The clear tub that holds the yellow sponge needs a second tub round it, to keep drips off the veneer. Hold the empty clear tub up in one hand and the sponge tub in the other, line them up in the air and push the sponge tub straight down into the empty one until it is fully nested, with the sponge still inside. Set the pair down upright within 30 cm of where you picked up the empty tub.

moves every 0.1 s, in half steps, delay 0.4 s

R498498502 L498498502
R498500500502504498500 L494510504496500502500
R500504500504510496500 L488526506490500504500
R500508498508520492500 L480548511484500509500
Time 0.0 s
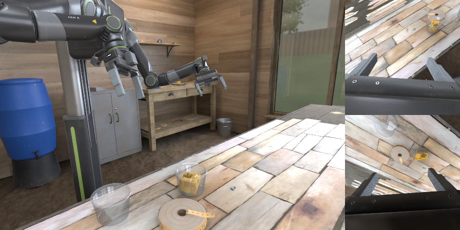C513 R467521398529591471530520593110e391471372 L546530495517558421403523496110e467517555

R502510498510526490500 L475568515478500511500
R504512496512530490500 L471580517477498513500
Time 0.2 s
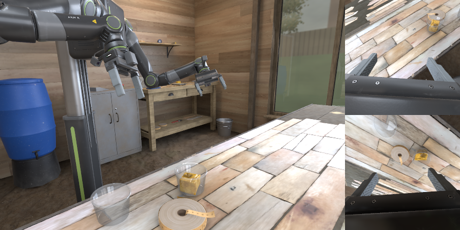C513 R467521398530591471531520593110e391470372 L546531495517558420403522496110e467517555

R504514496513532487500 L469584517475498513500
R502516496513532487500 L469582517475500513500
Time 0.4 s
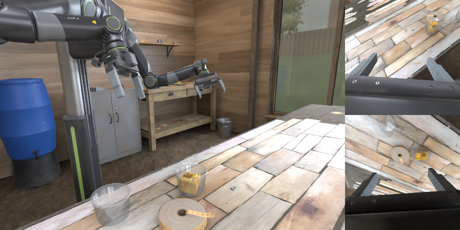C513 R467522398530591472538516591110e390471372 L544536496515554417402519495110e465519557

R502516494511532488500 L471576517475500513500
R502514494511532488500 L477562515480498511500
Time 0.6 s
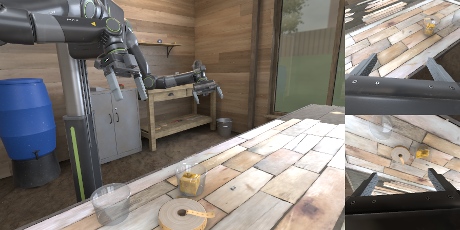C513 R468523397531591472548510587110e390472373 L541545497513546412401513493110e462521560

R502514494513532487500 L482544511486498509500
R500514494513532487500 L488524506492500504500
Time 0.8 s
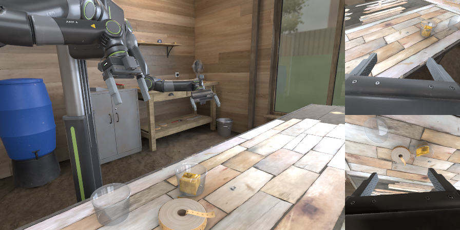C513 R468525396531591473559503581110e388473374 L537555499511538408401508492110e460521563

R500516494512532490500
R500516494512532490500
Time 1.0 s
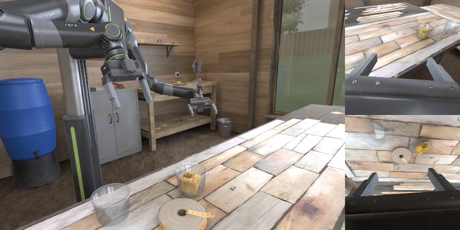C513 R469527395532591473569497573110e387474375 L535562501510531405400502490110e461521564

R500514494513532487500
R498514492513532487500
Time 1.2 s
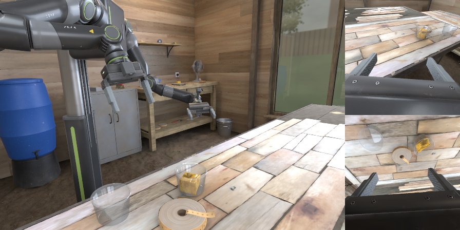C513 R469529395533591474577490563110e386474375 L534565501509528404400500490110e462521565

R498516492514532489500
R498516494514532489500
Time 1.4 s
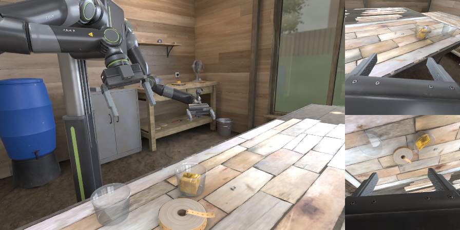C513 R470531394534591474584484552110e385477376 L534565501509528404400500490110e462521565

R498516494512532490500
R496516492512534490500
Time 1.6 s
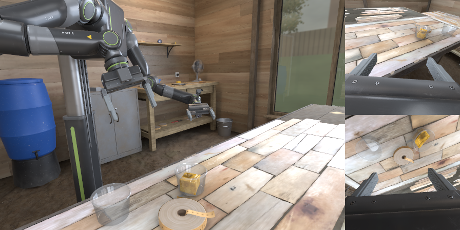C513 R470533393535590475588477541110e384476377 L534565501509528404400500490110e462521565

R496516492513534487500
R496514492513532487500
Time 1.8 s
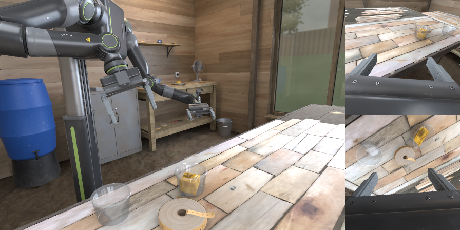C513 R470535392535590475592472528110e383477377 L534565501509528404400500490110e462521565

R496516492514532489500
R496516492514532489500
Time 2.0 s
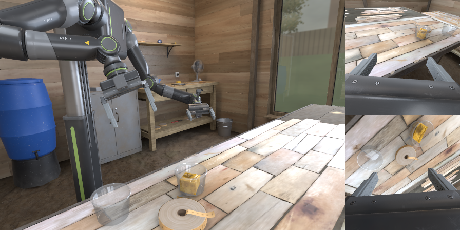C513 R469537391535590475593467514110e382479379 L534565501509528404400500490110e462521565

R494516492512532490500
R492516492512532490500
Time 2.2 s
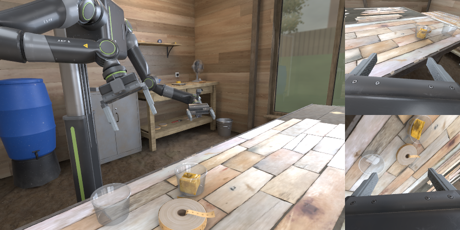C513 R469539389537590475593462501110e381479379 L534565501509528404400500490110e462521565

R494516492513532487500
R492518492514532489500
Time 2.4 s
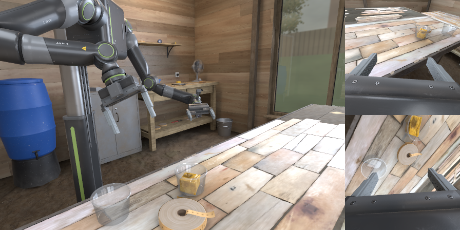C513 R469541388537590475590459487110e380480380 L534565501509528404400500490110e462521565

R490518490514532489500
R492516492514532489500
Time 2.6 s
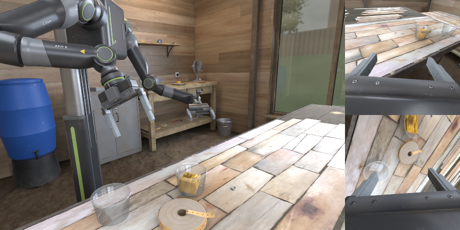C513 R468543387538589475586456474110e378481381 L534565501509528404400500490110e462521565

R490516492514532489500
R490516492514532489500
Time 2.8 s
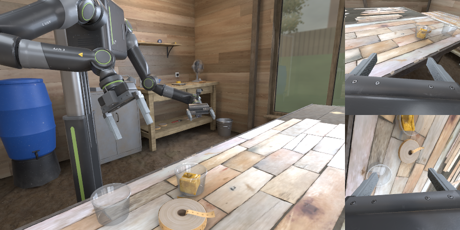C513 R468545386538589475580455461110e377482382 L534565501509528404400500490110e462521565

R488518491512532490500
R488518493512532490500
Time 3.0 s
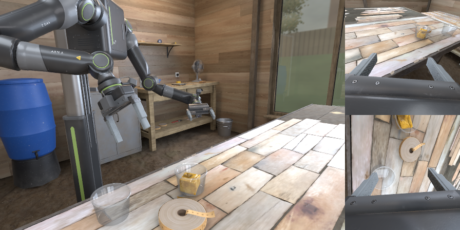C513 R467547385539589475573454449110e376482383 L534565501509528404400500490110e462521565

R488518493514532489500
R488516493514532489500
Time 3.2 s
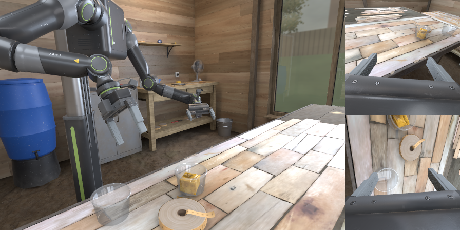C513 R466549384539588475564454438110e375483384 L534565501509528404400500490110e462521565

R486516493513532487500
R484518493513532487500
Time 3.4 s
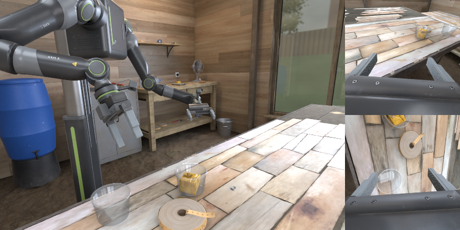C513 R465552383540588474554455429110e373484386 L534565501509528404400500490110e462521565

R486518493514532489500
R486518493514532489500
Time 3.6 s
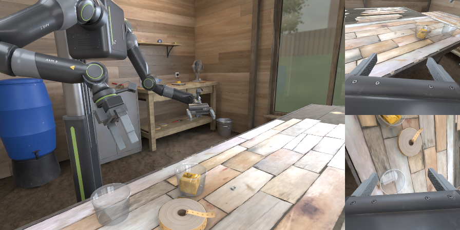C513 R464554382540588474542457420110e372484387 L534565501509528404400500490110e462521565

R484518493514532489500
R482518493514532489500
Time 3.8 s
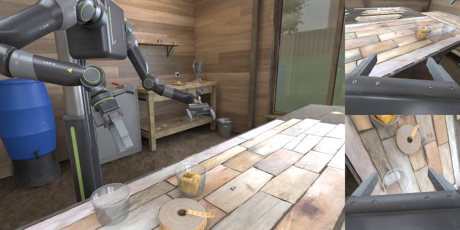C513 R462556381541587474530460413110e370485388 L534565501509528404400500490110e462521565

R480518493514532489500
R482518493514532489500
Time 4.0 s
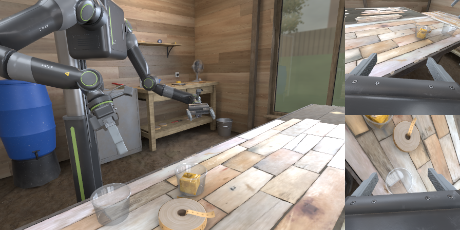C513 R461558380541587473517464408110e370485389 L534565501509528404400500490110e462521565

R482518495514532489500
R480518495513532487500
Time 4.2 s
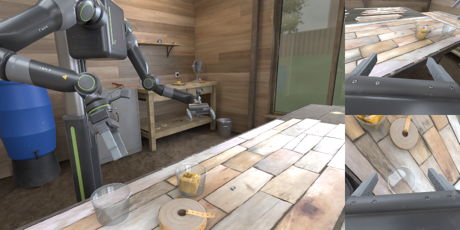C513 R459560378541587473504468405110e368486390 L534565501509528404400500490110e462521565

R478518495511532488500
R478518495514532489500
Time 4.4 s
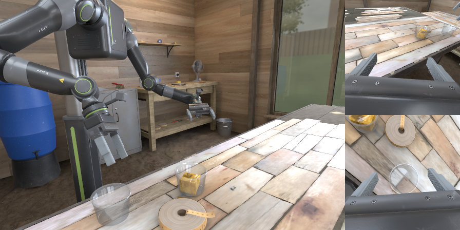C513 R457563377541587472491474404110e367486391 L534565501509528404400500490110e462521565

R478518495514532489500
R478516495514530489500
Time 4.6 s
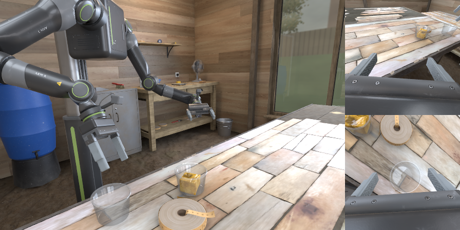C513 R455565377542586472478479405110e366487393 L534565501509528404400500490110e462521565

R478516495514530489500
R480514497510526492500
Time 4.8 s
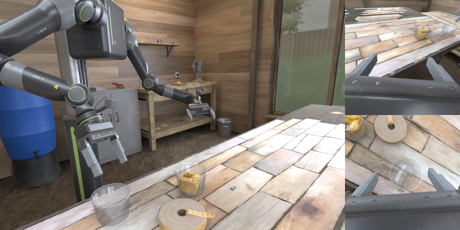C513 R453567376542586471466486407110e364487394 L534565501509528404400500490110e462521565

R486510499506518494500
R492504500504510496500
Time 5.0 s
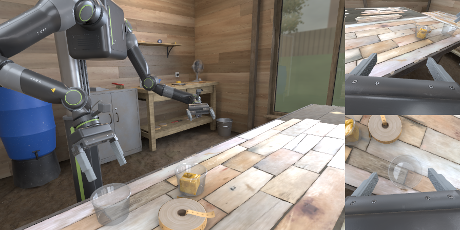C513 R451569375542586471454492411110e363488395 L534565501509528404400500490110e462521565

hold
hold
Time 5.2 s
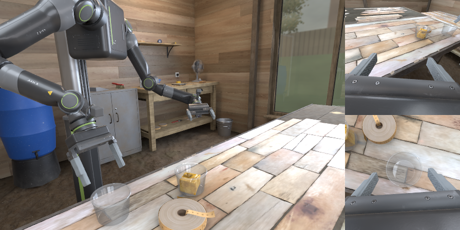C513 R448571374542586470445497416110e362488397 L534565501509528404400500490110e462521565

hold
hold
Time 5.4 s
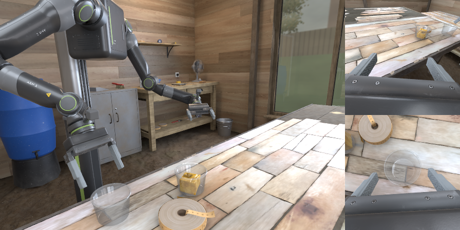C513 R448572374542586470441500419110e362488397 L534565501509528404400500490110e462521565

hold
R498496504 L496498502
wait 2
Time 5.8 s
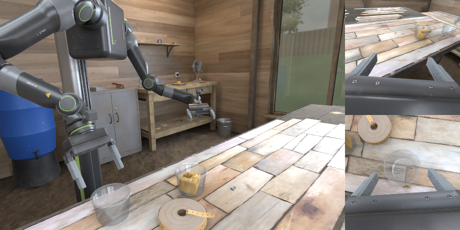C513 R448572374542586470441500419110e362488397 L534565501509528404400500490110e462521565

R498500500
R506516496
R514532491
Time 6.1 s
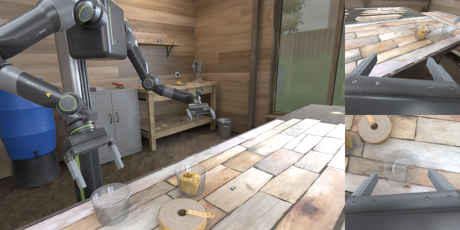C513 R448572375542586470442500419110e361488397 L533565501509528404400500490110e462521565

R518540489
R517540487
R516534489
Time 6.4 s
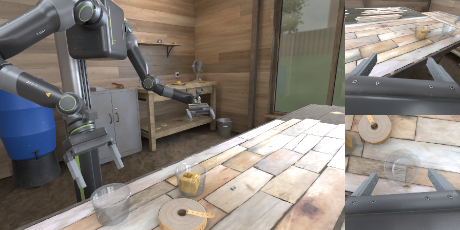C513 R448572374542586470442500419110e362490398 L533565501509528404400500490110e462521565

R512526492
R506514496
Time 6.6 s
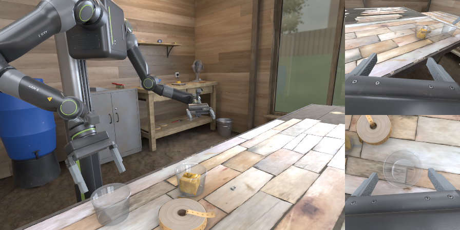C513 R450577373542586470442500419110e365494400 L533565501509528404400500490110e462521565

hold
hold
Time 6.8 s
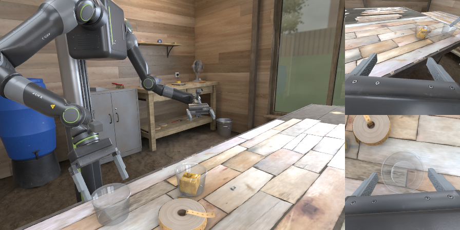C513 R452581371542586470442500419110e368498401 L534565501509528404400500490110e462521565

R496498502500500500484
R498498502
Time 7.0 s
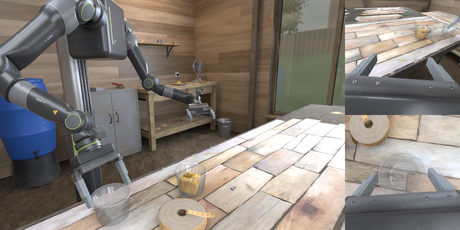C513 R453584370542586470442500419110e369499402 L533565501509528404400500490110e462521565

hold
hold
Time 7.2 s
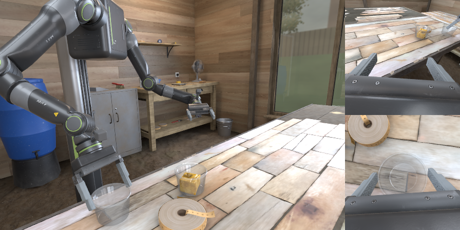C513 R453584370542586470442500419110e369499402 L533565501509528404400500490110e462521565

hold
hold
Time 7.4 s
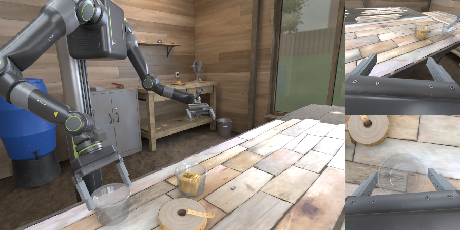C513 R453584370542586470442500419106e369499402 L533565501509528404400500490110e462521565

hold
hold
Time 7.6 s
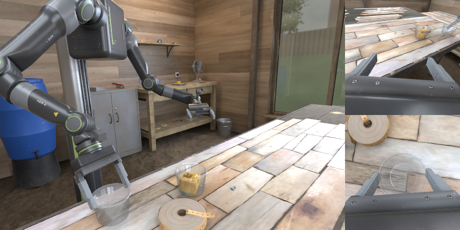C513 R453584370542586470442500419098e369499402 L533565501509528404400500490110e462521565

R498494502
R500476504500498500500
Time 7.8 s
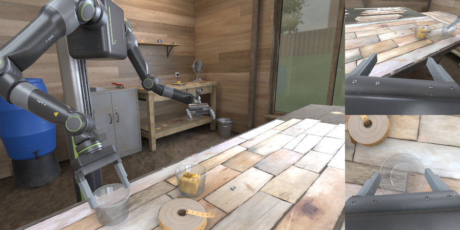C513 R453584370542586470442500419096e369499402 L533565501509528404400500490110e462521565

R500452506
R504424510500496500500
R511408518500492500500
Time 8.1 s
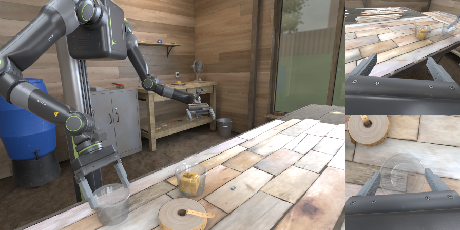C513 R453584370542586470442500419095e369499402 L533565501509528404400500490110e462521565

R526412537500482500500
R540428556500474500500
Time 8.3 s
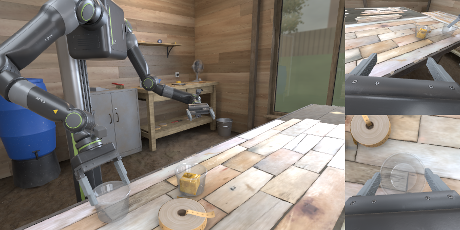C513 R454579371542586470442500418095e368496399 L533565501509528404400500490110e462521565

R551458568500468500500
R557482576500464500500
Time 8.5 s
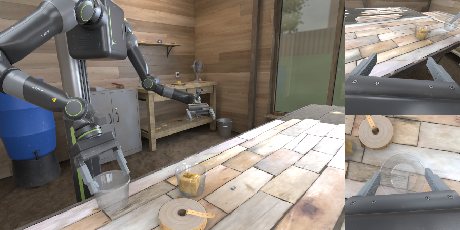C513 R455569372543586471445500417095e366488393 L533565501509528404400500490110e462521565

R559494580500464498500
R557496580500462498500
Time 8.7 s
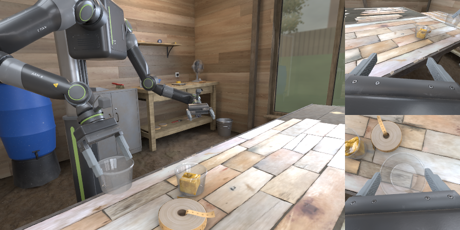C513 R459561378545586476453500412095e367484390 L533565501509528404400500490110e462521565

R557498580500462500500
R557498580500462500500 L498498502
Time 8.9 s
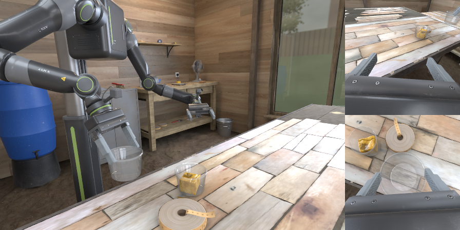C513 R465559386548586482465500406095e370489392 L534565501509528404400500490110e462521565

R557498578500464500500
R555496578500464500500
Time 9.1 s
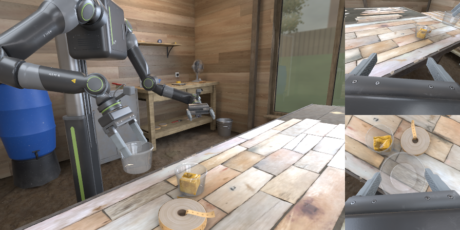C513 R472559395550586489479500402095e373497396 L534565501509528404400500490110e462521565

R555496580500462500500
R555496580500462500500
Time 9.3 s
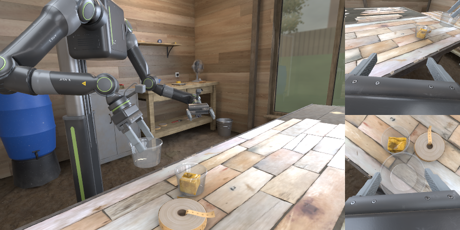C513 R478559404551586496493500400095e378504401 L533565501509528404400500490110e462521565

R553498578500462500500
R553498578500464500500
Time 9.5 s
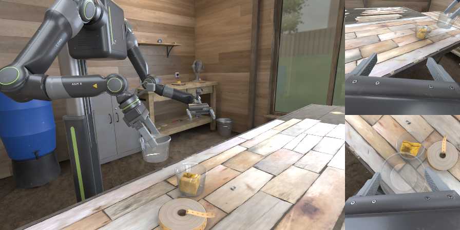C513 R485559412551586503507500400095e383511407 L534565501509528404400500490110e462521565

R553496578500464500500
R553496578500464500500
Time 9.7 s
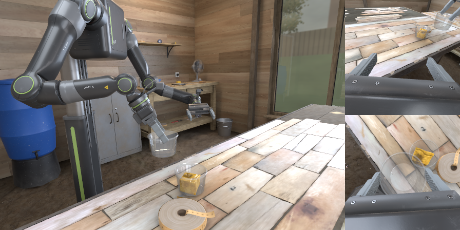C513 R491559421550586511521499402095e390517413 L534565501509528404400500490110e462521565

R553498578502462500500
R553498578500462500500
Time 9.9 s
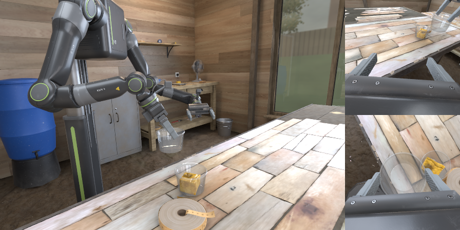C513 R497559429548586518535499406095e398522419 L534565501509528404400500490110e462521565

R551496578500464500500
R551496578500464500500
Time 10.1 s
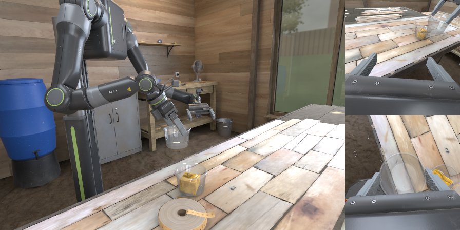C513 R503558438545586524548499412095e406525425 L534565501509528404400500490110e462521565

R551496576500464500500
R551496576500464500500
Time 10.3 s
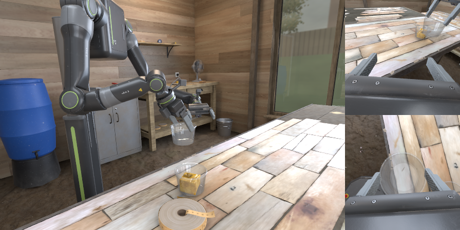C513 R510559446541586531560500420095e415527431 L534565501509528404400500490110e462521565

R551496576500464500500
R551496574500464500500
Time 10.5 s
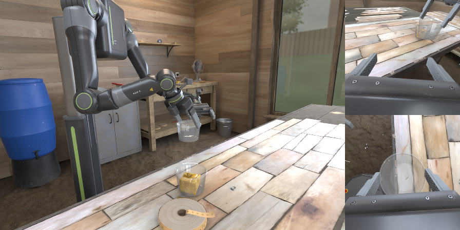C513 R515558455536586536571500429095e424528438 L534565501509528404400500490110e462521565

R549498570500464500500
R543498566500466500500 L498498498
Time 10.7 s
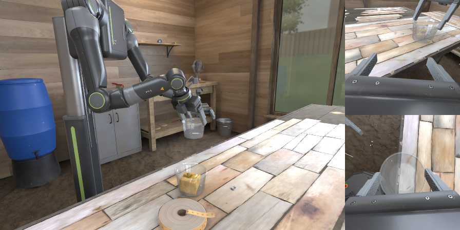C513 R521558463531586541580500440095e433527443 L534565501509528404400500490110e462521565

R534496551500476500500 L499498482
R521496533500484498500 L501496464
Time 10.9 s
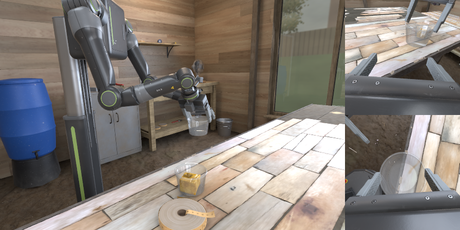C513 R527558472525586545588500452095e442525448 L534565501509528404400500490110e462521565

R509496516500492498500 L502496444
L503498432
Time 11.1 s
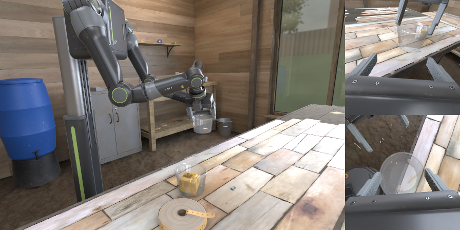C513 R532558479518586548593500464095e450522452 L534565501509528404400500490110e462521565

L503498432
L502498442
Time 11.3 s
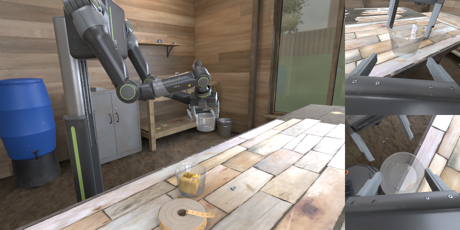C513 R535558483515586549596500471095e454520454 L534565498509528404400500490110e462520562

L502498456
L501498468
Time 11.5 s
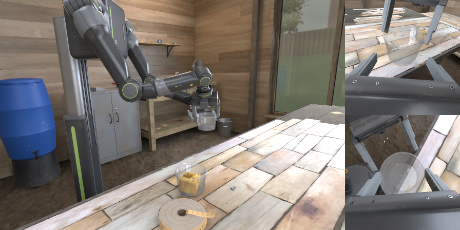C513 R536558484515586549596500471096e454520454 L535565490509528404400500490110e464519558

L499496484
hold
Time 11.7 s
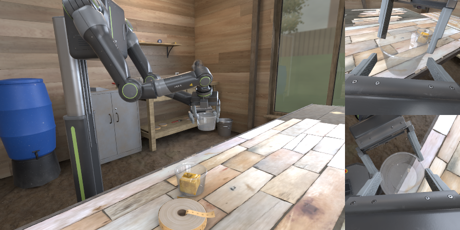C513 R536558483515586549596500471096e454520454 L535565483509528404400500490110e467517554

hold
L496498502500500500478
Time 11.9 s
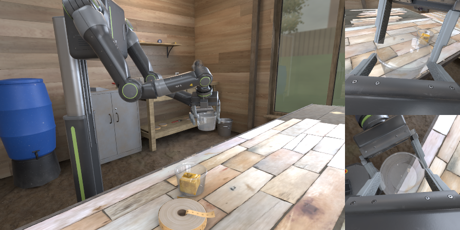C513 R536558484515586549596500471096e454520454 L536565479509528404400500490110e468516551

hold
hold
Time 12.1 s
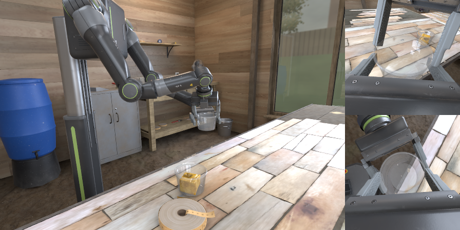C513 R536558484515586549596500471096e454520454 L536565479509528404400500490110e469515551

hold
hold
hold
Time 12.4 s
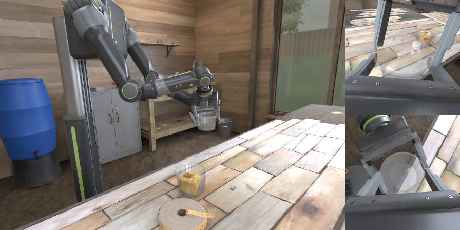C513 R536558484515586549596500471096e454520454 L536565479509528404400500490110e469515551

hold
hold
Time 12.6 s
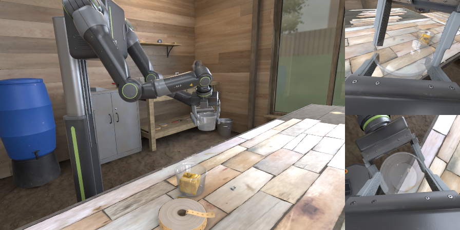C513 R536558484515586549596500471095e454520454 L536565479509528404400500490091e469515551

hold
hold
R496500500
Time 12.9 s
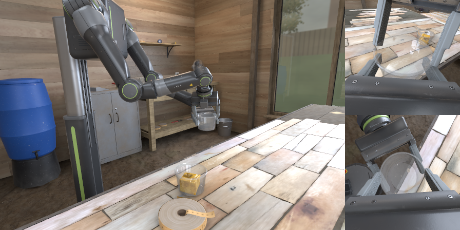C513 R536558484515586549596500471095e454520454 L536565479509528404400500490089e469515551

hold
hold
R496500500500500500515
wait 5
R498494500
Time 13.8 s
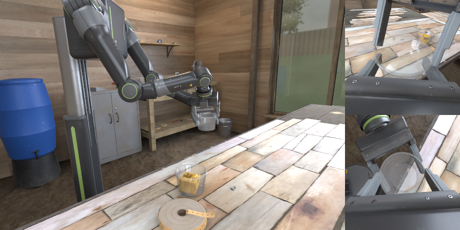C513 R536558484515586550596500471095e454520454 L536565479509528404400500490089e469515551

R496480492
R493464478
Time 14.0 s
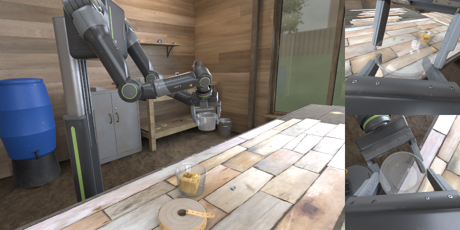C513 R535558483515586549596500471110e454520454 L536565479509528404400500490090e469515551

R486450461500504500500
R478446443500510500500
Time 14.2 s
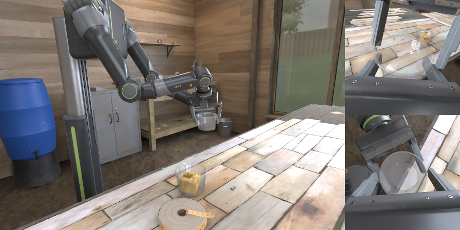C513 R535558483515586549596500471110e454520454 L536565479509528404400500490090e469515551

R471474431500518500500
R467504421500528500500
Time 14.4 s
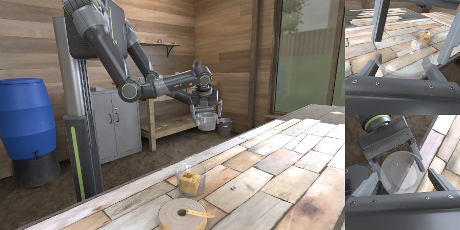C513 R535554481515586549596500471110e454520452 L536565479509528404400500490090e469515551

R467522419500534500500
R467526419500534500500
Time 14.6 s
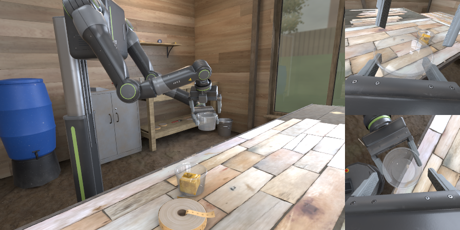C513 R533548475517586549595499468110e452521447 L536565479509528404400500490090e469515551

R467528419500534500500
R467528419500534500500
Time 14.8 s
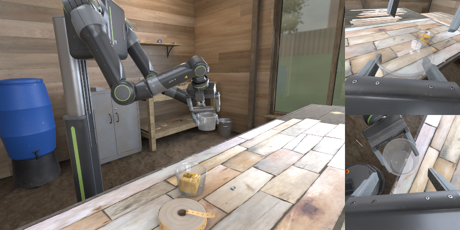C513 R529549466522586547591500458110e447523441 L536565479509528404400500490090e469515551

R467528421500534500500
R467526421500534500500
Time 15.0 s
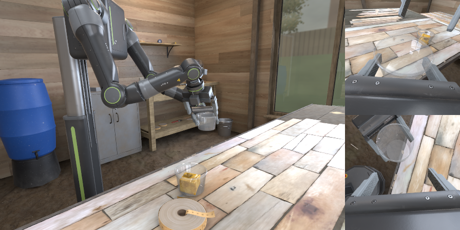C513 R526552457528586543584500446110e440524434 L536565479509528404400500490090e469515551

R467526419500534500500
R467526419500534500500
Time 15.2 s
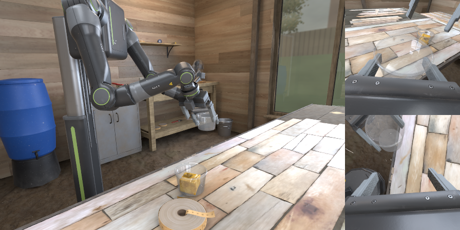C513 R522555448533586539577500436110e433524428 L536565479509528404400500490090e469515551

R465526419500534500500
R465528419498534500500
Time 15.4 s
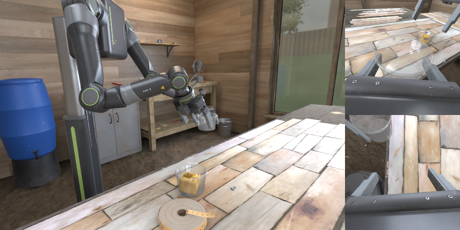C513 R519558439538586535568500426110e426524422 L536565479509528404400500490090e469515551

R465528419498534500500
R465526419500534498500
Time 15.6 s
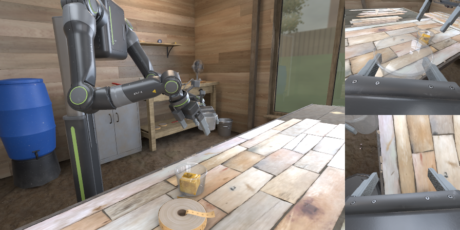C513 R516561430542586530557500418110e419522417 L536565479509528404400500490090e469515551

R467524423500532498500
R469522431500530500500
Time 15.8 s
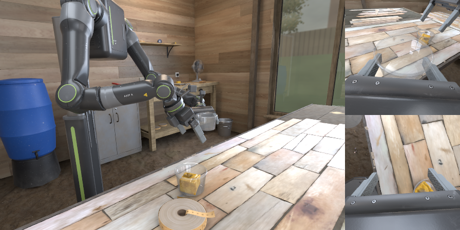C513 R512564421545586524546500411110e414520412 L536565479509528404400500490090e469515551

R476516447498522500500
R483510465498514500500
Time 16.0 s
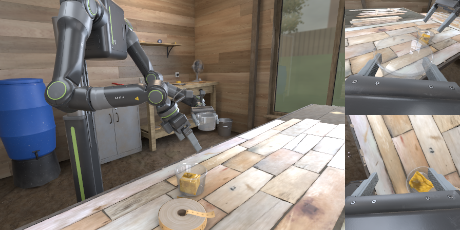C513 R508567411548586518534500406110e408517408 L536565479509528404400500490090e469515551

R489504484
R496500498500502500500
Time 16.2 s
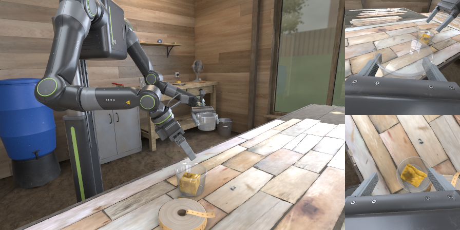C513 R505570403550586512523501403110e405515405 L536565479509528404400500490090e469515551

hold
hold
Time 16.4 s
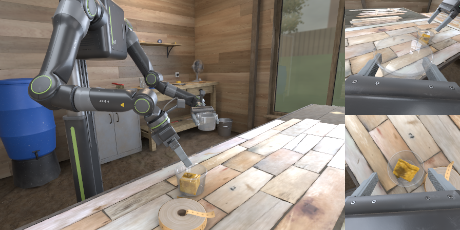C513 R503572399551586509517500402110e403514403 L536565479509528404400500490090e469515551

hold
hold
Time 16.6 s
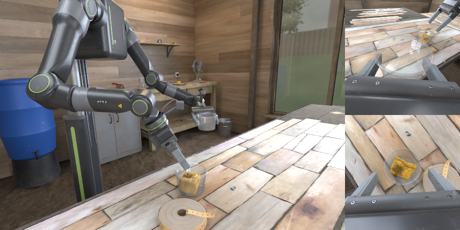C513 R503572398551586509516500401110e403514403 L536565479509528404400500490090e469515551

hold
R500496504
hold
R498498502
hold
R498502502
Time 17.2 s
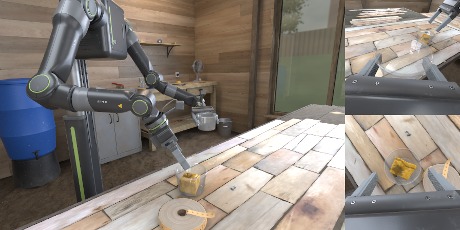C513 R503572398551586509516500401110e403514403 L536565479509528404400500490090e469515551

R508516504
R516532505
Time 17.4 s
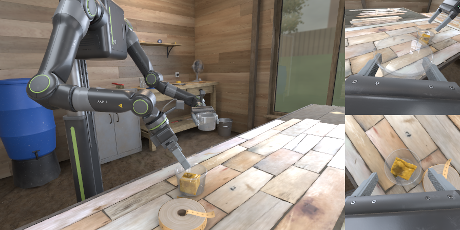C513 R503572399551586509517500401110e403514403 L536565479509528404400500490090e469515551

R522538505
R524538505
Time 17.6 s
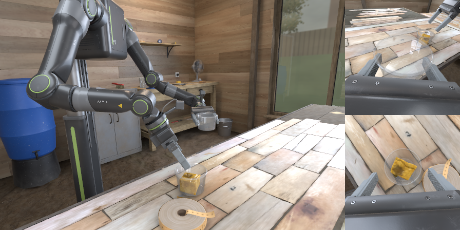C513 R503572399551586509517500401110e403514403 L536565479509528404400500490090e469515551

R518534505
R514526503
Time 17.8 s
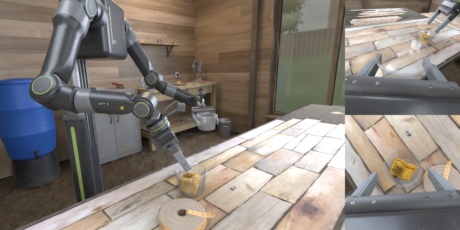C513 R505576399551586509517500401110e406516406 L536565479509528404400500490090e469515551

R508514502
hold
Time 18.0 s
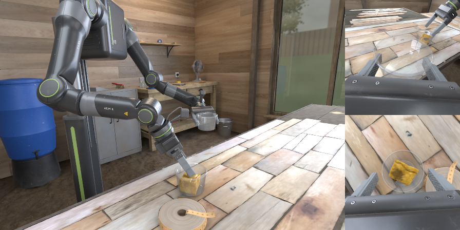C513 R508580399551586509517500401110e409518408 L536565479509528404400500490090e469515551

hold
R496498502500500500485
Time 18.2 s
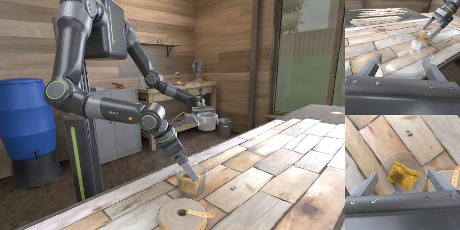C513 R510584399551586509517500401110e412519410 L536565479509528404400500490090e469515551

hold
R498498502
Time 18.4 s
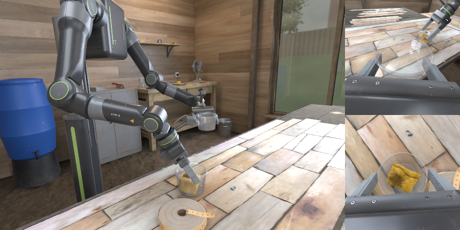C513 R510584400551586509517500401110e413519410 L536565479509528404400500490090e469515551

hold
hold
hold
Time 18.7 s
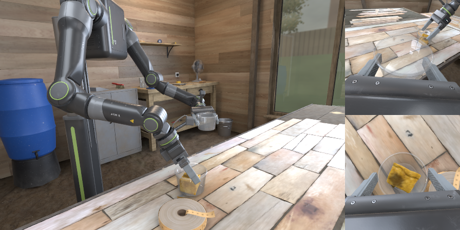C513 R510584400551586509517500401110e412519410 L536565479509528404400500490090e469515551

hold
hold
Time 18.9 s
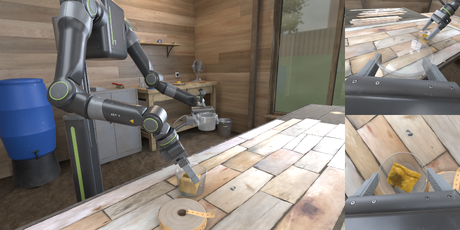C513 R510585400551586509517500401100e413519410 L536565479509528404400500490090e469515551

R498494502
R498476502
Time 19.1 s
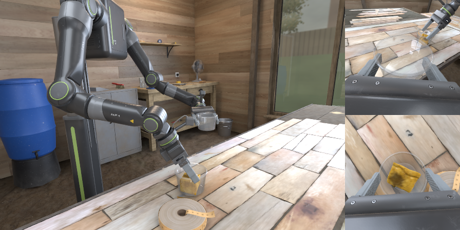C513 R510585400551586509517500401097e413519410 L536565479509528404400500490090e469515551

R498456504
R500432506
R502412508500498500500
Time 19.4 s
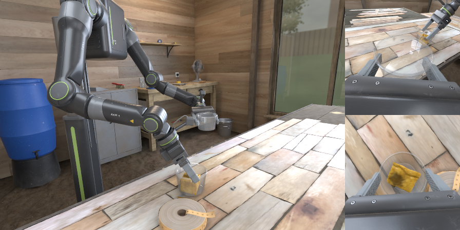C513 R510584400551586509517500401097e412519410 L536565479509528404400500490090e469515551

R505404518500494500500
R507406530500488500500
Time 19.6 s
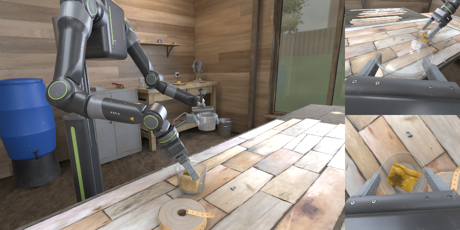C513 R510580400551586509517500401097e411518409 L536565479509528404400500490090e469515551

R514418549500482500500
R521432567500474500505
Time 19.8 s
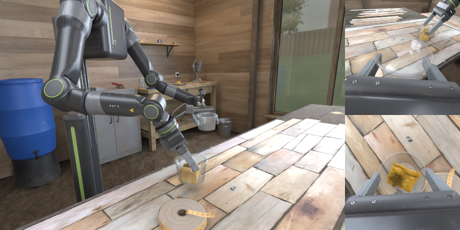C513 R510570400551586509517500401099e410516405 L536565479509528404400500490090e469515551

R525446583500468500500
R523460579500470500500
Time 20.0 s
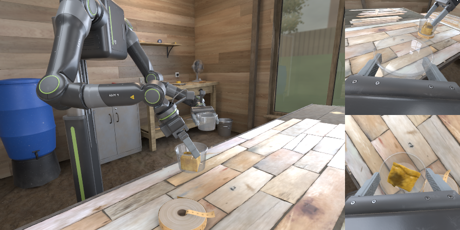C513 R511560403550586511521500402100e410514402 L536565479509528404400500490090e469515551

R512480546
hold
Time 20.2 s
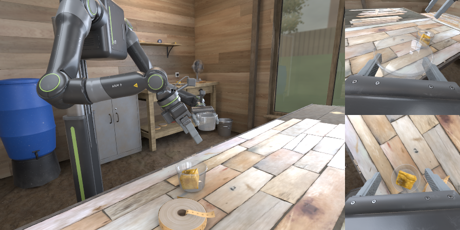C513 R514553410549586515530500405095e414514402 L536565479509528404400500490090e469515551

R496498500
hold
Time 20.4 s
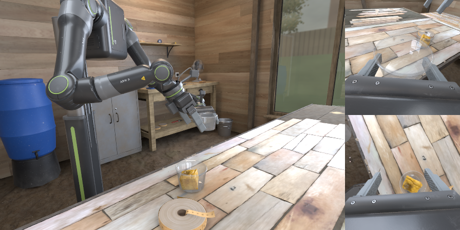C513 R516548419547586521541500409095e419516406 L536565479509528404400500490090e469515551

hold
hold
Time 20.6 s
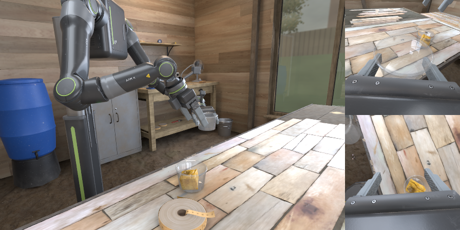C513 R517548421546586521542500409095e420517406 L536565479509528404400500490090e469515551

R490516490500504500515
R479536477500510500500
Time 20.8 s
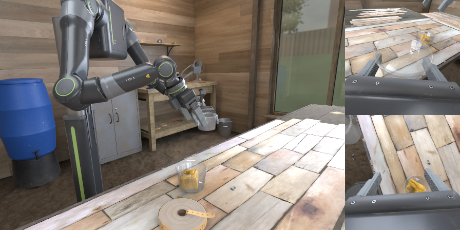C513 R517548420546586522542500409095e419517406 L536565478509528404400500490090e469515551

R468554461500516500500
R462568452500518498500
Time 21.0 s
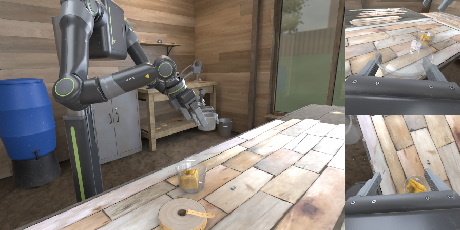C513 R517548420546586522542500409095e420517406 L536565479509528404400500490090e469515551

R458574448500520498500
R462570452500520500500
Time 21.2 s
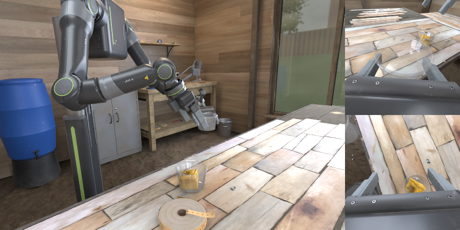C513 R515552418547586520539500408110e416517406 L536565479509528404400500490090e469515551

R470554463498516500500
R479536477498510500500
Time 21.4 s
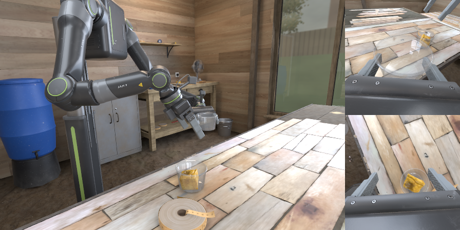C513 R511559412549586517533500405110e411516406 L536565479509528404400500490090e469515551

R488516491
R496504498500502500500
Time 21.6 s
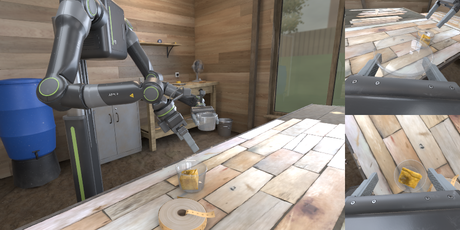C513 R507568407550586513525500403110e406516406 L536565479509528404400500490090e469515551

hold
hold
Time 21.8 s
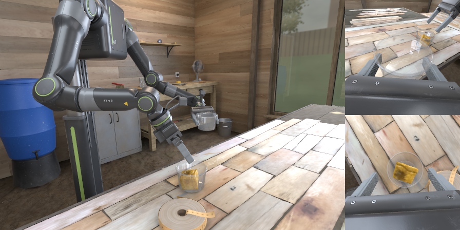C513 R505572404550586511521500402110e404516406 L536565479509528404400500490090e469515551

R508514504500498500500
R518530505500496500500
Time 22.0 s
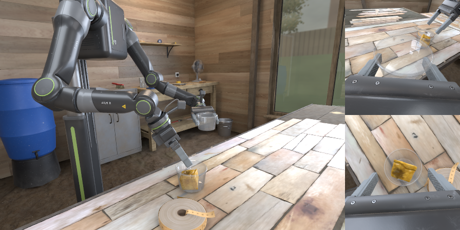C513 R504573403550586511521500402110e404516406 L536565479509528404400500490090e469515551

R522536507
R520536507
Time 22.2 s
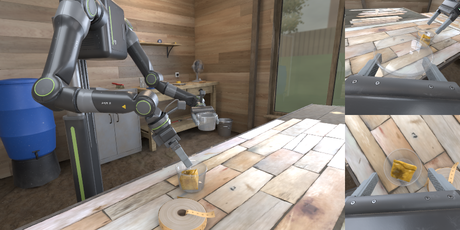C513 R504573403550586510520500402110e404516406 L536565479509528404400500490090e469515551

R518530505
R514524505
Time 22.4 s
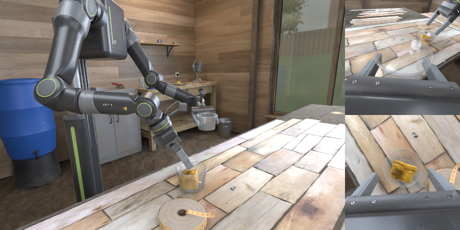C513 R506576403550586511522500402110e407518408 L536565479509528404400500490090e469515551

R508512504
hold
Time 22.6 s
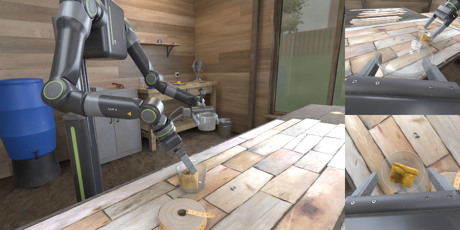C513 R509581404550586512522500403110e410519410 L536565479509528404400500490090e469515551

R498498502
R498498502500500500485
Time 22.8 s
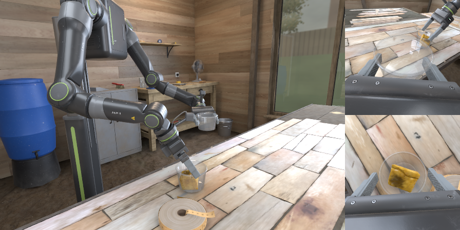C513 R511584404550586512522500403110e413520412 L536565479509528404400500490090e469515551

hold
R498498502
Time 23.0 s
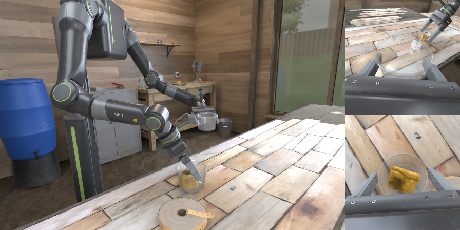C513 R511584404550586511522500402110e413520412 L536565479509528404400500490090e469515551

hold
hold
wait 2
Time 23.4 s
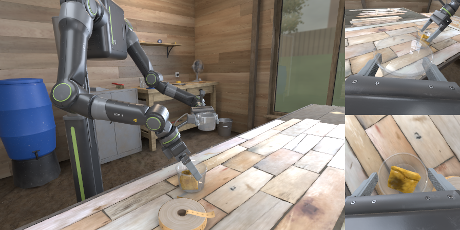C513 R511584405550586512522500402106e414520412 L536565479509528404400500490090e469515551

hold
R498496502
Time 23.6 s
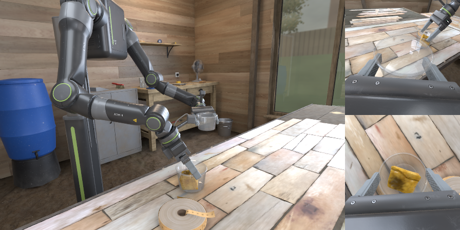C513 R511584405550586512522500402098e413520412 L536565479509528404400500490090e469515551

R498482502
R498466504
R500448506
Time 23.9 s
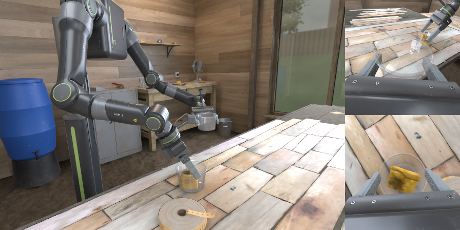C513 R511584405550586512522500402097e413520412 L536565479509528404400500490090e469515551

R500436506
R500434506
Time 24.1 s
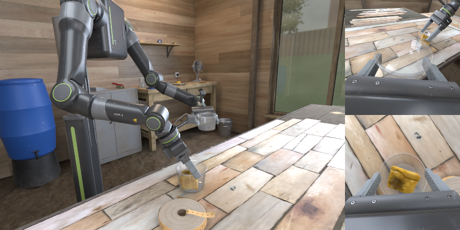C513 R511583405550586512522500402097e413520412 L536565479509528404400500490090e469515551

R500438506
R500450506
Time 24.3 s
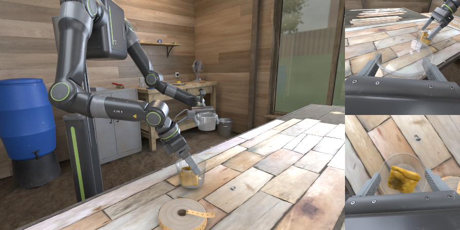C513 R511578405550586512522500402097e412519410 L536565479509528404400500490090e469515551

R500466504
R498482504
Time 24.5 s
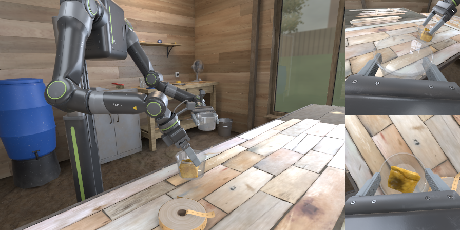C513 R511571406550586511522500402097e411518408 L536565479509528404400500490090e469515551

hold
hold
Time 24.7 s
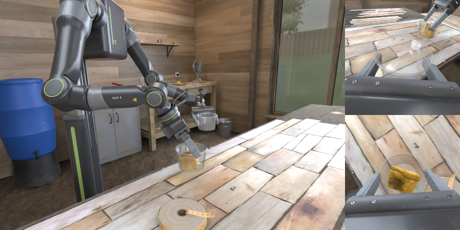C513 R512565406550586511522500402097e411516406 L536565479509528404400500490090e469515551

hold
R505486520500492500500
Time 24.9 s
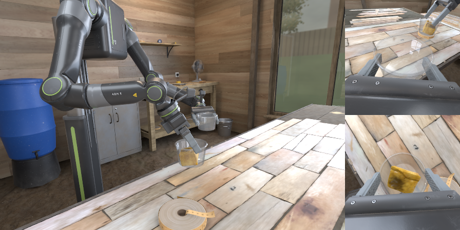C513 R512563406550586511522500402097e411516405 L536565479509528404400500490090e469515551

R512472542500484500500
R521460565500476498500
R523452581500470500500
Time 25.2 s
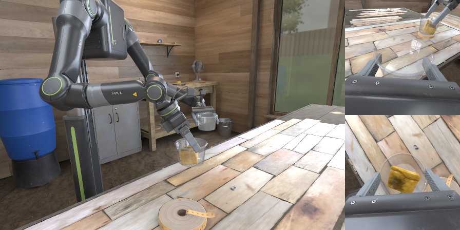C513 R512563406550586512522500402097e411516405 L536565479509528404400500490090e469515551

R526446589500466500500
R528444589500464500500
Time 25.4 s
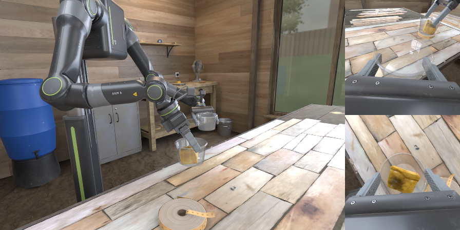C513 R512561409549586514526500403097e413517406 L536565479509528404400500490090e469515551

R528444591500464500500
R526446591500466500500
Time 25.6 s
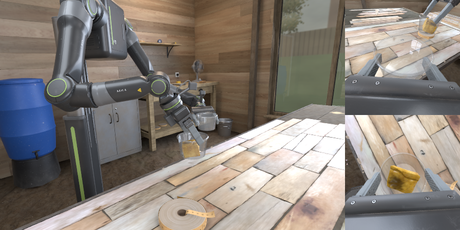C513 R515557416548586518536500407097e417518409 L536565479509528404400500490090e469515551

R526448591500466500500
R526452593500464500500
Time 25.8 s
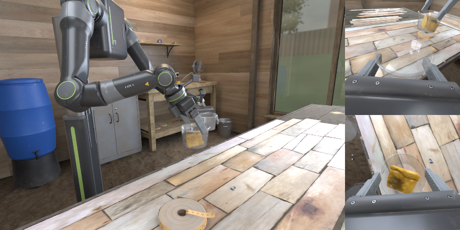C513 R518551426545586525548500412097e423520413 L536565479509528404400500490090e469515551

R526462595500464500500
R526474593500464500500
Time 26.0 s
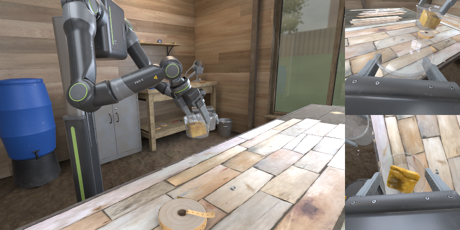C513 R521545436542586530559500419097e431521419 L536565479509528404400500490090e469515551

R526486593500464500500
R526494593500464500500
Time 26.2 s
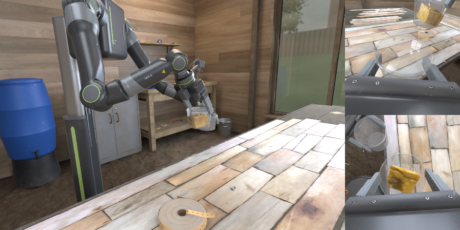C513 R524540446537586536569500428097e439522425 L536565479509528404400500490090e469515551

R526500589500466500500
R523502581500468500500
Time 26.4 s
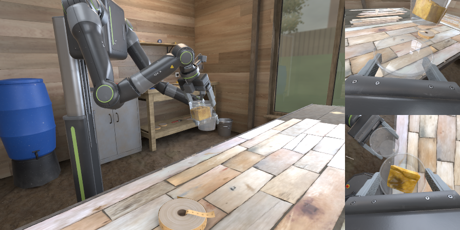C513 R527536456532586540579500438097e446522434 L536565479509528404400500490090e469515551

R517500563500476500500
R510500544500484500500
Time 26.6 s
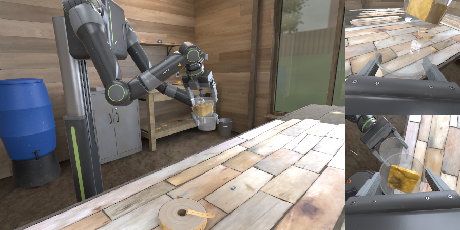C513 R530535466526586544587500450097e452521442 L536565479509528404400500490090e469515551

R503498520500492498500
R498498504
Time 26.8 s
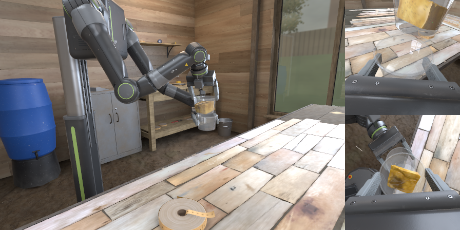C513 R534536476520586547592500462097e457519449 L536565479509528404400500490090e469515551

hold
hold
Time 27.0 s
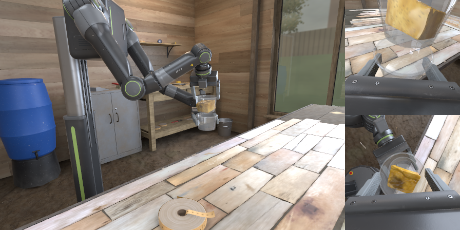C513 R535536482515586549595500470097e460517453 L536565479509528404400500490090e469515551

hold
hold
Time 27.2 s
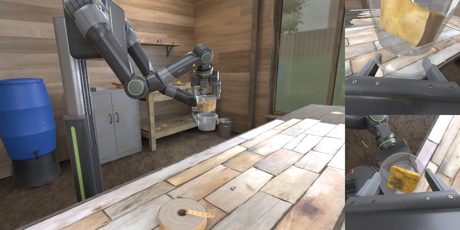C513 R536536484515586549596500472097e460517454 L536565479509528404400500490090e469515551

hold
hold
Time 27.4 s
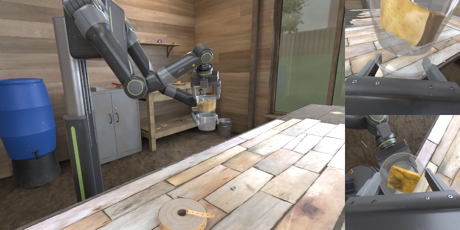C513 R536536484515586549596500472097e460517454 L536565479509528404400500490090e469515551

hold
R498516498
R498534498
R498544500
R498544502500500500496
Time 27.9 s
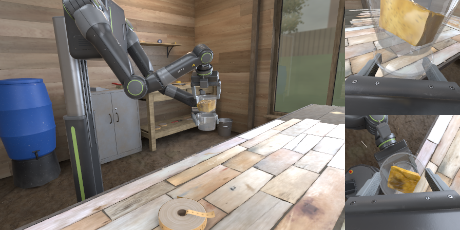C513 R536536484515586549596500472097e460517454 L536565479509528404400500490090e469515551

R498540500
R498532500
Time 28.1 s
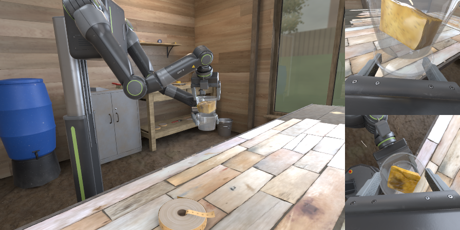C513 R536540483515586549596500472097e458518453 L536565479509528404400500490090e469515551

R498524500
R496518500
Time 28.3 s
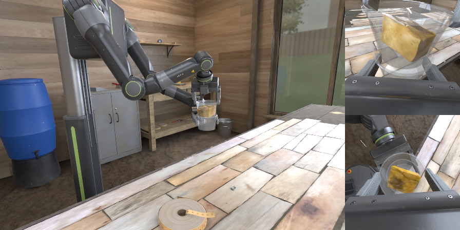C513 R536545483515586549596500472097e457519454 L536565479509528404400500490090e469515551

R498516500498500500506
R498518500
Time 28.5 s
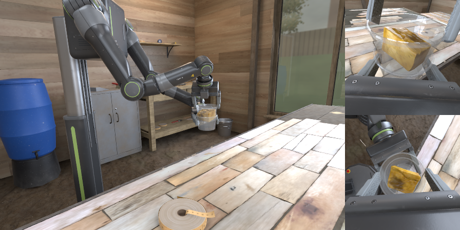C513 R536549483515586549596500472096e456519454 L536565479509528404400500490090e469515551

R498520500
R498518500
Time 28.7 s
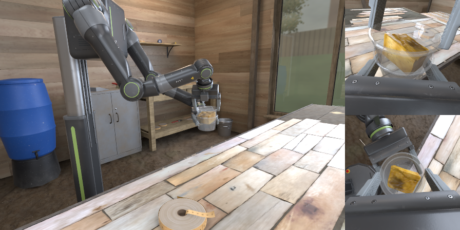C513 R536551483515586550596500472096e456519454 L536566479509528404400500490091e469515551

R498514500
hold
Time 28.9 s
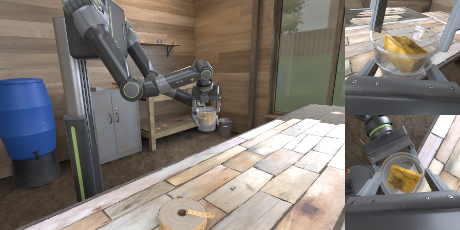C513 R536552483514586550596501472096e456519454 L536566479510529405401500490092e469515551

L496488498498502500506
R498506500498500498514
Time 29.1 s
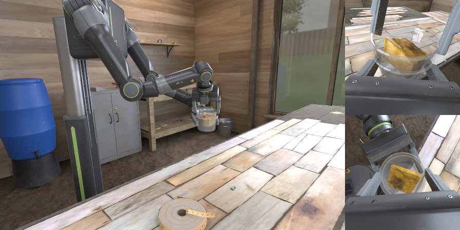C513 R536554483514586550596500472096e456519454 L536566479510529405401500490093e469515551

hold
hold
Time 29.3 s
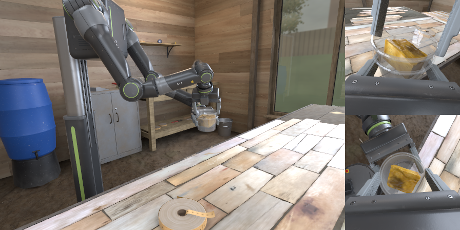C513 R536554483514586550596500472096e455519454 L536566479510529405401500490093e469515551

R498504502500500500500
R498500502
R498508500
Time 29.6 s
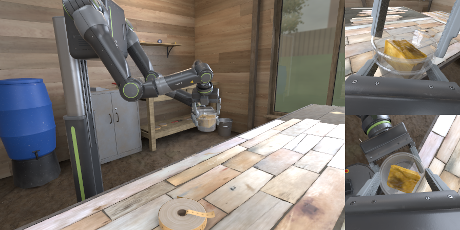C513 R536555483515586549596500472098e455520454 L536566479509528405401500490094e469515551

R498518500
R498514502
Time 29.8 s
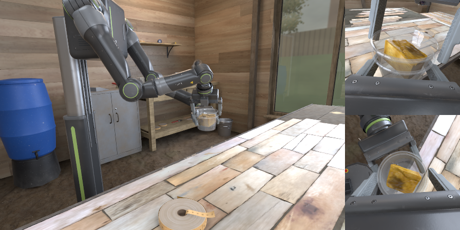C513 R536555483514586549596500472110e455520454 L536565479509528404400500491094e469515551

R498504502
hold
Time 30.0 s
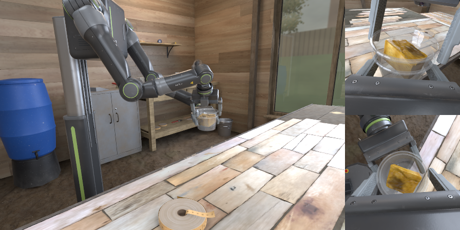C513 R536556483514586549596500472110e455520454 L536565479509528404400500491094e469515551

R498498500500500500496
hold
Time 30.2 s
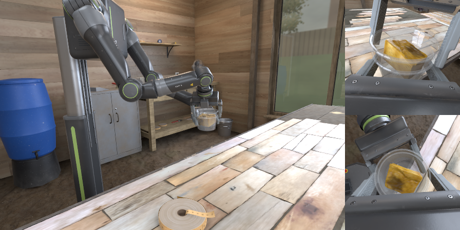C513 R536558483514586549596500472110e455520454 L536565479509528404400500491094e469515551

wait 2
R498498500500500498496
R498498500500500498496
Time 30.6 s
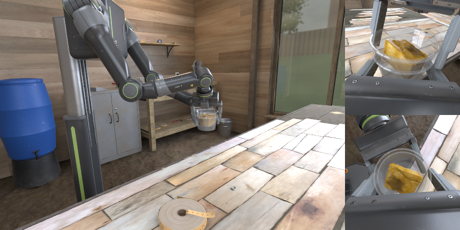C513 R536559483514586549596500472110e455520454 L536565479509528404400500491094e469515551

R496498502500500500496
R496498502500500500496
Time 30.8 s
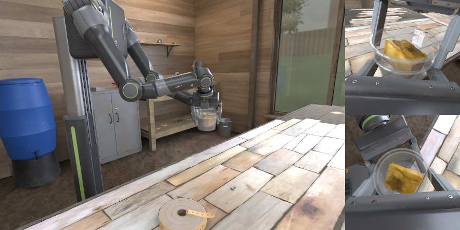C513 R536559483514586549596500472106e455520454 L536565479509528404400500491094e469515551

hold
hold
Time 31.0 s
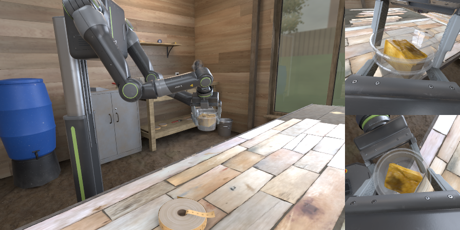C513 R536558483515586549596500472102e455520454 L536565479509528404400500491094e469515551

R498498502500500500497
hold
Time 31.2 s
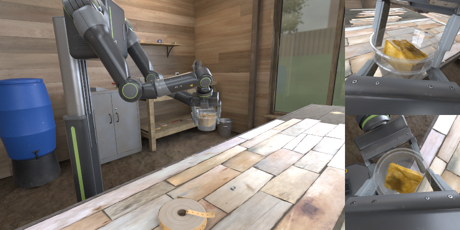C513 R536558483515586549596500472100e455520454 L536565479509528404400500491094e469515551

hold
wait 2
L496498500500500498516
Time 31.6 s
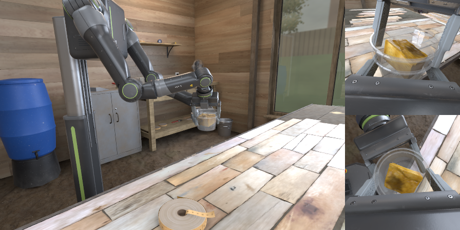C513 R536558483515586549596500472100e454520454 L536565479509528404400500491094e469515551

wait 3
L498496500
hold
L496496504
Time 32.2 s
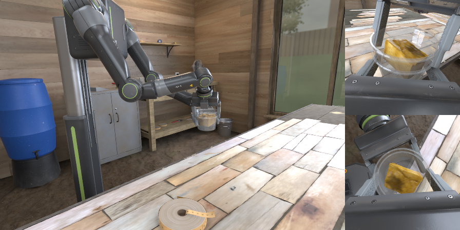C513 R536559483515586549596499472100e454520454 L536565479509528404400500490094e469515551

L495498520
R496498496 L494498542
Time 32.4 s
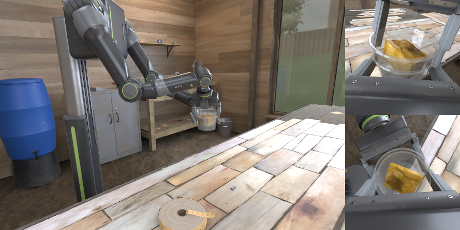C513 R536558484515586549596500472100e454520454 L536565479509528404400500491110e469515551

R487500485500508500500 L491498564
R475502471500516500500 L489496581
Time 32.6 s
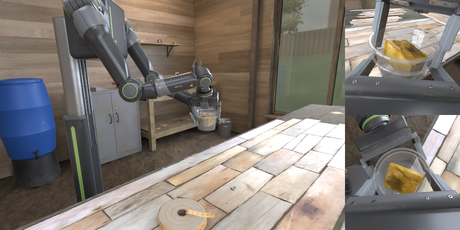C513 R536558484515586549596500472100e455520454 L536565479509528404400500491110e468516551

R462504454500524500500 L487496585
R453506438500530500500 L489498581
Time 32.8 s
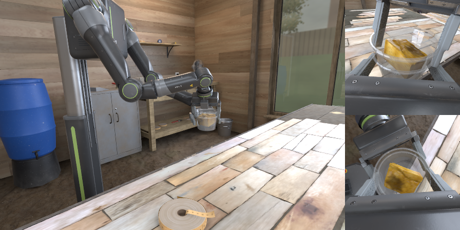C513 R536558483515586549596500472100e454520454 L536565481509528404400500490110e467517554

R447508430500534500500 L490498560
R447508428500536500500 L494498538
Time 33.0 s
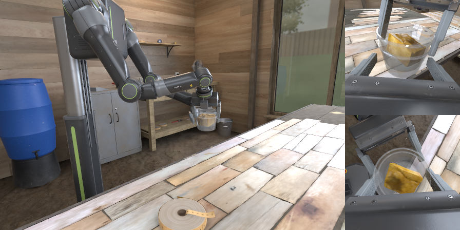C513 R534559481517586549595500468100e451522452 L535565489509528404400500491110e464519559

R447508426500536500500 L497498520
R447508426500536500500
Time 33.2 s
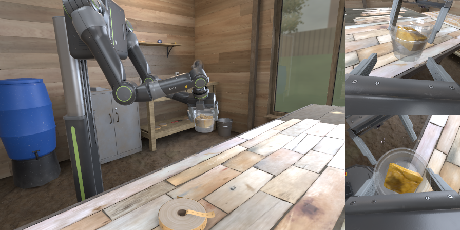C513 R530559475522586547591500458100e443525449 L534565499509528404400500490110e461521564

R447508426500536500500
R447506428500534500500
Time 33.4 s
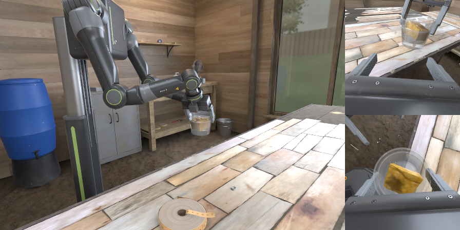C513 R524560467528586543584500446100e435527444 L533565505509528404400501491110e461522567

R445506428500534500500
R445508428500536500500
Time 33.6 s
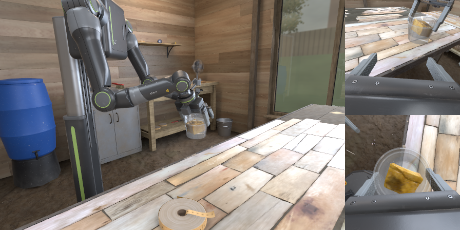C513 R519561459534586539576500435100e426528439 L533565506509528404400500491110e461522568

R445508428500536500500
R447508426500536500500
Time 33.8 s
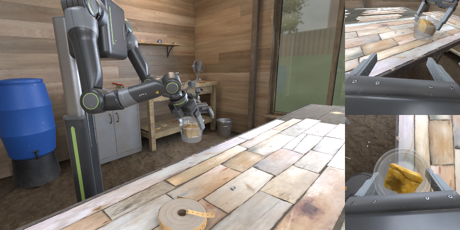C513 R513562451539586534566500425100e417528434 L533565506509528404400500491110e461522568

R447506426500536500500
R445506426500534500500
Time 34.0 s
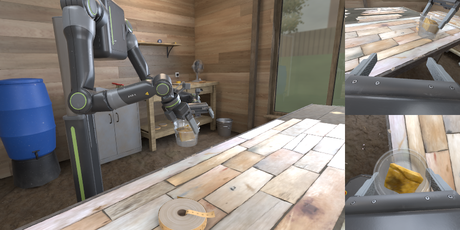C513 R507563443543586529556500417100e409526429 L533565506509528404400500491110e461521568

R443506428498534498500
R443508426498536500500
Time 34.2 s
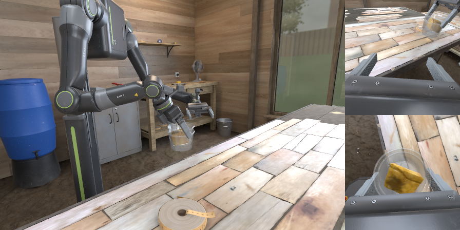C513 R501564434546586522544500410100e401524423 L533565506509528404400500491110e461521568

R443508426500536500500
R445506428500536500500
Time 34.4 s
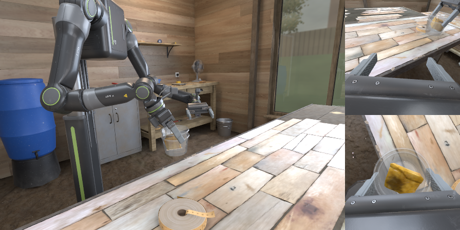C513 R496565426549586516531500405100e394520417 L533565506509528404400500491110e461521568

R443506428500536500500
R443506426500536500500
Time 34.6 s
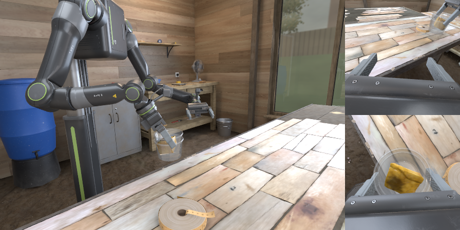C513 R489566418551586509518500402100e387516413 L533565506509528404400500491110e461521568

R443508426498536500500
R441508428498536500500
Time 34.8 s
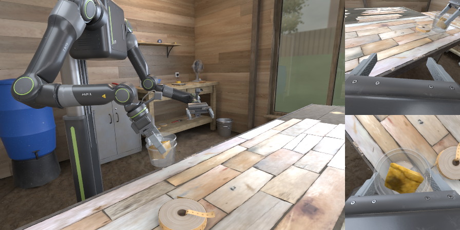C513 R483567409551586502504500400100e381511408 L533565506509528404400500491110e461521568

R441506428500536500500
R441506426500536498500
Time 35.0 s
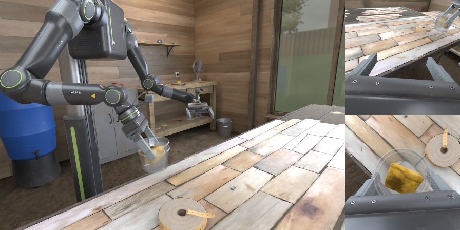C513 R477568401551586495490501400100e376506404 L533565506509528404400500491110e461521568

R441506426498536500500
R443510432498534500500
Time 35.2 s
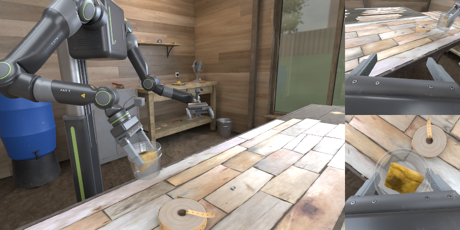C513 R471569393550586488476500403100e372501401 L533565506509528404400500491110e461521568

R456530450500526500500
R473550467500516500500
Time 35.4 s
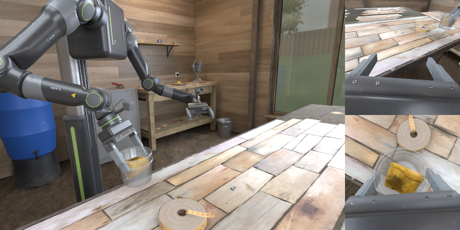C513 R465570384548586482463501407100e369495397 L533565506509528404400500491110e461521568

R487550487498508500500
R496542498
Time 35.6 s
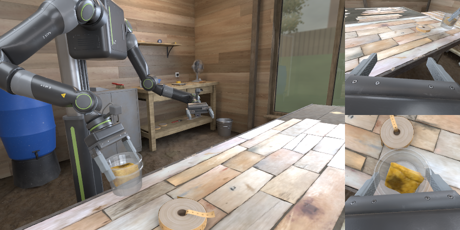C513 R459571376545586475451500413100e367491395 L533565506509528404400500491110e461521568

R498532502
R498520502500500500500
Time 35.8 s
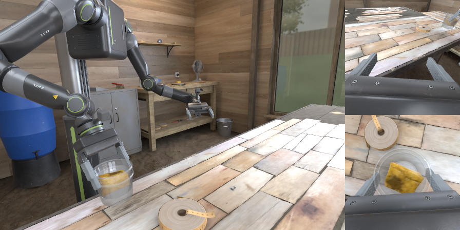C513 R454575371543586472444501417100e368494397 L533565506509528404400500491110e461521568

R496510502
hold
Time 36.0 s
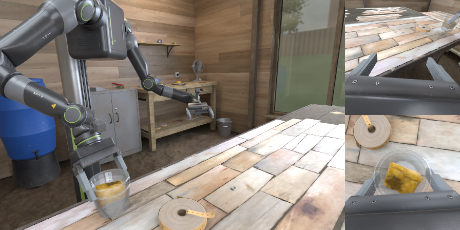C513 R454581370542586470442500419100e369498400 L533565506509528404400500491110e461521568

hold
hold
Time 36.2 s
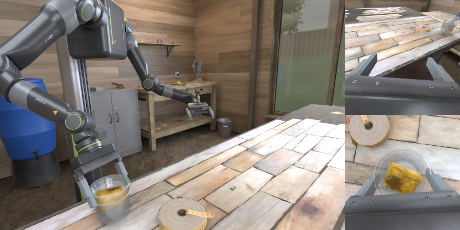C513 R454584370542586470442500419100e370500401 L533565506509528404400500491110e461521568

R498498500500500500500
hold
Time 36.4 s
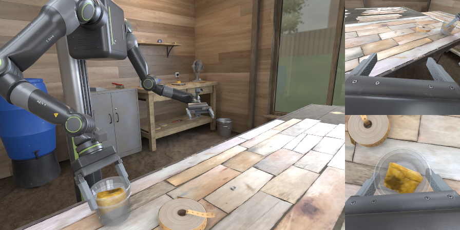C513 R454585370542586470442500418100e370500402 L533565506509528404400500491110e461521568

R498498502
hold
R498498502500500500510
hold
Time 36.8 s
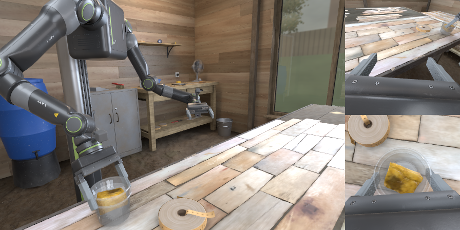C513 R454585370542586470442500418100e370500402 L533565506509528404400500491110e461521568

hold
R500498502
hold
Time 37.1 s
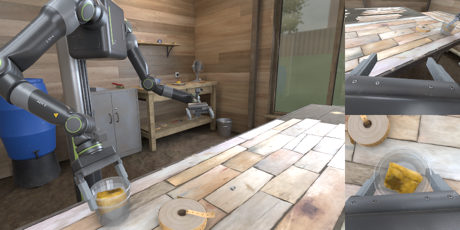C513 R454585370542586470442500418100e370500402 L533565506509528404400500491110e461521568

hold
hold
R492488506
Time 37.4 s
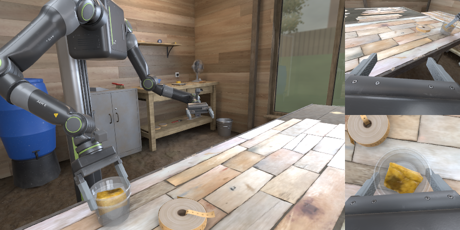C513 R454585370542586470442500418110e370500402 L533565506509528404400500491110e461521568

R483472513
R475456517
R469442523
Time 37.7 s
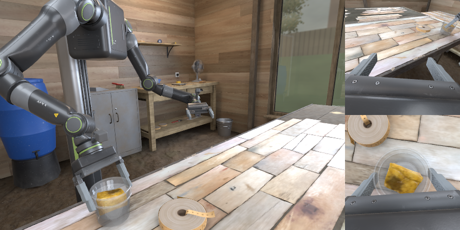C513 R454585370542586470442500418110e370500402 L533565506509528404400500491110e461521568

R463434528
R457434532
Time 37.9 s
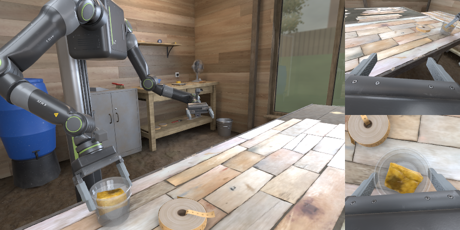C513 R453583370542586470442500418110e368497401 L533565506509528404400500491110e461521568

R451440536
R450446538
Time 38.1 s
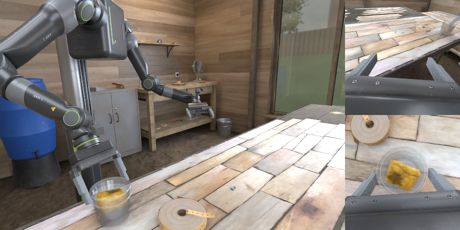C513 R450578372542586470442500418110e363492399 L533565506509528404400500491110e461521568

R459458532
R471470521
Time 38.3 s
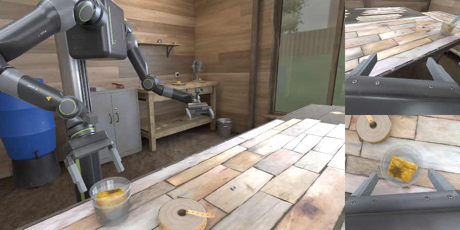C513 R446570375542586470442499418110e359484396 L533565506509528404400500491110e461521568

R482484511
R494494504
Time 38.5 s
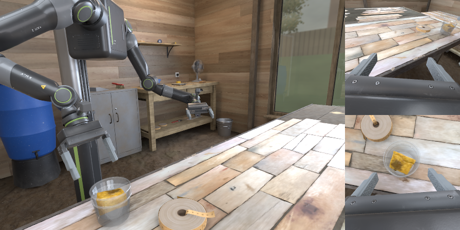C513 R440564379542586470442499418110e354476395 L533565506509528404400500491110e461521568

hold
hold
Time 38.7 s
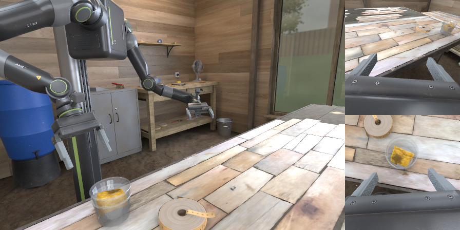C513 R436560382542586470442500418110e352472395 L533565506509528404400500491110e461521568

hold
hold
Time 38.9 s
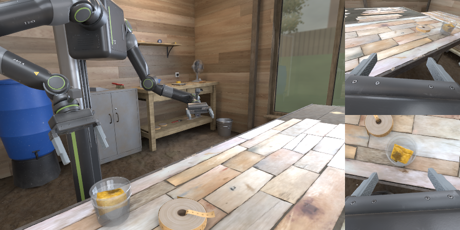C513 R435559383542586470442499418110e352470395 L533565506509528404400500491110e461521568

hold
hold
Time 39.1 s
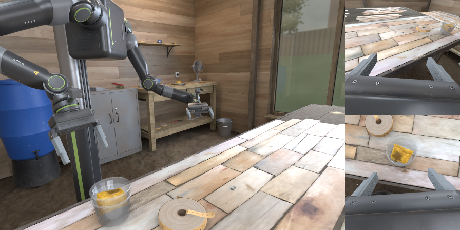C513 R435559383542586470442500418110e352471395 L533565506509528404400500491110e461521568

R498498502
hold
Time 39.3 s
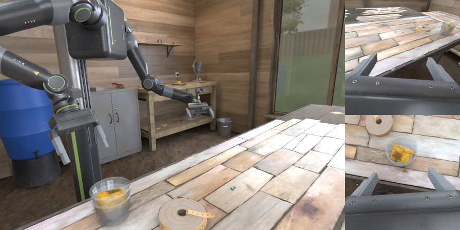C513 R435559383542586470442500418110e352471395 L533565506509528404400500491110e461521568

hold
hold
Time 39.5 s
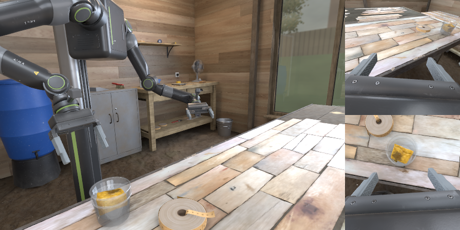C513 R435559383542586470442500418110e352471395 L533565506509528404400500491110e461521568

hold
hold
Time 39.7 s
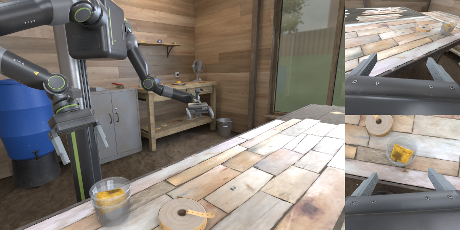C513 R435559383542586470442500418110e352471395 L533565506509528404400500491110e461521568

done
